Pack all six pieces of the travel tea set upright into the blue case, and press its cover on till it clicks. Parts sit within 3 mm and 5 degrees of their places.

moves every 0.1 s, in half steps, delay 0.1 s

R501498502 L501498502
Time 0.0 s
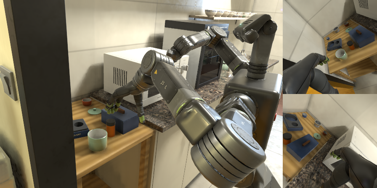C522 R528588512500600500416500555096t515488623i521606624m504606625r487607622l472604602e604534556 L495587414500600500584500445096t515512623i521394624m504394625r487393622l472396602e544559330

hold
Li501500500r500511501l500502501
Li502500500m501500500r500542494l502524507
Lm502500500r502564467l506554496
Li502500500r503552448l507562468
Lr502524453l504539454
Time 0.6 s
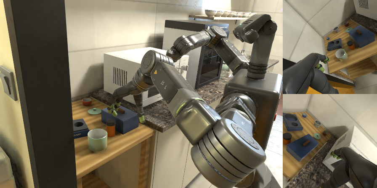C522 R528588512500600500416500555096t515488623i521606624m504606625r487607622l472604602e604534556 L495587414500600500584500445096t515512623i523395624m505394625r488436614l474422609e544559330

Ll502512462
Lr500500493
Lr500500498
Lr500500498l500500498 B500500497
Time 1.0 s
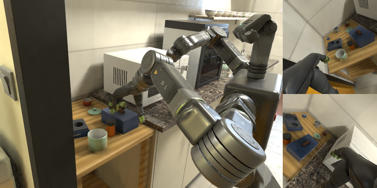C522 R528588512500600500416500555096t515488623i521606624m504606625r487607622l472604602e604534556 L495587414500600500584500445096t515512623i524395624m506394625r490460568l479461562e544559330

B501499488
B502499475
R501500504 B503499462
B504498451
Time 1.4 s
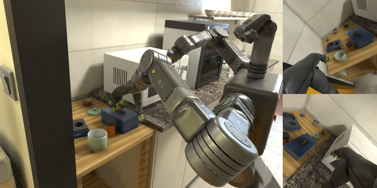C522 R530588515500600500418500557096t515488623i521606624m504606625r487607622l472604602e608534556 L494587418500600500582500443096t515512623i524395624m506394625r490460566l478461560e540559333

B505497442
L501498504 B506497433
B507497426
B507496422
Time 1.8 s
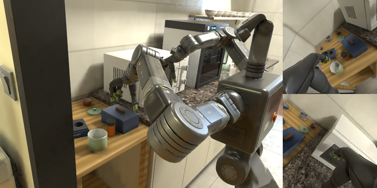C522 R541588530500600500429500570096t515488623i521606624m504606625r487607622l472604602e625534558 L490587440500600500571500430096t515512623i524395624m506394625r490460566l478461560e521559348

B507496421
B506496420
B506496422
B506496425
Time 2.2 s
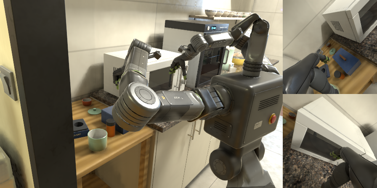C522 R561588547500600500446500584096t515488623i521606624m504606625r487607622l472604602e649534556 L491587472500600500554500416096t515512623i524395624m506394625r490460566l478461560e500559375

B506497432
B505498441
B505498450
B504498461
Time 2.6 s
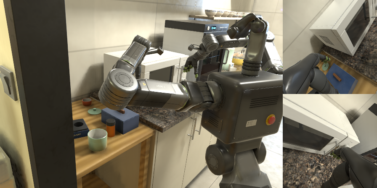C522 R581588558500600500464500593096t515488623i521606624m504606625r487607622l472604602e669534549 L497587498500600500536500407096t515512623i524395624m506394625r490460566l478461560e487559402

B502499474
B501500486
hold
hold
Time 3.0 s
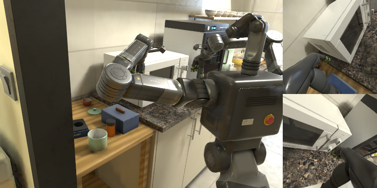C522 R590588562500600500472500596096t515488623i521606624m504606625r487607622l472604602e677534545 L502587509500600500528500404096t515512623i524395624m506394625r490460566l478461560e483559414

hold
hold
L502500499
L491508484500502500500
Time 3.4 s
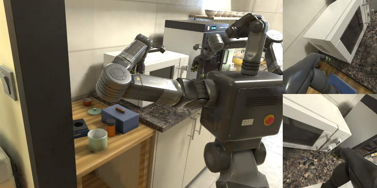C522 R590588561500600500472500596096t515488623i521606624m504606625r487607622l472604602e677534545 L501587509500600500528500404096t515512623i524395624m506394625r490460566l478461560e483559414

L476518463500504500500
L460530439500504500500
L451538421500506500500
L444544413500506500500
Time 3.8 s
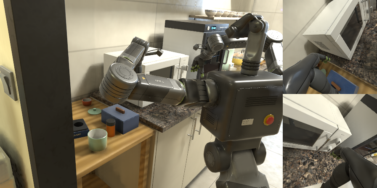C522 R590588562500600500472500596096t515488623i521606624m504606625r487607622l472604602e677534545 L497590503500600500526500403096t515512623i524395624m506394625r490460566l478461560e490555403

L442546411500506500500
L440548412500506500500
L440548412500508500500
L440548412499508502500
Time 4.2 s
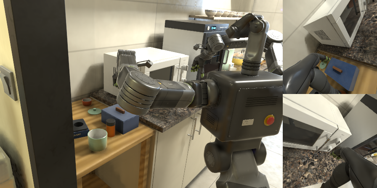C522 R590588561500600500472500596096t515488623i521606624m504606625r487607622l472604602e677534545 L486600485501600501522500402096t515512623i524395624m506394625r490460566l478461560e505556385

L442548411499508502500
L442548411498508501500
L442548413498508501500
L443550417498508501500
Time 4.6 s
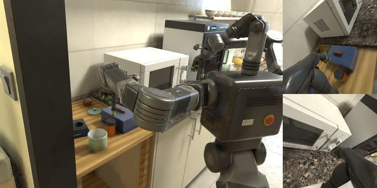C522 R590588561500600500472500596096t515488623i521606624m504606625r487607622l472604602e677534545 L474609467500600501516501401096t515512623i524395624m506394625r490460566l478461560e515563376

L447550422498506501500
L459546439498506501500
L471538459
L486522481
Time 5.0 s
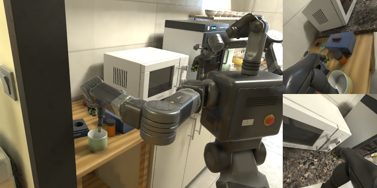C522 R590588561500600500472500596096t515488623i521606624m504606625r487607622l472604602e677534545 L464619451501600501512501401096t515512623i524395624m506394625r490460566l478461560e518570373

hold
hold
hold
hold
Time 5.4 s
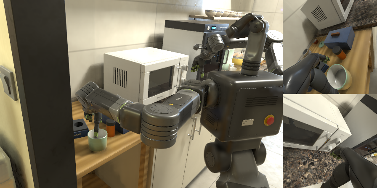C522 R590588561500600500472500596096t515488623i521606624m504606625r487607622l472604602e677534545 L462623448500600500511500401096t515512623i524395624m506394625r490460566l478461560e518571373

hold
hold
L502496506
hold
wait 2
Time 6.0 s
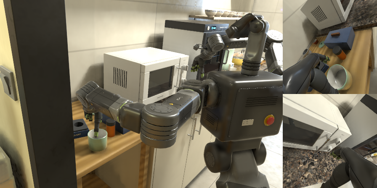C522 R590588561500600500472500596096t515488623i521606624m504606625r487607622l472604602e677534545 L462622449500600500511500401096t515512623i524395624m506394625r490460566l478461560e518571373

L501512502
L501528502
L501540504
L501542504
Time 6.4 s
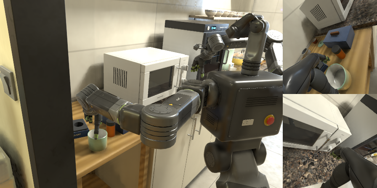C522 R590588561500600500472500596096t515488623i521606624m504606625r487607622l472604602e677534545 L462626449500600500511500401096t515512623i524395624m506394625r490460566l478461560e518571373

L501538504
L502530501
L502518501
hold
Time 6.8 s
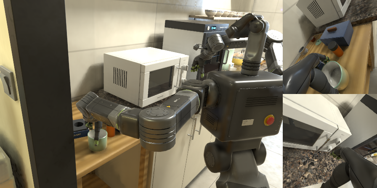C522 R590588561500600500472500596096t515488623i521606624m504606625r487607622l472604602e677534545 L462633449500600500511500401096t515512623i524395624m506394625r490460566l478461560e517574373

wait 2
Lt500495501i500508501m500505500
hold
Lt500496501i500507501m500505500
Lt500493500i500505500m500505500
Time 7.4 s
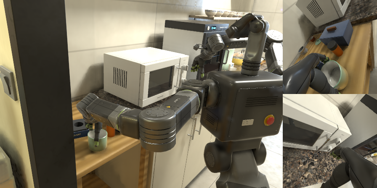C522 R590588561500600500472500596096t515488623i521606624m504606625r487607622l472604602e677534545 L462634449500600500511500401094t515508624i524401625m506398625r490460566l478461560e517574373

Li500505500m500505500
Lm500505500
Lt500494500i500498500m500505500
Lt500493500m500505500
Lt500498500i500498500m500505500
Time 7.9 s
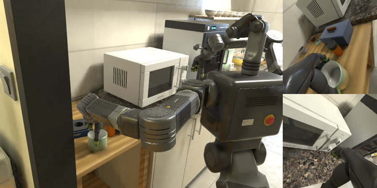C522 R590588561500600500472500596096t515488623i521606624m504606625r487607622l472604602e677534545 L462634449500600500511500401080t515500624i524405625m506405625r490460566l478461560e517574373

Lt500496501i500502500m500502500
Lt500490501i500506501m500505500r500500498l501500498
Lt500482501i499508501m500508500r500500497
Lt500480500i499509501m500509500l501499497
Lr500500497
Lr500500497l501500497
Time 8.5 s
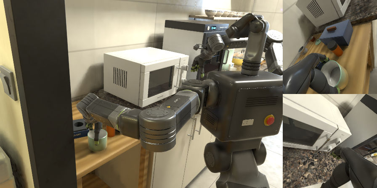C522 R590588561500600500472500596096t515488623i521606624m504606625r487607622l472604602e677534545 L462634449500600500511500401077t515498625i524406626m506406625r490460563l479460557e517574373

Ll500500498
Lr500500497l500500498
L501494504m500509500l500500498
L497480505500496500500
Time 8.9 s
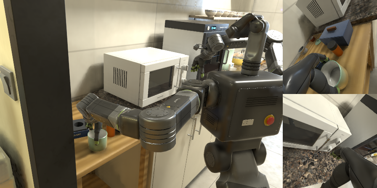C522 R590588561500600500472500596096t515488623i521606624m504606625r487607622l472604602e677534545 L462634449500600500511500401077t515498625i524406626m506406625r490460560l479460555e517574373

L494462506500490500500r500499498l500499498
L477444513500480500500
L458436521500472500500
L435444533501466502500m501510499r500499499l500499498
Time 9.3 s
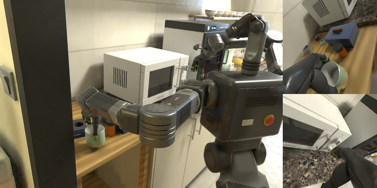C522 R590588561500600500472500596096t515488623i521606624m504606625r487607622l472604602e677534545 L459626450500600500520500402076t515497625i524407626m505406626r490459558l478459552e517571373

L418458540501464502500
L410474546500464500500
L404482548500462500500i500505500m500511499r500499499
L404490548501462502500e435494560
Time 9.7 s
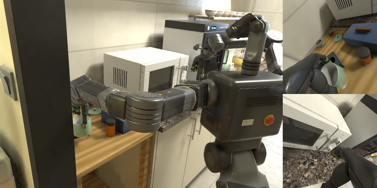C522 R590588561500600500472500596096t515488623i521606624m504606625r487607622l472604602e677534545 L442619457501600500543500410075t515497625i524408626m506405625r490459557l478459551e508565380

L403492546499462502500
L409496545499464502500
L418500540499468502500
L437506532501474502500
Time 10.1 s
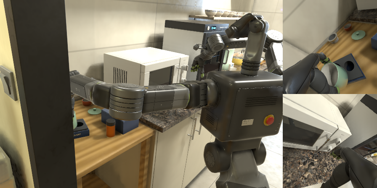C522 R590588561500600500472500596096t515488623i521606624m504606625r487607622l472604602e677534545 L424619466501600500564500423075t515497625i524408626m506406625r490458556l478458551e496564392

L458510521501482502500
L478506511501490502500
hold
hold
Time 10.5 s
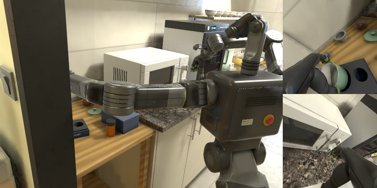C522 R590588562500600500472500596096t515488623i521606624m504606625r487607622l472604602e677534545 L416621469500600500572500430075t515497625i524408626m506406625r490458556l478458551e490565399

hold
hold
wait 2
L504496499
hold
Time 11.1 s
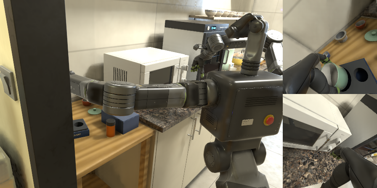C522 R590588561500600500472500596096t515488623i521606624m504606625r487607622l472604602e677534545 L416620469500600500572500430075t515497625i524408626m506406625r490458556l478458551e490565399

hold
hold
L504500507495500504500
L507502510490500509500
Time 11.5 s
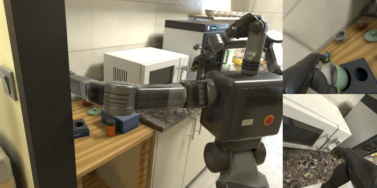C522 R590588561500600500472500596096t515488623i521606624m504606625r487607622l472604602e677534545 L416620469500600500572500431075t515497625i524408626m506406625r490458556l478458551e490565399

L510506512488500510500
L509512508492500509500
L506528505495500504500
L502544501
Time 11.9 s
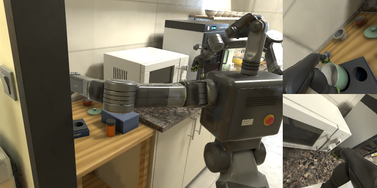C522 R590588562500600500472500596096t515488623i521606624m504606625r487607622l472604602e677534545 L417623470494600494572500430075t515497625i524408626m506406625r490458556l478458551e490563400

L500548500
L500540500
L502522501
hold
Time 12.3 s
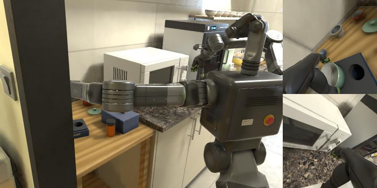C522 R590588561500600500472500596096t515488623i521606624m504606625r487607622l472604602e677534545 L417631470494600494572500430075t515497625i524408626m506406625r490458556l478458551e489564401

hold
hold
L502508501t501487500i499504500m500508500r500499500
Lt500496500i500501500m500503500
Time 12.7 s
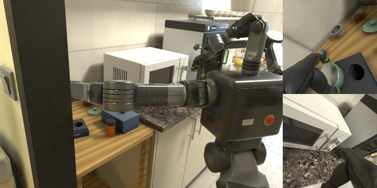C522 R590588561500600500472500596096t515488623i521606624m504606625r487607622l472604602e677534545 L417631470494600494572500431075t515497625i524408626m506406625r490458556l478458551e489564401

Lt500501500i500499500m500499500r500501500
Lt500501500i500498500m500499500r500501500
Lt500502500i500498500m500498500
Lt500502500i500497500m500498500
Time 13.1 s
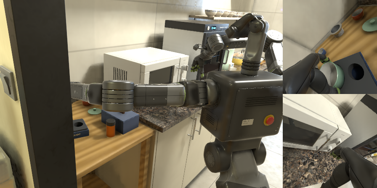C522 R590588561500600500472500596096t515488623i521606624m504606625r487607622l472604602e677534545 L417633470494600493572499430079t515499624i524407625m506404625r490458556l478458551e488564402

Lt500506500i500494500m500494500r500500501l500501501
Lt500509500i500492500m500493500r500502503
Lm500495501r500501506l500501504
Ll501501504
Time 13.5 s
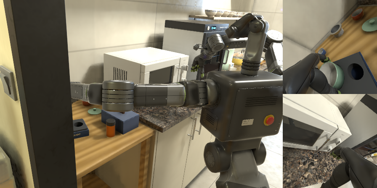C522 R590588561500600500472500596096t515488623i521606624m504606625r487607622l472604602e677534545 L417632470494600493572499430094t515507624i524398625m506398625r491459558l478459552e489564401

Lr500500503l501501506
Lr500500502
Lr500500502l500501504
Ll500500502
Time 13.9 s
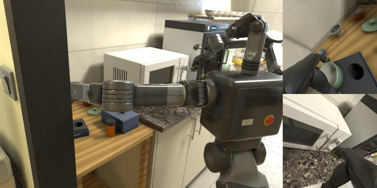C522 R590588561500600500472500596096t515488623i521606624m504606625r487607622l472604602e677534545 L417632470494600493572499430096t515509624i524397625m506397626r491460563l479461558e489564401

Lr500500502
Lr500500502
L501486502500498500500
L501464504500496500500
L496442516502492499500
L492426536502488499500
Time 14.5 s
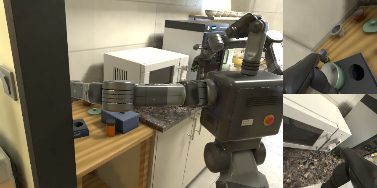C522 R590588561500600500472500596096t515488623i521606624m504606625r487607622l472604602e677534545 L417630471495600493573499431096t515509624i524397625m506397626r491460566l478461559e489564401

L483432562502486499500
L476452585504486499500
L470478601504486499500
L469500606504484499500
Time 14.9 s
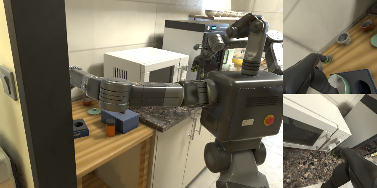C522 R590588561500600500472500596096t515488623i521606624m504606625r487607622l472604602e677534545 L413618481496600495578500438096t515509624i524397625m506397626r491460566l478461559e484566408

L470512607502484499500
L470514607502484499500
L470514607504484499500
L469516606504484501500
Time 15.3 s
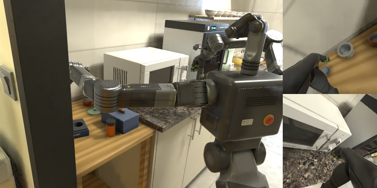C522 R590588562500600500472500596096t515488623i521606624m504606625r487607622l472604602e677534545 L407619502498600496584500446096t515509624i524397625m506397626r491460566l478461559e477577428

L468518602502486501500e501530634
L470520599502486501500
L476520585502488501500
L483522562502490501500
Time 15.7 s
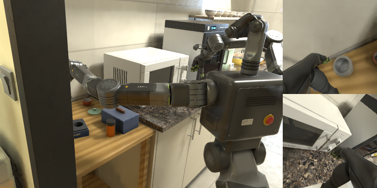C522 R590588562500600500472500596096t515488623i521606624m504606625r487607622l472604602e677534545 L400623522500600499590499455096t515509624i524397625m506397626r491460566l478461559e476584455

L488516535
L494506514501496504500
hold
hold
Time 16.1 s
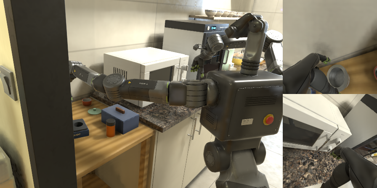C522 R590588562500600500472500596096t515488623i521606624m504606625r487607622l472604602e677534545 L397628531500600500592500460096t515509624i524397625m506397626r491460566l478461559e479584470

hold
hold
hold
hold
L505494496
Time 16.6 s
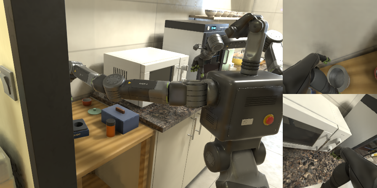C522 R590588562500600500472500596096t515488623i521606624m504606625r487607622l472604602e677534545 L397628531499600500592501460096t515509624i524397625m506397626r491460566l478461559e479584469

hold
hold
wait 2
Li498499500m500507499
Lt500501499i496498499m499530493
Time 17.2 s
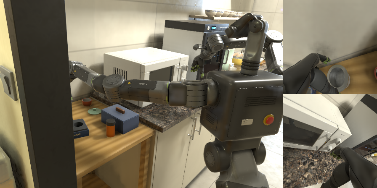C522 R590588562500600500472500596096t515488623i521606624m504606625r487607622l472604602e677534545 L397627531499600500592501460096t515509624i524397625m506397626r491460566l478461559e479584469

Lt500503499i493497498m499552472
Li493497498m500549456
Li495496498m501528461
Lt500501500m500509476
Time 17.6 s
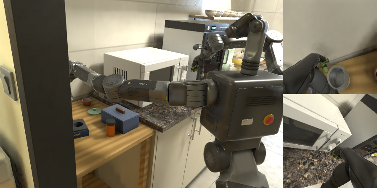C522 R590588562500600500472500596096t515488623i521606624m504606625r487607622l472604602e677534545 L397627531499600500592501460073t515511623i518399625m505447600r491460566l478461559e479584469

Lm501502494
Lm500501495
L503500497
L503514497
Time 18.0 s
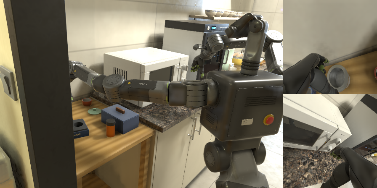C522 R590588562500600500472500596096t515488623i521606624m504606625r487607622l472604602e677534545 L397627531499600500592501460070t515512623i515397625m506456576r491460566l478461559e479584469

L504532499
L504540499
L504540499
L501522498
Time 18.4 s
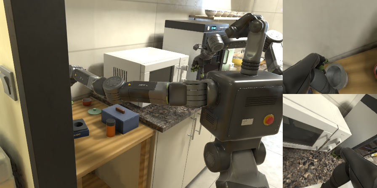C522 R590588562500600500472500596096t515488623i521606624m504606625r487607622l472604602e677534545 L397634531499600500592501460070t515512623i515397625m506457574r491460566l478461559e479586469

L504508499
hold
hold
hold
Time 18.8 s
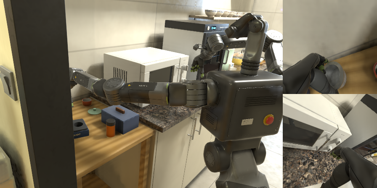C522 R590588562500600500472500596096t515488623i521606624m504606625r487607622l472604602e677534545 L397636531499600500592501460070t515512623i515397625m506457574r491460566l478461559e479588469

Lt500495502i500505501
Li500505501
Li500504500
Li500495499
Lt500494502i500499500m500500499r500500499
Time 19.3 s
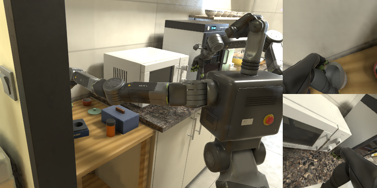C522 R590588562500600500472500596096t515488623i521606624m504606625r487607622l472604602e677534545 L397636531499600500592501460063t515509624i515405627m506457574r491460566l478461559e479588469

Lt500490503i500503501m500500497r500500497l501500497
Li500505501
Li500505501m500500497r500500497
Li500505501m500500497r499500497l501500498
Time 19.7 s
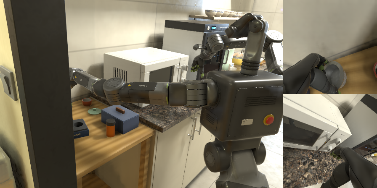C522 R590588562500600500472500596096t515488623i521606624m504606625r487607622l472604602e677534545 L397636531499600500592501460060t515504625i515403626m506457572r491460563l479461557e479588469

Lm500500497l500500498
Li500505501m500500497r500500497l500500498
Lt500495501i500504501
L503496497t500498500i500502500m500500501r500499500l501500500
L505496496t500501500i500499500r500500502l500500501
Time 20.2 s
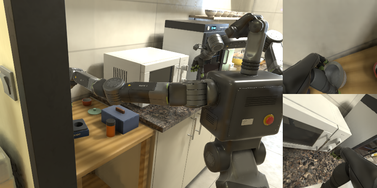C522 R590588562500600500472500596096t515488623i521606624m504606625r487607622l472604602e677534545 L397636531499600500592500460059t515504625i515403626m506457568r490460560l479461554e479588469

Lt500501500
L502498499t500501500i500497499l500500501
Lt500501500i500497499
Lt500502500i500496499
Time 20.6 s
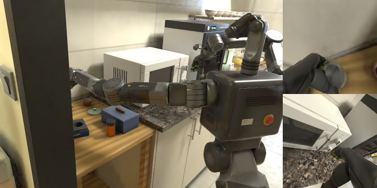C522 R590588562500600500472500596096t515488623i521606624m504606625r487607622l472604602e677534545 L398636530499600500592501460062t515507625i515403626m506457569r490460561l479461555e479588468

Li500495499
hold
Li500498500
Lt500495500i500503500m500500505r500500505l500500504
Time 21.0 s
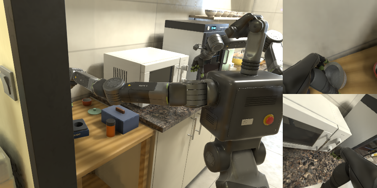C522 R590588562500600500472500596096t515488623i521606624m504606625r487607622l472604602e677534545 L397636531499600500592501460065t515509624i515400626m506457569r490460562l479461556e479588469

hold
Lt500495500i500505500
Lt500495500i500504500
Lt500494500i500504500
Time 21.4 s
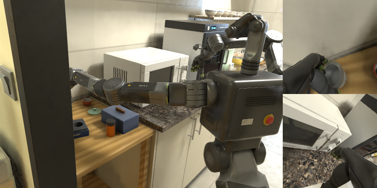C522 R590588562500600500472500596096t515488623i521606624m504606625r487607622l472604602e677534545 L397636531499600500592501460059t515504624i515403626m506457574r490460566l479461559e479588469

Lt500496501i500502501r500500499
Lt500493501i500507501m500500498r500500497l500500498
Lt500492501i500510501m500500497l501500497
Lr500500497
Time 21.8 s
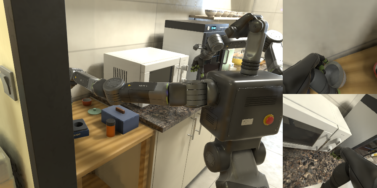C522 R590588562500600500472500596096t515488623i521606624m504606625r487607622l472604602e677534545 L397636531499600500592501460056t515502624i515404626m506457574r490460565l478461559e479588469

Lt500491501m500500497r500500497l501499497
Lm500500497
Lt500490501m500500497r500500497l500500498
Lm500500497r500500497l500500498
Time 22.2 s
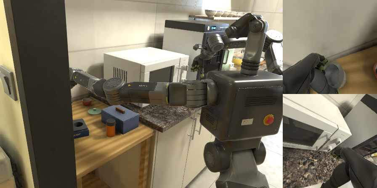C522 R590588562500600500472500596096t515488623i521606624m504606625r487607622l472604602e677534545 L397636531499600500592501460056t515502624i515406626m506456569r491460561l479460555e479588469

L503494497
L504480493500502500500m501500497r499499497l500499498
L506462486
L512444463500504500500t501491501m500500497l500499498
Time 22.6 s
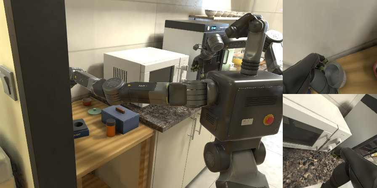C522 R590588562500600500472500596096t515488623i521606624m504606625r487607622l472604602e677534545 L397635530499600500591500460055t515502624i515406625m506456566r490459558l479459553e479588468

L519436440500506500500
L526438413500508500500m500499498r500499499
L528446401501508498500
L531454394499508498500
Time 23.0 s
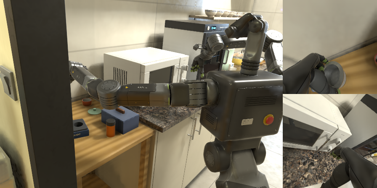C522 R590588562500600500472500596096t515488623i521606624m504606625r487607622l472604602e677534545 L401624518499600500590501456056t515502624i515406625m506456564r490459557l478459551e476585452

L532458394499508498500m500499499r500498499
L532460392499510498500
L532462392501508498500e524440388
L532464392501508498500e536442393
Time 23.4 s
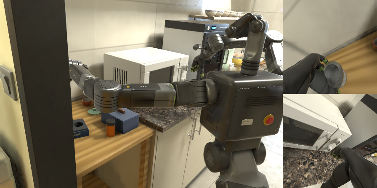C522 R590588562500600500472500596096t515488623i521606624m504606625r487607622l472604602e677534545 L407616497499600499587500451056t515502624i515406625m507455563r490457556l478459551e477576427

L532466392501508498500e541450402
L531476394499508498500
L528488401499508498500
L521506427
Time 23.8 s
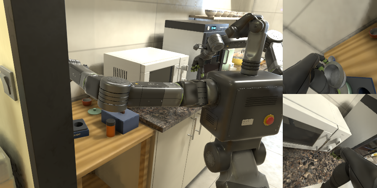C522 R590588561500600500472500596096t515488623i521606624m504606625r487607622l472604602e677534545 L413611477500600500585500447056t515502624i515406625m507455562r490457556l478459551e485565407

L514520456500504500500
L507520483
hold
hold
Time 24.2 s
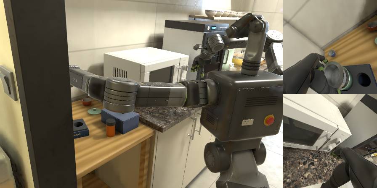C522 R590588561500600500472500596096t515488623i521606624m504606625r487607622l472604602e677534545 L415615469500600500583500444056t515502624i515406625m507455562r490457556l478459551e490562399

hold
hold
hold
hold
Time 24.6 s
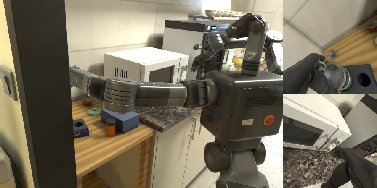C522 R590588561500600500472500596096t515488623i521606624m504606625r487607622l472604602e677534545 L415614469500600500583500444056t515502624i515406625m507455562r490457556l478459551e490562399

L501498502
hold
L501498502
hold
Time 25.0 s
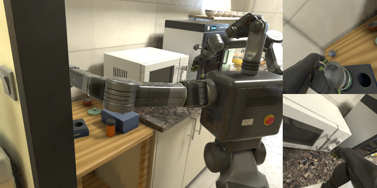C522 R590588561500600500472500596096t515488623i521606624m504606625r487607622l472604602e677534545 L415615469500600500583500445056t515502624i515406625m507455562r490457556l478459551e490562399

hold
L503500503
L504506505t499491501
L504520505
L502532501
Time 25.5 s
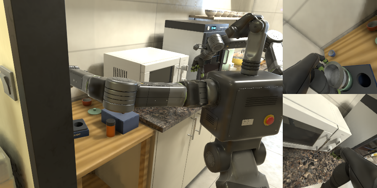C522 R590588561500600500472500596096t515488623i521606624m504606625r487607622l472604602e677534545 L415615469500600500583500445056t515502624i515406625m507455562r490457556l478459551e490562399

L502546501
L502550501
L502548501
L500536500
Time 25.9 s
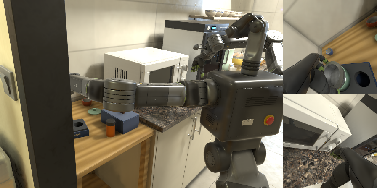C522 R590588561500600500472500596096t515488623i521606624m504606625r487607622l472604602e677534545 L415624469500600500583500444056t514502624i515406625m507455562r490457556l478459551e490563400

L501520502
L502506501
hold
hold
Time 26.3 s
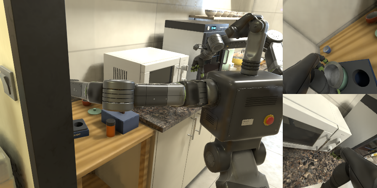C522 R590588561500600500472500596096t515488623i521606624m504606625r487607622l472604602e677534545 L415629469500600500583500444056t514502624i515406625m507455562r490457556l478459551e489563401

Lt501491501
Lt501496501i500504501
Lt499500500i500501500
Lt500501500i500499500
Lt500501500i500499500
Lt500502500i500498500
Lt500503500i500497500
Lt500506499i500494499m500501504r500502504l500501502
Lm500502507r500501503l500502505
Lt501503500m500501508r500502507
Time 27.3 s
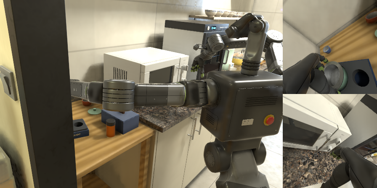C522 R590588561500600500472500596096t515488623i521606624m504606625r487607622l472604602e677534545 L415629469500600500583500445064t514507624i515401625m507455563r490457557l478459552e489563401

Lm500501507
Li500499500m500500505r500500504l501500502
Lr500500502
Lr500500502l501500502
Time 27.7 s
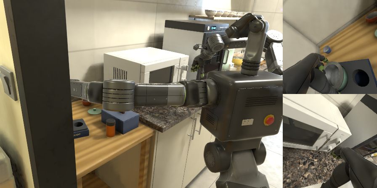C522 R590588561500600500472500596096t515488623i521606624m504606625r487607622l472604602e677534545 L415629469500600500583500445068t515510624i515397624m507457572r490459563l478461556e489563401

Ll500500502
Lr500500502
Lr500501501l500500501
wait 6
L502474508500508500500
L505452517500516500500
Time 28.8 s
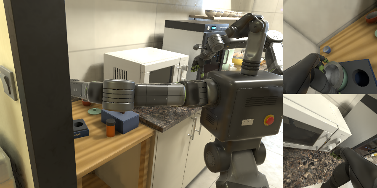C522 R590588561500600500472500596096t515488623i521606624m504606625r487607622l472604602e677534545 L415629469500600500583500445068t515510624i515397624m507456574r490460566l479461559e489563401

L511442549500524500500
L516452581500530500500
L521474609500536500500
L521494617500536500500
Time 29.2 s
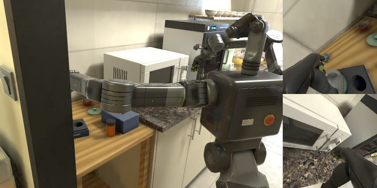C522 R590588561500600500472500596096t515488623i521606624m504606625r487607622l472604602e677534545 L417620477500600500574500433068t515510624i515397624m507456574r490460566l479461559e487565404

L524510620500538500500
L524516620500538500500
L524520618500538500500
L524520618500536500500
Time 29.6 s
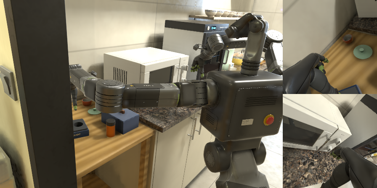C522 R590588562500600500472500596096t515488623i521606624m504606625r487607622l472604602e677534545 L420621501500600500555500416068t515510624i515397624m507456574r490460566l479461559e480572418

L524520620500536500500
L524520618501536502500
L522520614501536502500
L522522606501534502500e504526616
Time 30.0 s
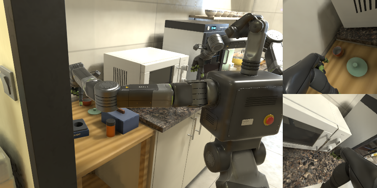C522 R590588562500600500472500596096t515488623i521606624m504606625r487607622l472604602e677534545 L424625524501600499532499405068t515510624i515397624m507456574r490460566l479461559e475581438

L520524586500528500500
L514524559501522502500
L509516529
L505504509502504501500
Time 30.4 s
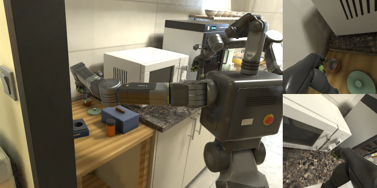C522 R590588562500600500472500596096t515488623i521606624m504606625r487607622l472604602e677534545 L427631542501600499512499401068t515510624i515397624m507456574r490460566l479461559e477585458

hold
hold
hold
hold
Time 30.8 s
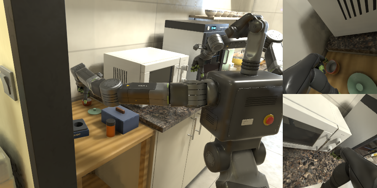C522 R590588562500600500472500596096t515488623i521606624m504606625r487607622l472604602e677534545 L427632543500600500511500401068t515510624i515397624m507456574r490460566l479461559e477586460

hold
L501496496
hold
hold
hold
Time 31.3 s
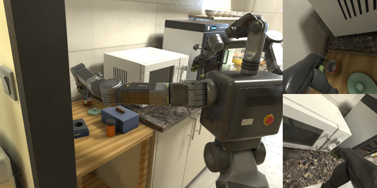C522 R590588562500600500472500596096t515488623i521606624m504606625r487607622l472604602e677534545 L427632543500600500511500401068t515510624i515397624m507456574r490460566l479461559e477586459

hold
Li502500500m499500505
L504496499t500501500i504499500m499496522
Lt500502500i507498500m498475543
Lt500502499i507497500m500451544
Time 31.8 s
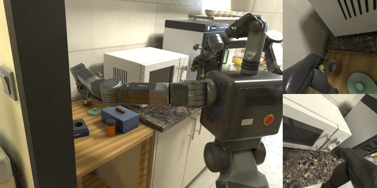C522 R590588562500600500472500596096t515488623i521606624m504606625r487607622l472604602e677534545 L427632543500600500511500401069t515510624i518397624m506456588r490460566l479461559e477586459

Lm500443528
Lm502462509
Lm501480501
hold
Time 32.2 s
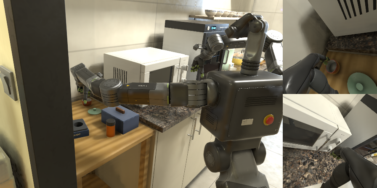C522 R590588562500600500472500596096t515488623i521606624m504606625r487607622l472604602e677534545 L427632543500600500511500401096t515512623i524395625m506399625r490460566l479461559e477586459

hold
L502512499
L502526499
L502538499
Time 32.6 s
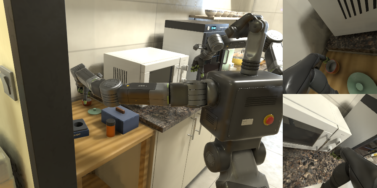C522 R590588562500600500472500596096t515488623i521606624m504606625r487607622l472604602e677534545 L427633543500600500511500401096t515512623i524395625m506394626r490460566l479461559e477586459

L502540499
L502538499
L504528499
L504514499
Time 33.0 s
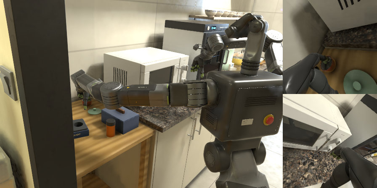C522 R590588562500600500472500596096t515488623i521606624m504606625r487607622l472604602e677534545 L427641543500600500511500401096t515512623i524395625m506394626r490460566l479461559e477589460

hold
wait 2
L501496498m498509501
Lm498511501
Lm497511501
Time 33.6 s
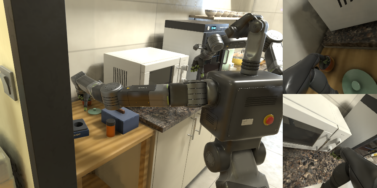C522 R590588562500600500472500596096t515488623i521606624m504606625r487607622l472604602e677534545 L427643543500600500511500401096t515512623i524395625m506395626r490460566l479461559e478590460

Lm498511500
Lm499510500
Lm500510500
Lm500508500
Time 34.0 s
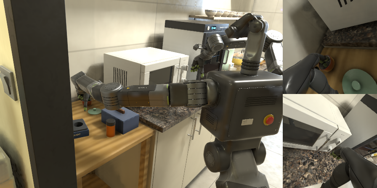C522 R590588562500600500472500596096t515488623i521606624m504606625r487607622l472604602e677534545 L427643543500600500511500401094t515512623i524395625m503410627r490460566l479461559e478590460

Lm500508500
Lm500508500
Lm500507500
Lm500507500
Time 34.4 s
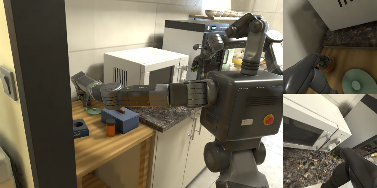C522 R590588562500600500472500596096t515488623i521606624m504606625r487607622l472604602e677534545 L427643543500600500511500401089t515512623i524395625m503421627r490460566l479461559e478590460

Lm500507500
Lm501508499
Lm501508499
Lm501508498
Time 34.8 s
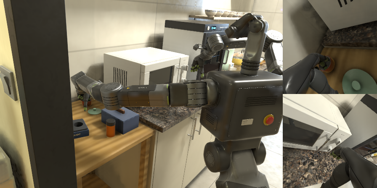C522 R590588562500600500472500596096t515488623i521606624m504606625r487607622l472604602e677534545 L427643543500600500511500401085t515512623i523396625m503428627r490460566l479461559e478590460

Lm500508498
hold
Li501496499m500506499
Li502495498m500505499
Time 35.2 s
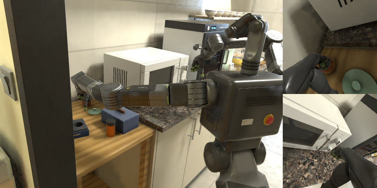C522 R590588562500600500472500596096t515488623i521606624m504606625r487607622l472604602e677534545 L427643543500600500511500401082t515512623i523398626m504431627r490460566l479461559e478590460

Lm500504499
L503488491500496500500
L502472480500490500500
L501458456500482500500
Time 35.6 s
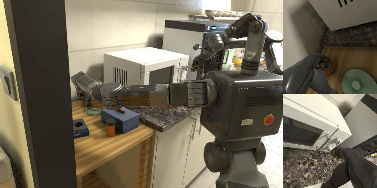C522 R590588562500600500472500596096t515488623i521606624m504606625r487607622l472604602e677534545 L427643542500600500511500401082t515512623i523398625m504432627r490460566l479461559e477590460

L500452431500472500500
L499452406500464500500
L498456398500462500500
L499458394500460500500
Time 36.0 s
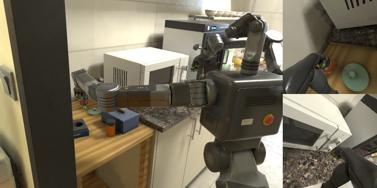C522 R590588562500600500472500596096t515488623i521606624m504606625r487607622l472604602e677534545 L427635531500600500528500404082t515512623i523398625m504432627r490460566l479461559e475584443

L499460396500460500500
L499460394500460500500i501495499
L497462394499460498500e528452412
L497462394499460498500e533456417
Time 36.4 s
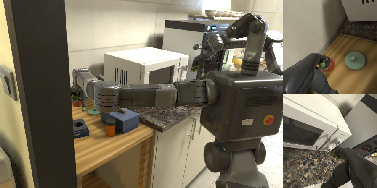C522 R590588562500600500472500596096t515488623i521606624m504606625r487607622l472604602e677534545 L426627510499600500553500415082t515512623i523398625m504432627r490460566l479461559e478574422

L496462392500460500500e535464422
L496462392500460500500e539462428
L497466394500460500500e542462433
L497472394499460498500
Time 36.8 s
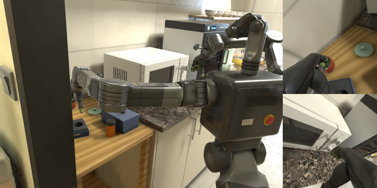C522 R590588562500600500472500596096t515488623i521606624m504606625r487607622l472604602e677534545 L426620489500600500574501433082t515512623i523398626m504432627r490460566l479461559e486566406

L498480398499462498500
L500498416498468501500
L500516446498476501500
L501522475500486500500
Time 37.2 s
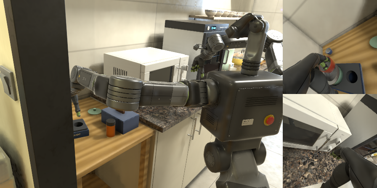C522 R590588561500600500472500596096t515488623i521606624m504606625r487607622l472604602e677534545 L425617469500600500589500454082t515512623i523398626m504432627r490460566l479461559e494559395

L500512492i502496499
Lm500504499
L502496501498500501500
Li501495498
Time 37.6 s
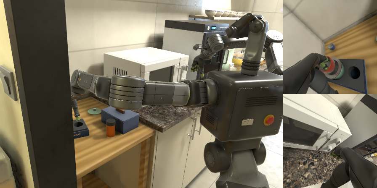C522 R590588561500600500472500596096t515488623i521606624m504606625r487607622l472604602e677534545 L425620465500600500591500459082t515512623i523399626m504432627r490460566l479461559e495558394

hold
hold
Lm500503499
L501498504i501493497
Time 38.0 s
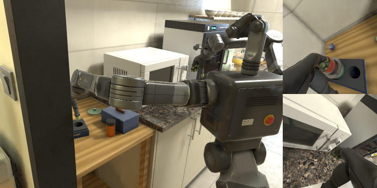C522 R590588561500600500472500596096t515488623i521606624m504606625r487607622l472604602e677534545 L425620465500600500591500460081t515512623i523400626m504432627r490460566l479461559e495558394

hold
L501498504
hold
hold
hold
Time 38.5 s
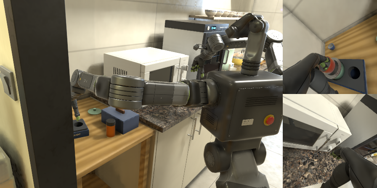C522 R590588561500600500472500596096t515488623i521606624m504606625r487607622l472604602e677534545 L425620466500600500591500460081t515512623i523400626m504432627r490460566l479461559e495558394

L503502503499500502500
L506508505500500506500m500502499
L507520502498500507500
L504532501
L502544501
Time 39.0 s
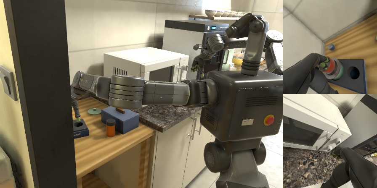C522 R590588561500600500472500596096t515488623i521606624m504606625r487607622l472604602e677534545 L425622466497600499591502460081t515512623i523400626m504432627r490460566l479461559e495558394

L502552501
L501548502
L502540501
L502522501
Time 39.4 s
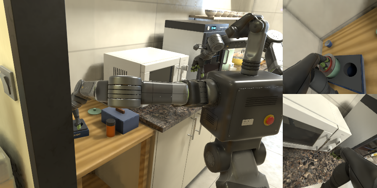C522 R590588561500600500472500596096t515488623i521606624m504606625r487607622l472604602e677534545 L425632466497600498591502459081t515512623i523400626m504432627r490460566l479461559e493559396

hold
Lm500502500
Li501493498
hold
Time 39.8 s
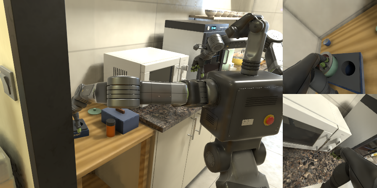C522 R590588561500600500472500596096t515488623i521606624m504606625r487607622l472604602e677534545 L425635466497600499591503460081t515512623i523400626m504432627r490460566l479461559e493559397

Li497498499m500498499
Li497498499m500497500
Lm501497500
Lm501496501
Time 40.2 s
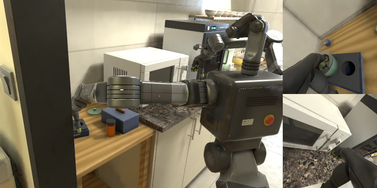C522 R590588561500600500472500596096t515488623i521606624m504606625r487607622l472604602e677534545 L425635466496600499591503460084t515512623i521397625m504430627r490460566l479461559e493559397

Lm500496501
Lm499496500
Lm499496500
Lm500497500
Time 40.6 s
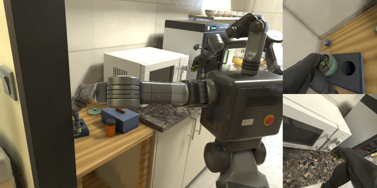C522 R590588561500600500472500596096t515488623i521606624m504606625r487607622l472604602e677534545 L425635466496600499591503460086t515512623i520396625m504425628r490460566l479461559e493559397

Lm500496500
Lm500496500
Lm500496500
Lm500496500
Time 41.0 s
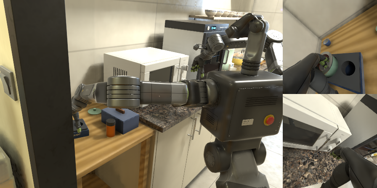C522 R590588561500600500472500596096t515488623i521606624m504606625r487607622l472604602e677534545 L425635466496600499591503460089t515512623i520396625m504420628r490460566l479461559e493559397

Lm500496500
L501494502m500493500
L501472502
L501446502
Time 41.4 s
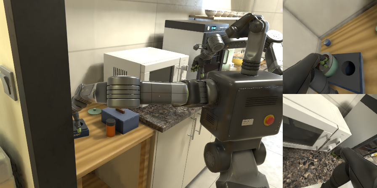C522 R590588561500600500472500596096t515488623i521606624m504606625r487607622l472604602e677534545 L425635466496600499591503460091t515512623i520396625m504415628r490460566l479461559e493559397

L501416502500496500500e512494486
L495398506500494500500e510492491
L475400522502492499500m500499499e490502514
L450422540501490498500m500498498
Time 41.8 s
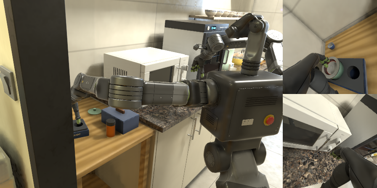C522 R590588561500600500472500596096t515488623i521606624m504606625r487607622l472604602e677534545 L425621466496600499592503462093t515512623i520396625m504411628r490460566l479461559e495558395

L426464560501490498500
L412506569499490498500
L413538571499490498500
L416552567500490500500
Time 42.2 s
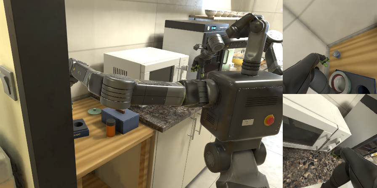C522 R590588561500600500472500596096t515488623i521606624m504606625r487607622l472604602e677534545 L412612476498600499595501467094t515512623i520396625m504410626r490460566l479461559e486563406

L423560561500490500500
L430566553501490502500
L451562538501492502500
L472552523501494502500
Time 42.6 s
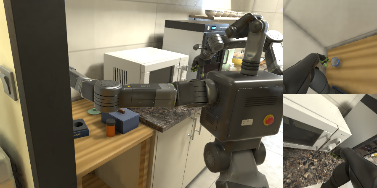C522 R590588562500600500472500596096t515488623i521606624m504606625r487607622l472604602e677534545 L396624488501600500597499474094t515512623i520396625m504409626r490460566l479461559e477576427

L488530508
L496512501
hold
hold
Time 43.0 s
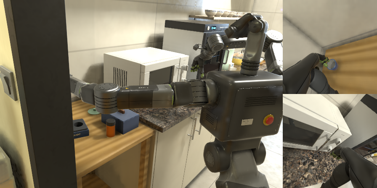C522 R590588562500600500472500596096t515488623i521606624m504606625r487607622l472604602e677534545 L392631490501600500597499476094t515512623i520396625m504409626r490460566l479461559e476581433

hold
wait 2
L504496499
hold
hold
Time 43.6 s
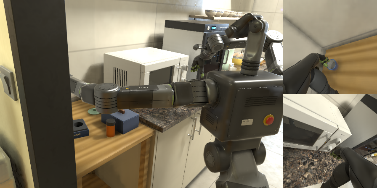C522 R590588562500600500472500596096t515488623i521606624m504606625r487607622l472604602e677534545 L392631490500600500597500476094t515512623i520396625m504409626r490460566l479461559e476581433

hold
L502496499t500495502i504503501m503490500
Lt500500501i504498500m503484500
Lt500501500
hold
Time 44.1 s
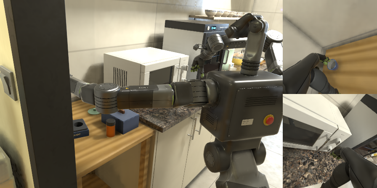C522 R590588562500600500472500596096t515488623i521606624m504606625r487607622l472604602e677534545 L392631490500600500597500476096t515510624i524396625m506398626r490460566l479461559e476581433

Li500499500
hold
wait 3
L504512501
L504528501
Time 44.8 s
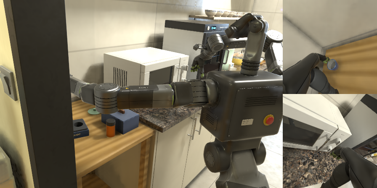C522 R590588562500600500472500596096t515488623i521606624m504606625r487607622l472604602e677534545 L392631490500600500597500476096t515512623i524395625m507394626r490460566l479461559e476581433

L504542501
L502544499
L502540499
L502530499
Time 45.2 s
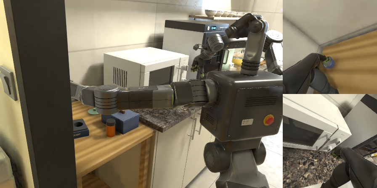C522 R590588562500600500472500596096t515488623i521606624m504606625r487607622l472604602e677534545 L392640491500600500597500476096t515512623i524395625m507394626r490460566l479461559e476582434

L502514499
L504504499
hold
hold
hold
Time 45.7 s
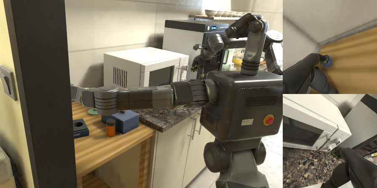C522 R590588562500600500472500596096t515488623i521606624m504606625r487607622l472604602e677534545 L392643491500600500597500476096t515512623i524395625m507394626r490460566l479461559e476583434

Lm497510501
Lm497511501
Lm497511501
Lm499511500
Lm499510500
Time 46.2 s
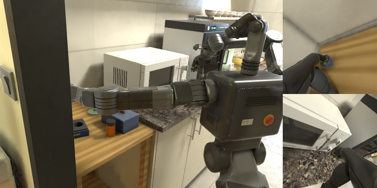C522 R590588562500600500472500596096t515488623i521606624m504606625r487607622l472604602e677534545 L392643491500600500597500476096t515512623i524395625m503405627r490460566l479461559e476583434

Lm500510500
Lm500509500
Lm499510499
Lm499510499
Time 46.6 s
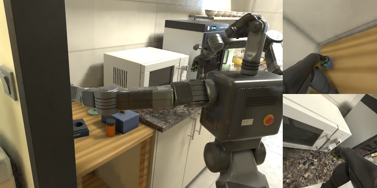C522 R590588562500600500472500596096t515488623i521606624m504606625r487607622l472604602e677534545 L392643491500600500597500476092t515512623i523397625m504413627r490460566l479461559e476583434

hold
Lm499507499
Li502495498
Lm499505499
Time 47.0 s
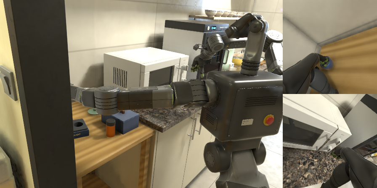C522 R590588562500600500472500596096t515488623i521606624m504606625r487607622l472604602e677534545 L392643491500600500597500476090t515512623i522399626m503416627r490460566l479461559e476583434

Li503494498m499505500
L502488499m499504500
L504470499
L507442496i502493498
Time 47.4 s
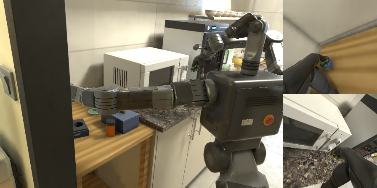C522 R590588562500600500472500596096t515488623i521606624m504606625r487607622l472604602e677534545 L392642491500600500597500476090t515512623i522399626m503416627r490460566l479461559e476583434

L514418492m499505499
L526404484
L544404472
L561414459
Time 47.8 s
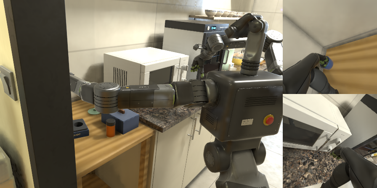C522 R590588562500600500472500596096t515488623i521606624m504606625r487607622l472604602e677534545 L395627489500600500597500476090t515512623i522398626m503416627r490460566l479461559e476578429

L576434448i503495498e529440412
L586456440
L593476436
L591492437
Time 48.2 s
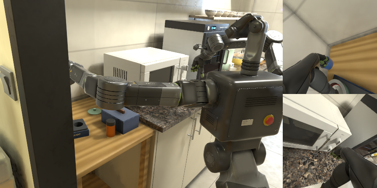C522 R590588562500600500472500596096t515488623i521606624m504606625r487607622l472604602e677534545 L410616478499600500597501476090t515512623i522399625m503416627r490460566l479461559e482567413

L588506440
L570518454
L546530471
L525528486
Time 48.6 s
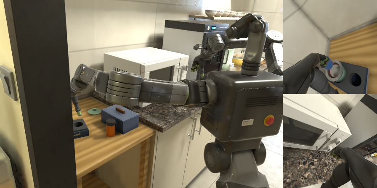C522 R590588561500600500472500596096t515488623i521606624m504606625r487607622l472604602e677534545 L425617468499600500597501476090t515512623i522399625m503416627r490460566l479461559e493556398

L510516497
hold
hold
hold
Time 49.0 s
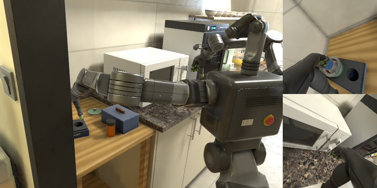C522 R590588561500600500472500596096t515488623i521606624m504606625r487607622l472604602e677534545 L427621467500600500597500476090t515512623i522399625m503416627r490460566l479461559e494556396

L507500502499500502500
L509504501497500505500i502496499m499502500
L509514501
L504524501
L502540501m500504499
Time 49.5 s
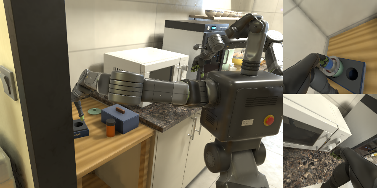C522 R590588561500600500472500596096t515488623i521606624m504606625r487607622l472604602e677534545 L428622467498600499597502476090t515512623i522399625m503415627r490460566l479461559e494555396

L502550501
L502548501
L502540501m499503500
L502522501
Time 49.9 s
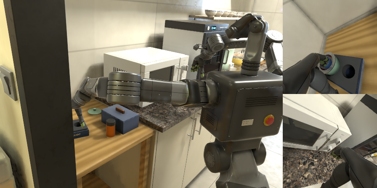C522 R590588561500600500472500596096t515488623i521606624m504606625r487607622l472604602e677534545 L428631467498600499597502476090t515512623i522399625m503416627r490460566l479461559e493557398

L502508501
hold
Li501496499
hold
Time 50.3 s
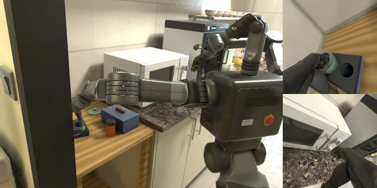C522 R590588561500600500472500596096t515488623i521606624m504606625r487607622l472604602e677534545 L428634467498600499597502476091t515512623i522398625m503415627r490460566l479461559e492557399

Li499502500m499495500
Li499502500
Lm500495500
Lm501495500
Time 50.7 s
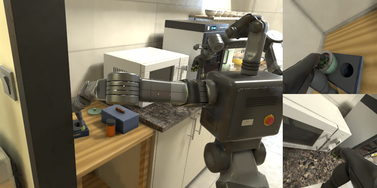C522 R590588561500600500472500596096t515488623i521606624m504606625r487607622l472604602e677534545 L428634467498600499597502476092t515512623i522400625m502412627r490460566l479461559e492557399

hold
Lm501498499
Lm501498499
Lm501498499
Lm501498499
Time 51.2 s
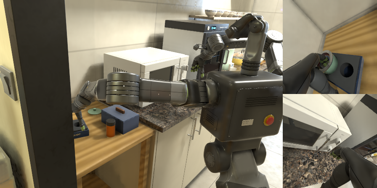C522 R590588561500600500472500596096t515488623i521606624m504606625r487607622l472604602e677534545 L428634467498600499597502476094t515512623i521400625m503407627r490460566l479461559e492557399

Lm500498499
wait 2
L502476501e504502493
L502452501e509500487
L501426502
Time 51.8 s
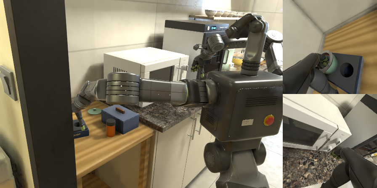C522 R590588561500600500472500596096t515488623i521606624m504606625r487607622l472604602e677534545 L428633467498600499597502476095t515512623i521400625m504404625r490460566l479461559e492558398

L502422501
L502442501
L502474501
hold
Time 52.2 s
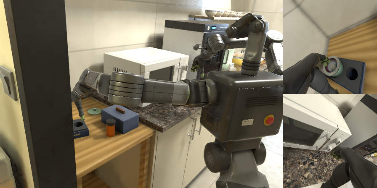C522 R590588561500600500472500596096t515488623i521606624m504606625r487607622l472604602e677534545 L428620467498600499597502476095t515512623i521400625m504404625r490460566l479461559e495556396

hold
hold
hold
Lt500497501i503497500m503493500
Lt500500501i502497500m503490500
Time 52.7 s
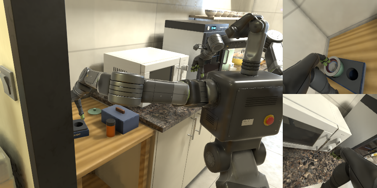C522 R590588561500600500472500596096t515488623i521606624m504606625r487607622l472604602e677534545 L428620467498600499597502476095t515512623i521400625m504404625r490460566l479461559e495556396

Lm502491500
Lt500502500i501497499
hold
hold
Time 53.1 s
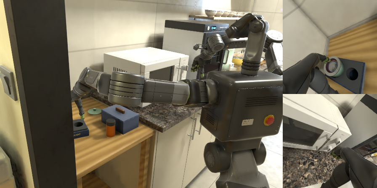C522 R590588561500600500472500596096t515488623i521606624m504606625r487607622l472604602e677534545 L428620467498600499597502476096t515511623i523397625m506394626r490460566l479461559e495556396

Li500499500
hold
hold
L506514500
L508530498
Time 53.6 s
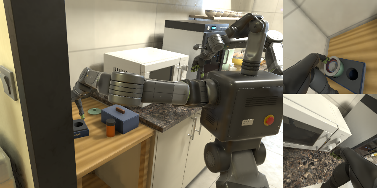C522 R590588561500600500472500596096t515488623i521606624m504606625r487607622l472604602e677534545 L428620467498600499597502476096t515512623i524394624m506394626r490460566l479461559e495556396

L510544497
L506546498
L504548501
L502546501
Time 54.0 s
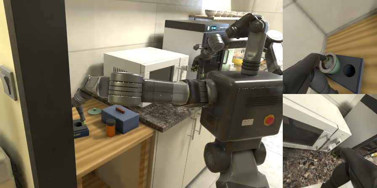C522 R590588561500600500472500596096t515488623i521606624m504606625r487607622l472604602e677534545 L429628466498600499597502476096t515512623i524394624m506394626r490460566l479461559e494556396

L499532504
L495516504
L495504504
L497500503
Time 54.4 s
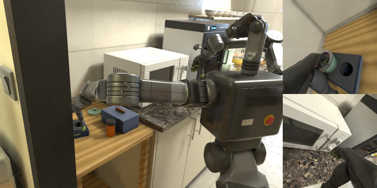C522 R590588561500600500472500596096t515488623i521606624m504606625r487607622l472604602e677534545 L429634467498600499597502476096t515512623i524394624m506394626r490460566l479461559e492558398

L499498502
hold
hold
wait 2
L506496498
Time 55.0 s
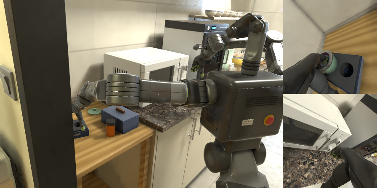C522 R590588561500600500472500596096t515488623i521606624m504606625r487607622l472604602e677534545 L428634467498600499597502476096t515512623i524394624m506394626r490460566l479461559e492558398

L511496495
L513498494
L511498496
L508498498
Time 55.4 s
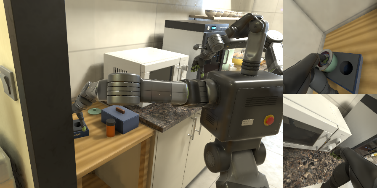C522 R590588561500600500472500596096t515488623i521606624m504606625r487607622l472604602e677534545 L430634466498600499597502476096t515512623i524394624m506394626r490460566l479461559e493557397

hold
hold
L502498501
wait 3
L504498501
hold
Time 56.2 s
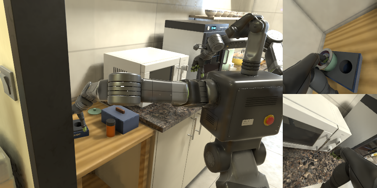C522 R590588561500600500472500596096t515488623i521606624m504606625r487607622l472604602e677534545 L430634465498600499597502476096t515512623i524394624m506394626r490460566l479461559e493557397

L504498499
hold
hold
L502496501
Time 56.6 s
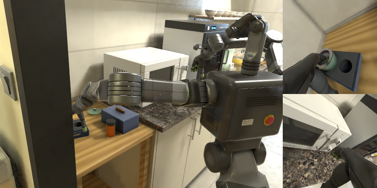C522 R590588561500600500472500596096t515488623i521606624m504606625r487607622l472604602e677534545 L431634465498600499597502476096t515512623i524394624m506394626r490460566l479461559e494557397

hold
hold
L502498501
hold
hold
L502500501
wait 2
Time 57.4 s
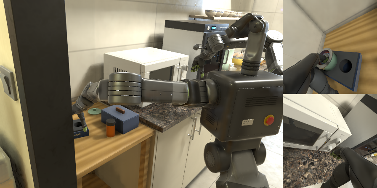C522 R590588561500600500472500596096t515488623i521606624m504606625r487607622l472604602e677534545 L431634465498600499597502476096t515512623i524394624m506394626r490460566l479461559e494557396

hold
hold
L497490505
L496482507
L496468507
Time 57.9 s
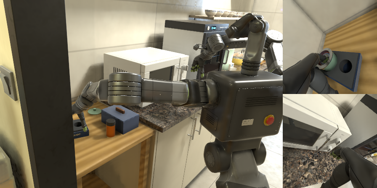C522 R590588561500600500472500596096t515488623i521606624m504606625r487607622l472604602e677534545 L430634465498600499597502476096t515512623i524394624m506394626r490460566l479461559e494557397

L497456505
L499438502
L501432502
L502450501
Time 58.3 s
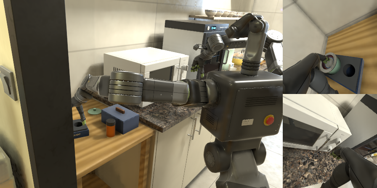C522 R590588561500600500472500596096t515488623i521606624m504606625r487607622l472604602e677534545 L430625466498600499597502476096t515512623i524394624m506394626r490460566l479461559e495556396

hold
hold
hold
hold
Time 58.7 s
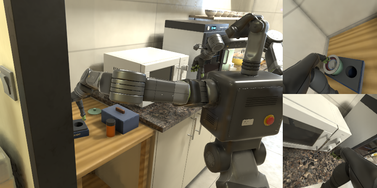C522 R590588561500600500472500596096t515488623i521606624m504606625r487607622l472604602e677534545 L430620466498600499597502476096t515512623i524394624m506394626r490460566l479461559e496554395

hold
L508500525500504500500t500491502i500502501m500503500
L511502551500508500500t500486502i500508501m500508500
L517504583500512500500t500483501i500512501m500511500e464532538
L520506600500514500500t500488500i500510500m500511500
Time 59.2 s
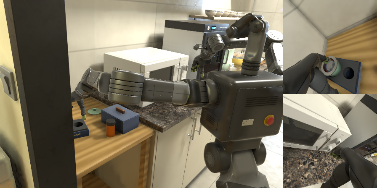C522 R590588561500600500472500596096t515488623i521606624m504606625r487607622l472604602e677534545 L431621470498600499597502474093t515505624i524398625m506397625r490460566l479461559e494555397

L524508614500516500500t500489500m500512500
L525508616500518500500t500488500i500506499m500512500
L525508618499518498500t500484500i500510500m500512500
L528508619499518498500t500486500i500511500m500512500
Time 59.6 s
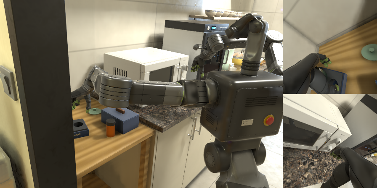C522 R590588562500600500472500596096t515488623i521606624m504606625r487607622l472604602e677534545 L434623491498600499593501464064t515489625i524409626m506412626r490460566l479461559e485564408

L527508617502518499500t500490500i500511500m500512500
L525510616502518499500t500499500i500511500m500512500
L524518612502516499500t500498500i500512500m500506500
L523528602500516500500i500506500m500505500
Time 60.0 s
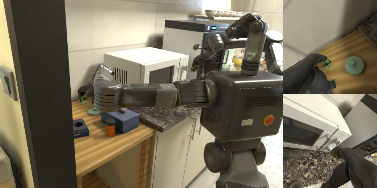C522 R590588562500600500472500596096t515488623i521606624m504606625r487607622l472604602e677534545 L439625514499600499588500453036t515476625i524423626m506427626r490460566l479461559e477575425

L518538574500514500500t500501500i500501500m500501500
L512540545501510502500t500495499i500503499m500505499r500500499
L505526517t500499500i500502500m500501500r500499500
Lt500495499i500504499m500503499
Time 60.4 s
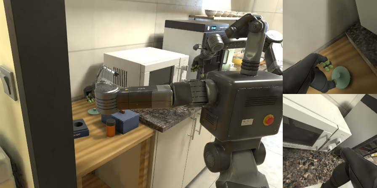C522 R590588562500600500472500596096t515488623i521606624m504606625r487607622l472604602e677534545 L442632530500600499583499445030t515476624i524429626m506431625r490460566l479461559e476584438

L501498498502500499500t500501500i500501500m500498500r500500501
hold
hold
L502514499
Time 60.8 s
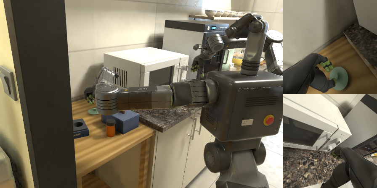C522 R590588562500600500472500596096t515488623i521606624m504606625r487607622l472604602e677534545 L442634531500600500583500444026t515474624i524432625m506432625r490460566l479461559e476585439

L504530499
L504540499
L502534499
L502520499
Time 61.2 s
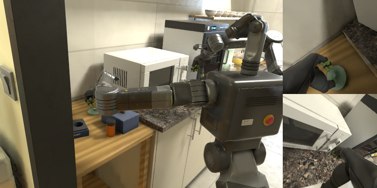C522 R590588562500600500472500596096t515488623i521606624m504606625r487607622l472604602e677534545 L442639531500600500583500444028t515474624i524432625m506431625r490460566l479461559e476586439

hold
hold
hold
hold
hold
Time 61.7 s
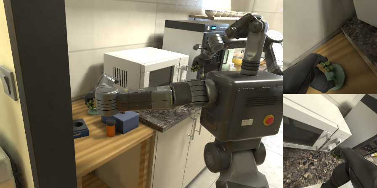C522 R590588562500600500472500596096t515488623i521606624m504606625r487607622l472604602e677534545 L442642531500600500583500444028t515474624i524432625m506431625r490460566l479461559e476587439

hold
L501494498
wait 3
Lt500498500i500502500m500502500
Lt500496500i500504500m500505500
Li500504500
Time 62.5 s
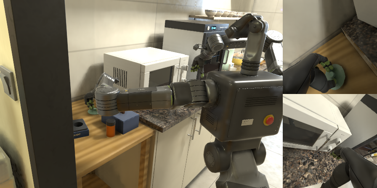C522 R590588562500600500472500596096t515488623i521606624m504606625r487607622l472604602e677534545 L442641530500600500583500444027t515474624i524432625m506432625r490460566l479461559e476586439

Lt500496500i500504500m500505500
Lt500497500i500504500m500505500
Lt500497500i500504500m500505500
Lt500497500i500505500m500505500
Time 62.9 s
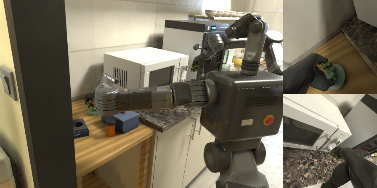C522 R590588562500600500472500596096t515488623i521606624m504606625r487607622l472604602e677534545 L442641530500600500583500444017t515469624i524438625m506438625r490460566l479461559e476586439

Lt499496500i500505500m500505500
Lt499502500i500505500m501500500
Lt500497499i499501499m500501499r500500499
L504498499t501492498i499502499m500503498r500500497l500500498
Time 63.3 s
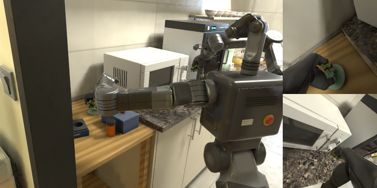C522 R590588562500600500472500596096t515488623i521606624m504606625r487607622l472604602e677534545 L442641530500600500583500444012t515469625i524442626m506442626r490460566l479461559e476586439

Li499500499l501500497
Lt501493498i500502499r500500497
Lr500500497l501499498
Li500503499r500500497l500500498
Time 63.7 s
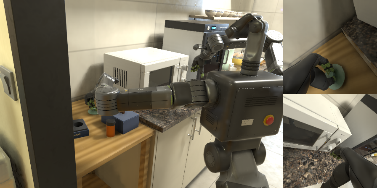C522 R590588562500600500472500596096t515488623i521606624m504606625r487607622l472604602e677534545 L442641530500600500583500444011t515467624i524441625m506441625r490460563l479461556e476586438

Lr500500497l500500498
hold
Lr500499498l500499498
L501486498
L501466496i499503499
L494442481r499499499l500499499
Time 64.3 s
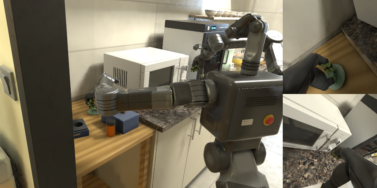C522 R590588562500600500472500596096t515488623i521606624m504606625r487607622l472604602e677534545 L442641530500600500583500444011t516467624i524441625m506442625r491459559l479460553e476586438

L483424459
L471422433t501493498i499504499m500504498r499499499
L465432414t501492498r500499498l500500499
L459446402
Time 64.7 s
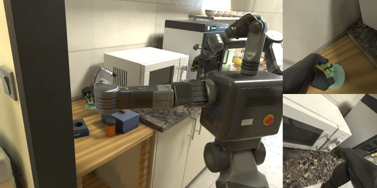C522 R590588562500600500472500596096t515488623i521606624m504606625r487607622l472604602e677534545 L439629523500600500583500444011t516467624i524441625m506442625r490458558l478459552e476580432

L455458394r500499498
L454464391e529446422
L455468393e530458428
L452468391
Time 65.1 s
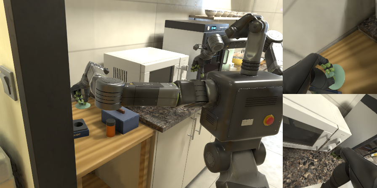C522 R590588562500600500472500596096t515488623i521606624m504606625r487607622l472604602e677534545 L430620503500600500583500444011t516467624i524441625m506442625r490457556l478459551e481569416

L453468393
L455476393
L457486400
L464502417
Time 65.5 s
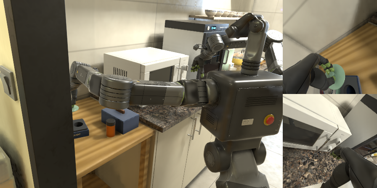C522 R590588561500600500472500596096t515488623i521606624m504606625r487607622l472604602e677534545 L421615482500600500583500444011t516467624i524441625m506442625r490457556l478459551e487562404

L477520444
L489524470
hold
hold
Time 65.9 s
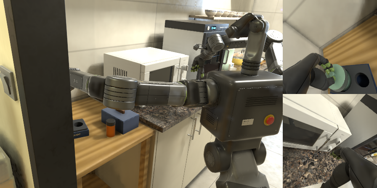C522 R590588561500600500472500596096t515488623i521606624m504606625r487607622l472604602e677534545 L416618469500600500583500444011t516467624i524441625m506442625r490457556l478459551e490560400

hold
hold
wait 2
L501498502
L501498504
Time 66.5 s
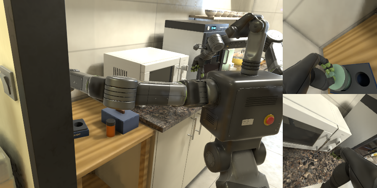C522 R590588561500600500472500596096t515488623i521606624m504606625r487607622l472604602e677534545 L416618469500600500583500444011t516467624i524441625m506442625r490457556l478459551e490560400

L501498504
hold
hold
L502502499
L502508499
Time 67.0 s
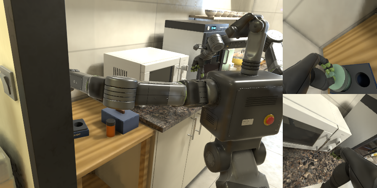C522 R590588561500600500472500596096t515488623i521606624m504606625r487607622l472604602e677534545 L415619469500600500583500444011t516467624i524441625m506442625r490457556l478459551e490561400

L502518499
L502524501
L502520501
hold
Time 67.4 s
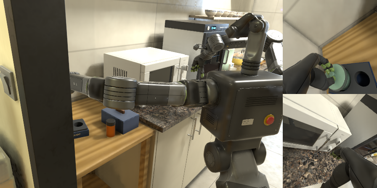C522 R590588561500600500472500596096t515488623i521606624m504606625r487607622l472604602e677534545 L415622469500600500583500444011t516467624i524441625m506442625r490457556l478459551e490561400

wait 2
Lt500496499i500502499m500502499
Lt499500500i500501500m500501500
Lt500501500i500499500m500499500
Lt500502500i500498500m500498500
Lt500502500i500497500m500497500
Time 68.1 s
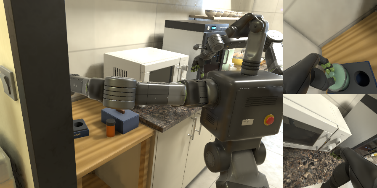C522 R590588561500600500472500596096t515488623i521606624m504606625r487607622l472604602e677534545 L415623469500600500583500444013t516469624i524440625m507441625r490457556l478459551e490561400

Lt500503500i500497500m500497500
Lt500503500i500495500m500495500r500500501l500500501
Lt500502500r500500503
Lm500496500r500501503l501502505
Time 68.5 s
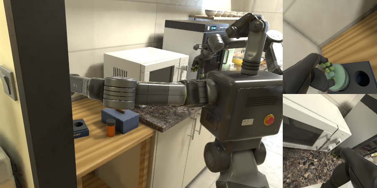C522 R590588561500600500472500596096t515488623i521606624m504606625r487607622l472604602e677534545 L415623469500600500583500444021t515472624i524436625m507436625r490457557l478459552e490561400

Lr500502507l500501503
Li500499500l501503504
Lr500500504l501501503
Lr500500502
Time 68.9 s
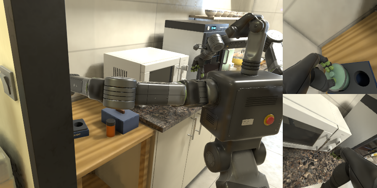C522 R590588561500600500472500596096t515488623i521606624m504606625r487607622l472604602e677534545 L415623469500600500583500444023t515472624i524434625m507433625r490460563l478461556e490561400

Lr500500502
Ll500500502
L502494501t500504500i500497500m500497500
L507476502500504500500t500509500i500491500m500491500
L517456501500510500500t500514500i500486500m500486500
L543444504500516500500t500513500i500487500m500487500
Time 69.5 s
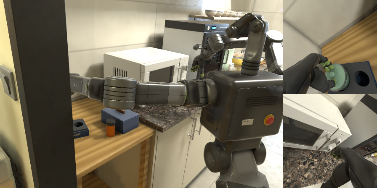C522 R590588561500600500472500596096t515488623i521606624m504606625r487607622l472604602e677534545 L416622469500600500583500444030t515476624i524430625m507430625r490459566l479461559e490561400

L571444508500522500500
L595462511500524500500
L610482510500526500500
L614500511500526500500
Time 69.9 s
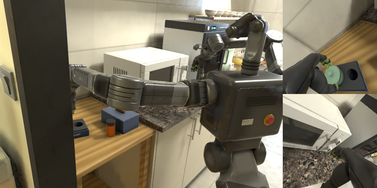C522 R590588561500600500472500596096t515488623i521606624m504606625r487607622l472604602e677534545 L427612470500600500574500433055t515488624i524418625m507418625r490459566l479461559e495558394

L614510511499528498500e538498461
L614514511499528498500e536502466
L614516511499526498500e534502469
L610516510499526498500
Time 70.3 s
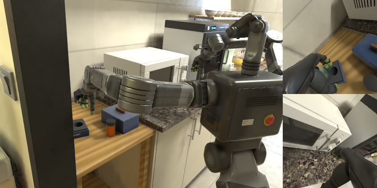C522 R590588561500600500472500596096t515488623i521606624m504606625r487607622l472604602e677534545 L449614472499600500561500421056t515489624i524418625m507417625r490459566l479461559e503556386

L603520510499524498500
L583522510499520498500
L559522507499514498500
L531514505
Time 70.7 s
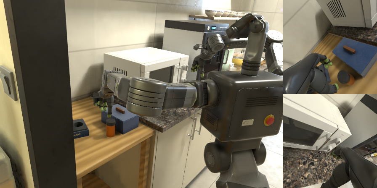C522 R590588561500600500472500596096t515488623i521606624m504606625r487607622l472604602e677534545 L469618474499600500548500412056t515489624i524418625m507417625r490459566l479461559e509555382

L513506502500504500500
hold
hold
hold
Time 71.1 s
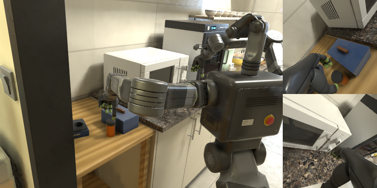C522 R590588561500600500472500596096t515488623i521606624m504606625r487607622l472604602e677534545 L473620475500600500544500410056t515489624i524418625m507417625r490459566l479461559e510555381

L501510504
L500524506
L502536506
L501540504
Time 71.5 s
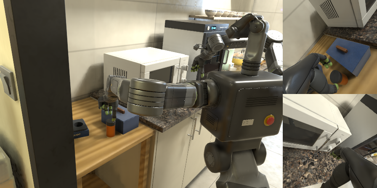C522 R590588561500600500472500596096t515488623i521606624m504606625r487607622l472604602e677534545 L473623475500600500544500410056t515489624i524418625m507417625r490459566l479461559e509555382

L502534501500500500500
L502526501
L502514501
hold
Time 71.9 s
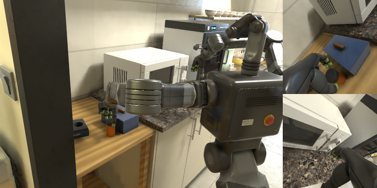C522 R590588561500600500472500596096t515488623i521606624m504606625r487607622l472604602e677534545 L473629475500600500544500410056t515489624i524418625m507417625r490459566l479461559e507556383

L501498502
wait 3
Lt500496500i500503500m500503500
Lt500494500i500505500m500505500
Li500505500
Lt500496500i500505500m500505500
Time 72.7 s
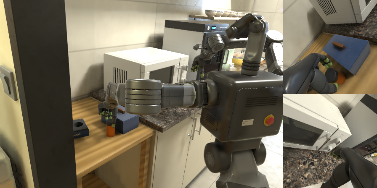C522 R590588561500600500472500596096t515488623i521606624m504606625r487607622l472604602e677534545 L473630475500600500544500410051t515486624i524420625m507420625r490459566l479461559e507556383

Lt500496500i500505500m500505500
Li500505500m500505500
Lt500496500i500505500m500505500
Lt500501500i500505500m500505500
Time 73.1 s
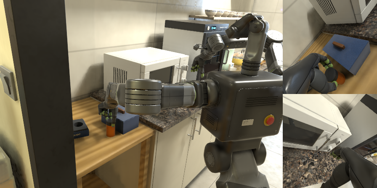C522 R590588561500600500472500596096t515488623i521606624m504606625r487607622l472604602e677534545 L473630475500600500544500410040t515481624i524426625m507426625r490459566l479461559e507556383

Li500505500m500499500
Lt500496500i499501500m500501500
Lt500490498i499501499m500502499r500500498l500499499
Lt501487498i499502499m500505499r500500497l501500497
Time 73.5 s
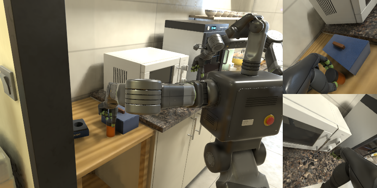C522 R590588561500600500472500596096t515488623i521606624m504606625r487607622l472604602e677534545 L473630475500600500544500410040t515483625i524430626m507427625r490459566l479461559e507556383

Lt500491499m500504499
Li500505499m500505499r500500497l501499497
Lt500492499r500500497l501500497
hold
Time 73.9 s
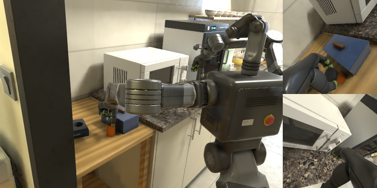C522 R590588561500600500472500596096t515488623i521606624m504606625r487607622l472604602e677534545 L473630475500600500544500410037t515480624i524429625m507428625r490460563l479461556e507556383

Lt501490499r500500497l500500498
Lt501490498l500500498
L499490502500502500500r500499497
L495472504500508500500m499505498l500499498e503506495
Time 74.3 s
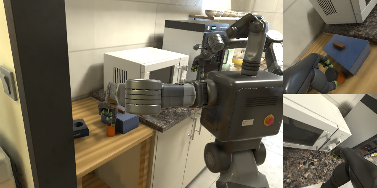C522 R590588561500600500472500596096t515488623i521606624m504606625r487607622l472604602e677534545 L473630475500600500544500410037t515480624i524429625m507428625r490460559l479461553e507556383

L476456505500514500500i499505499m499506498r500499498e499512496
L454444506500522500500t500490498
L430444509500528500500t500489498r499499499l500499499
L414448512500532500500t500488498i499506499
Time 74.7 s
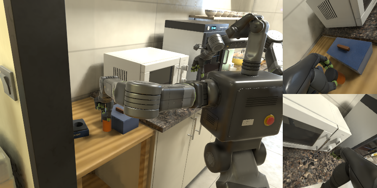C522 R590588561500600500472500596096t515488623i521606624m504606625r487607622l472604602e677534545 L466621475500600500534500406037t515480624i524429625m506428625r490459557l479460552e506558383

L402458515500534500500r500499499
L398464514500536500500r500499499l500499500
L400476514500534500500
L405488512501532502500
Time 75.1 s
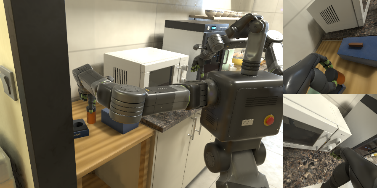C522 R590588561500600500472500596096t515488623i521606624m504606625r487607622l472604602e677534545 L447614477501600500512500401037t515480624i523429625m506428625r490458556l478459551e496565391

L424504511501526502500
L450520507499520502500
L476522503498512501500
hold
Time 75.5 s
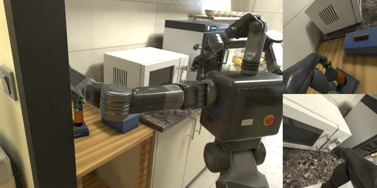C522 R590588562500600500472500596096t515488623i521606624m504606625r487607622l472604602e677534545 L433616479501600500495500400037t515480624i523429625m506428625r490457556l478458551e487570403

L500500500501502502500
hold
hold
hold
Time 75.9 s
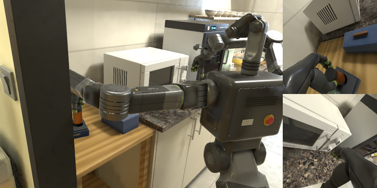C522 R590588561500600500472500596096t515488623i521606624m504606625r487607622l472604602e677534545 L433617479500600500493500400037t515480624i523429625m506428625r490457556l478458551e486571405

hold
L504500499
L505504496
L505512496
L504520499
L502532501
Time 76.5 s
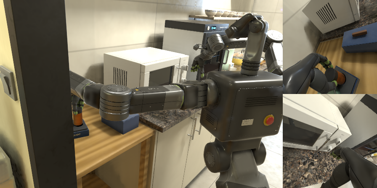C522 R590588561500600500472500596096t515488623i521606624m504606625r487607622l472604602e677534545 L433619478500600500493500400037t515480624i523429625m506428625r490457556l478458551e486571404

L502540501
L502540501
L502532501
L502518501
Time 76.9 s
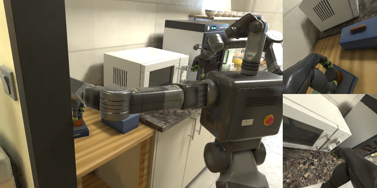C522 R590588561500600500472500596096t515488623i521606624m504606625r487607622l472604602e677534545 L433627478500600500493500400037t515480624i523429625m506428625r490457556l478458551e486571404

hold
hold
L502498501t500491499i500504500m500504499
Lt500497500i500501500m500502500
Lt500501500i500499500m500499500
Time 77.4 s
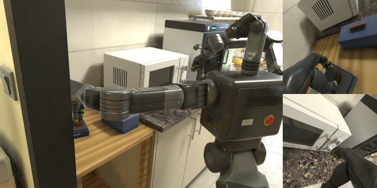C522 R590588561500600500472500596096t515488623i521606624m504606625r487607622l472604602e677534545 L433628478500600500493500400037t515481624i524429625m506428625r490457556l478458551e486571404

Lt500501500
Lt500502500i500498500m500498500
Lt500502500i500497500m500497500
Lt500505500i500493500m500493500r500501501l500501501
Li500493500r500503503l500500503
Lt500503500r500502506l501502505
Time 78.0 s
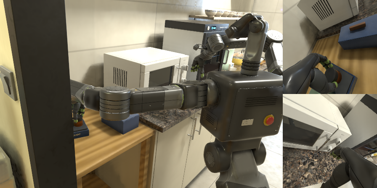C522 R590588561500600500472500596096t515488623i521606624m504606625r487607622l472604602e677534545 L433628478500600500493500400045t515484624i524425625m506424625r490458556l478458551e486571404

Lr500501504l501501503
Lr500500503l501502505
Lr500500502
Lr500500502l500501504
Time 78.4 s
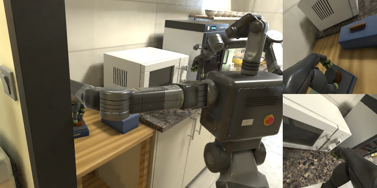C522 R590588561500600500472500596096t515488623i521606624m504606625r487607622l472604602e677534545 L433628478500600500493500400052t515487624i524420625m506420625r490460561l479460556e486571404

Lt500499500r500500502
Lr500500502
Lr500500502
L502486501500502500500r500500502
L507466504500508500500
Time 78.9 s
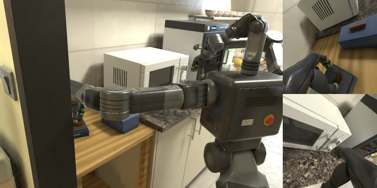C522 R590588561500600500472500596096t515488623i521606624m504606625r487607622l472604602e677534545 L433628478500600500493500400052t515487624i524420625m506420625r490460565l478461560e486571404

L524448509500516500500
L546438520500524500500
L569444529500530500500
L587460538500534500500
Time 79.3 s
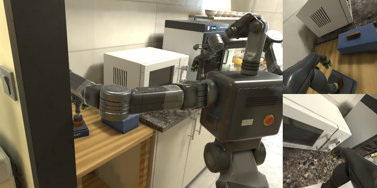C522 R590588561500600500472500596096t515488623i521606624m504606625r487607622l472604602e677534545 L439619481500600501481501402052t515487624i524420625m506420625r490460566l478461560e486571404

L598478541498536501500
L603490542500534500500
L603498544500534500500
L601500544499534498500
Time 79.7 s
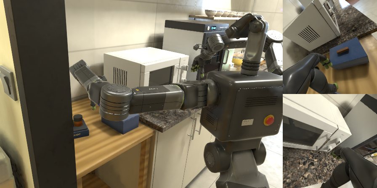C522 R590588562500600500472500596096t515488623i521606624m504606625r487607622l472604602e677534545 L458615489499600500459500409052t515487624i524420625m506420625r490460566l478461560e486571404

L599502543499534498500
L594504540500532500500
L582510536500528500500
L564514526500522500500
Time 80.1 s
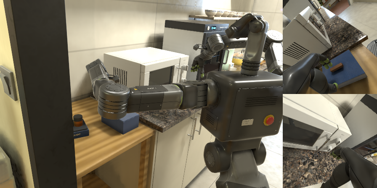C522 R590588562500600500472500596096t515488623i521606624m504606625r487607622l472604602e677534545 L476616497499600500439499420052t515487624i524420625m506420625r490460566l478461560e484571407

L540514515499514498500
L519508507
hold
hold
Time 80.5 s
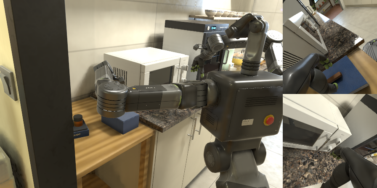C522 R590588562500600500472500596096t515488623i521606624m504606625r487607622l472604602e677534545 L483618500500600500433499426052t515487624i524420625m506420625r490460566l478461560e483572410

hold
Lt500502500i500497500m500499500
Lt500513500i500484498m500491499r500500504l501500501
Lt500530496i499467492m500479497r498491529l501500515
Lt500541487i498458484m499462490r496456548l496479540
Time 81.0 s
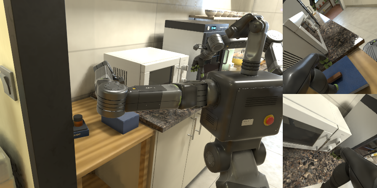C522 R590588562500600500472500596096t515488623i521606624m504606625r487607622l472604602e677534545 L483618500500600500433500426066t515493625i524411625m506415625r490460568l479461561e483572410

Lt500537482i497469486m498463487r494423538l492437539
Li498481489r498419510l489417509
Lt500509492m499485491r501452494l492436487
Lt500503497i500496497r503480491l499472483
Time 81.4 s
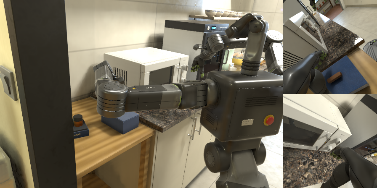C522 R590588562500600500472500596096t515488623i521606624m504606625r487607622l472604602e677534545 L483618500500600500433500426096t515535608i521372609m504375612r485381611l470392599e483572410

Lr502493495l501492492
L502508499t500496504i500506505m500505504r501503503l504503503
L504526499502500499500i500506505r500504504
L504542499t500496504i500506505
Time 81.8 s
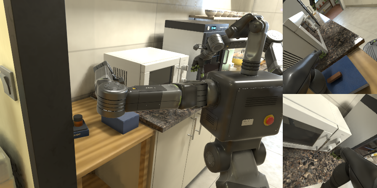C522 R590588562500600500472500596096t515488623i521606624m504606625r487607622l472604602e677534545 L483620500500600500433500426096t515535608i521373610m504372611r488373608l471379588e483572410

L502550499t500496504i500505504m500505504r500504503e499508502
L502550501t500496503
L502544501t500496502
L502532501t500499500i500502501m500501500
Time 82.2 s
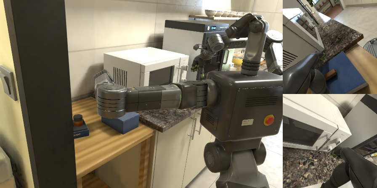C522 R590588562500600500472500596096t515488623i521606624m504606625r487607622l472604602e677534545 L483629500500600501433501426096t515530613i521379615m504378616r488378612l472382591e483573410

Lt500495503i500504502m500502501
Lt501500500i500501500m499500500
Lt500497502i500502501m500501501
Lt500501499i500497499m500499500
hold
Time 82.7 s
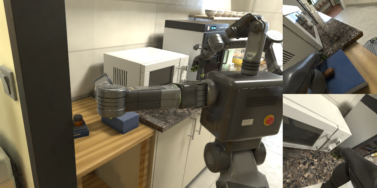C522 R590588562500600500472500596096t515488623i521606624m504606625r487607622l472604602e677534545 L483632500500600501433501426096t515526615i521380615m504379616r488378612l472382591e483573411

Li500498499m500499499
Lt500496503i500506504m500505504r500504503l500505504
Li500507504
Li500506504m500505504r500504503l500504504
Lt500497501i500506503m500506503r500505503l500504504
Li500505503m500506503r500505503l500504504
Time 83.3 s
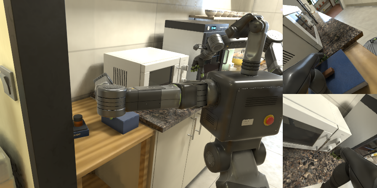C522 R590588562500600500472500596096t515488623i521606624m504606625r487607622l472604602e677534545 L483632500500600501433501426096t515523617i521385619m504384620r488382615l472386595e483573411

Lt500498501i500505503m500506503r500505503l500505503
Lt500498502i500504503m500505503r500504503l500505503
Lt500497502i501500500m500505502r500504503l500507504
Lm500505502r500504503l500505503
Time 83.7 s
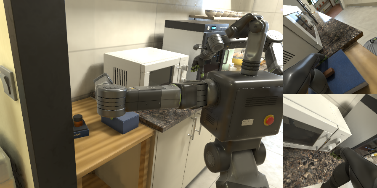C522 R590588562500600500472500596096t515488623i521606624m504606625r487607622l472604602e677534545 L483632500500600501433501426096t515521618i521390622m504391624r488388619l472394601e483573411

Lt500501499i500501500m500505501r500506502l500505503
Li500501500r500506501l500505503
Lt500494502i500507503m500501500r500508500l500499500
Lt500488504i500508503
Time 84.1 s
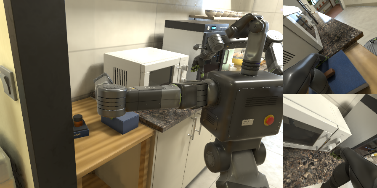C522 R590588562500600500472500596096t515488623i521606624m504606625r487607622l472604602e677534545 L483632500500600501433501426096t515522618i521389622m504396625r488395622l472402606e483573411

Lr500501500
Lm500502500r500504501
Lt499491503i500508503m500504501r500506502
Li500509503m500505501
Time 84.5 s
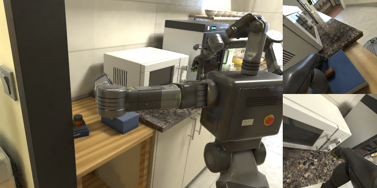C522 R590588561500600500472500596096t515488623i521606624m504606625r487607622l472604602e677534545 L483632500500600501433501426096t516517620i521390622m504394625r488394621l473402605e483573411

Lt498490503i500510504
Lt498487503r500505501
L502500499
L500484500500494500500t498486503i500510504m500506501
L498462499500486500500
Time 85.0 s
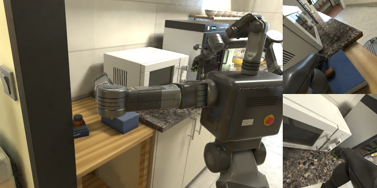C522 R590588561500600500472500596096t515488623i521606624m504606625r487607622l472604602e677534545 L483632500500600500433500426096t516517621i521389622m504393625r487394621l473402605e483573411

L488434495500474500500t497488503i500512505r501507502
L478418488500466500500
L461414483502460499500
L447422477500460500500i499509503
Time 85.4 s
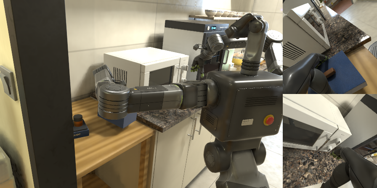C522 R590588562500600500472500596096t515488623i521606624m504606625r487607622l472604602e677534545 L480620499500600500448500415096t515517621i522391623m504394625r488394621l473401605e485571407

L433434472500460500500
L427446468500460500500
L421456466500460500500
L418462464500460500500e509498487
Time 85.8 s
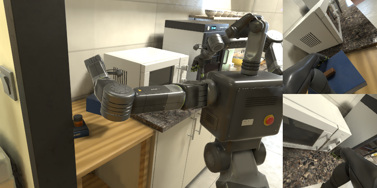C522 R590588562500600500472500596096t515488623i521606624m504606625r487607622l472604602e677534545 L466608492500600501473501404096t515517621i521391623m504394625r488394621l473401605e488569401

L419466466501460502500e504502493
L418464464501460502500e503500495
L418464464498460501500t497488502i500509503e503492497
L416466465498460501500e501492502
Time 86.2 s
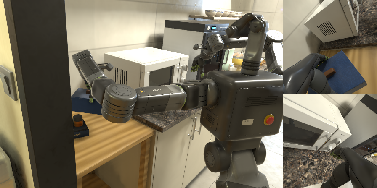C522 R590588561500600500472500596096t515488623i521606624m504606625r487607622l472604602e677534545 L450601485500600501500501400096t515517621i521391623m504394625r488394621l473401605e490569399

L414472466500460500500
L414482466501460502500
L421504466499460502500t496490502i500510504m501508501r501508502
L431524471499462502500
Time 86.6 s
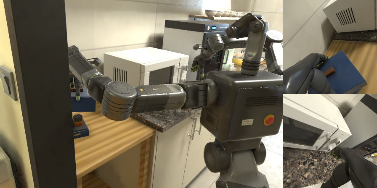C522 R590588561500600500472500596096t515488623i521606624m504606625r487607622l472604602e677534545 L433597478500600501527501404096t516516621i521390622m504393625r488394621l473401605e489568400

L454540480500468500500
L479542492500476500500
L496528499
hold
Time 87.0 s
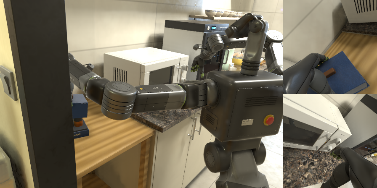C522 R590588561500600500472500596096t515488623i521606624m504606625r487607622l472604602e677534545 L424605474501600501546500411096t515517621i522391623m504394626r488394621l473401605e489567399

hold
hold
L501500502
L501504504
L501514504
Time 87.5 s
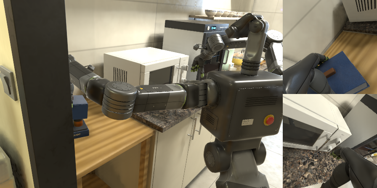C522 R590588561500600500472500596096t515488623i521606624m504606625r487607622l472604602e677534545 L424606474500600501546501411096t514517621i522391623m504394626r488394622l473401605e490567399

L501522504i499508503
L501534502
L502544499
L502550499
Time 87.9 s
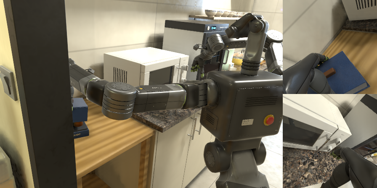C522 R590588561500600500472500596096t515488623i521606624m504606625r487607622l472604602e677534545 L424610474500600501546501411096t514517621i522391623m504394626r488394622l473401605e489567399

L502550501
L502544501
L502534501
L502518501t498490502
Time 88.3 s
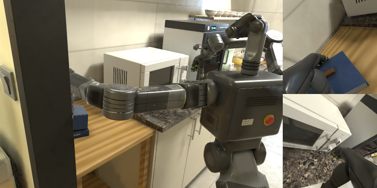C522 R590588561500600500472500596096t515488623i521606624m504606625r487607622l472604602e677534545 L424620474500600501546501411096t514517621i521391623m504394626r488394622l473401605e490568399

L502504501501498502500
L502500501
hold
hold
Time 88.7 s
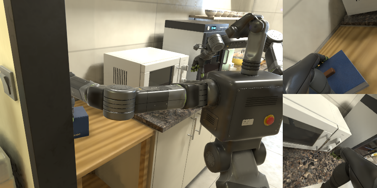C522 R590588561500600500472500596096t515488623i521606624m504606625r487607622l472604602e677534545 L424623474500600501547501412096t515517621i521390623m504394626r488394622l473401605e490568399

Lt497481504i499514505m500509501r501508502
L501500502t498470505i499519506m500513501r501510502
L501504502t498469505i499520506
L501510502
L502516501i500519505r501509502
L502520499
R499500502 L500524500
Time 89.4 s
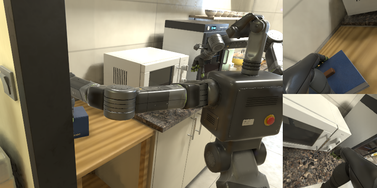C522 R590588561500600500472500596096t515488623i521606624m504606625r487607622l472604602e677534545 L424623474499600502547502412096t514517621i521392623m504395626r488395622l473401605e490568399

L501526502
Lt501464505i499522506m500511501r500504501
L501524502498502499500
hold
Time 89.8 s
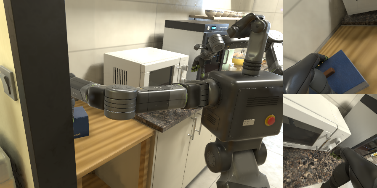C522 R591588561500600500472500596096t515488623i521606624m504606625r487607622l472604602e676534545 L424623474499600502547502412096t514517621i521390623m504394625r488394622l473401605e489568399

hold
hold
L501518504
L501508504
L501502502
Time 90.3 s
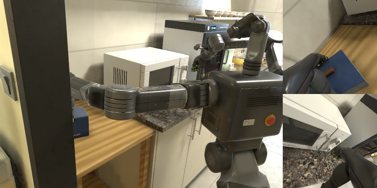C522 R591588561500600500472500596096t515488623i521606624m504606625r487607622l472604602e676534545 L424623474500600501547501412096t515517621i521389622m504393625r488393622l473401605e489568399

L502496501
L502492501
L502488501
hold
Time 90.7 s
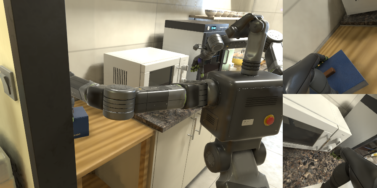C522 R590588561500600500472500596096t515488623i521606624m504606625r487607622l472604602e676534545 L424623474501600500546500411096t516516622i521389622m504393625r488393622l473401605e490568399

hold
hold
hold
L502490501
L502488501
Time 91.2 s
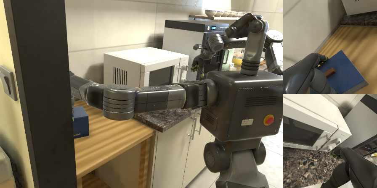C522 R590588561500600500472500596096t515488623i521606624m504606625r487607622l472604602e677534545 L424622474500600500546500411096t516515622i521390623m504393625r488393622l473401605e490568399

Lt498466503i500522506m500514501
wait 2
Lt499484504i500511504m500507501r500503501
Lt500501500i499500500m500501500r500501500l500499500
Lt500501500i500499500m500499500r500499499
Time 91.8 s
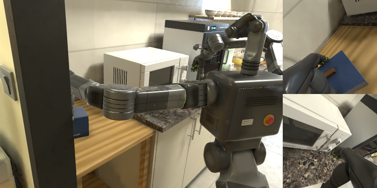C522 R590588561500600500472500596096t515488623i521606624m504606625r487607622l472604602e677534545 L424621474501600500546500411096t516515622i521391623m504393626r488393622l473401605e490568399

Lt501500500i500497499m500498499r500498499l500498499
Lt501500500i500497498m500497498r500497498l500498499
Lt500501500i500496498m500497498r500497498l500498499
Lt500506497i500493495m500492495r500492495l500492495
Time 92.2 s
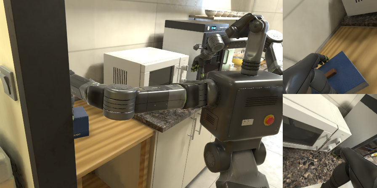C522 R590588561500600500472500596096t515488623i521606624m504606625r487607622l472604602e677534545 L424621474500600501546501411096t516517621i521390622m504391625r487391620l473399604e490568398

Lt499509494i500489492m500488491r500490494l500487491
Lt498508495i501489492m500491494r500491494
Lt497504496i501495495m500497497r500496497
Lt500501499i500499499l499495496
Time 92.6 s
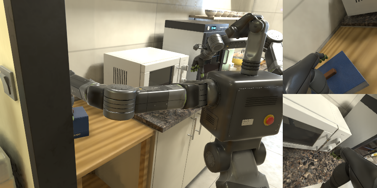C522 R590588561500600500472500596096t515488623i521606624m504606625r487607622l472604602e677534545 L424621474500600501546501411096t515525617i521382617m504380617r487381614l473388597e490568398

L502498501i500501501
hold
hold
L502474501
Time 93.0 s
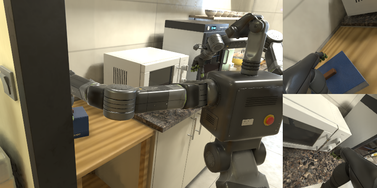C522 R590588561500600500472500596096t515488623i521606624m504606625r487607622l472604602e677534545 L424621474500600501546501411096t515526616i521381616m504381617r487380613l472384593e490568398

L504450501
L508422500
L518408499
L534402494t500499500
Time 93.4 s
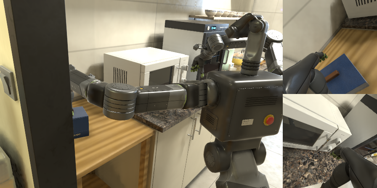C522 R590588561500600500472500596096t515488623i521606624m504606625r487607622l472604602e677534545 L425613474500600501546501411096t515526616i521381616m504381617r487380613l472384593e490567398

L548410492e515492481
L549428489
L544446493
L528468496
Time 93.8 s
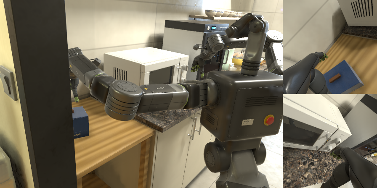C522 R590588561500600500472500596096t515488623i521606624m504606625r487607622l472604602e677534545 L432596472499600501546501411096t515525616i521381616m504381617r487380613l472384593e493565394

hold
hold
hold
hold
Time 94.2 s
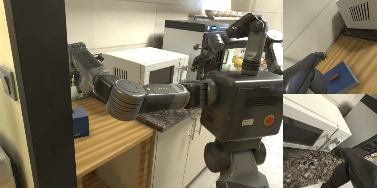C522 R590588561500600500472500596096t515488623i521606624m504606625r487607622l472604602e677534545 L435592471500600501546501411096t515525616i521381616m504381617r487380613l472384593e495564393

hold
hold
hold
hold
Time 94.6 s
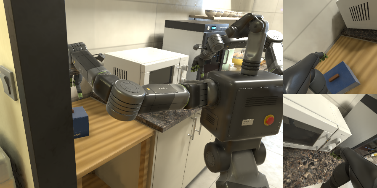C522 R590588561500600500472500596096t515488623i521606624m504606625r487607622l472604602e677534545 L435592471500600501546501411096t515525616i521381616m504381617r487380613l472384593e495564393

hold
hold
hold
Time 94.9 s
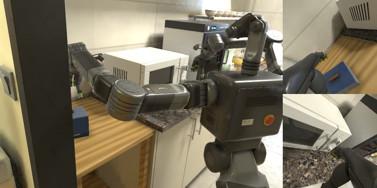C522 R590588561500600500472500596096t515488623i521606624m504606625r487607622l472604602e677534545 L435592471500600501546501411096t515525616i521381616m504381617r487380613l472384593e495564393

hold
hold
hold
hold
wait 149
done
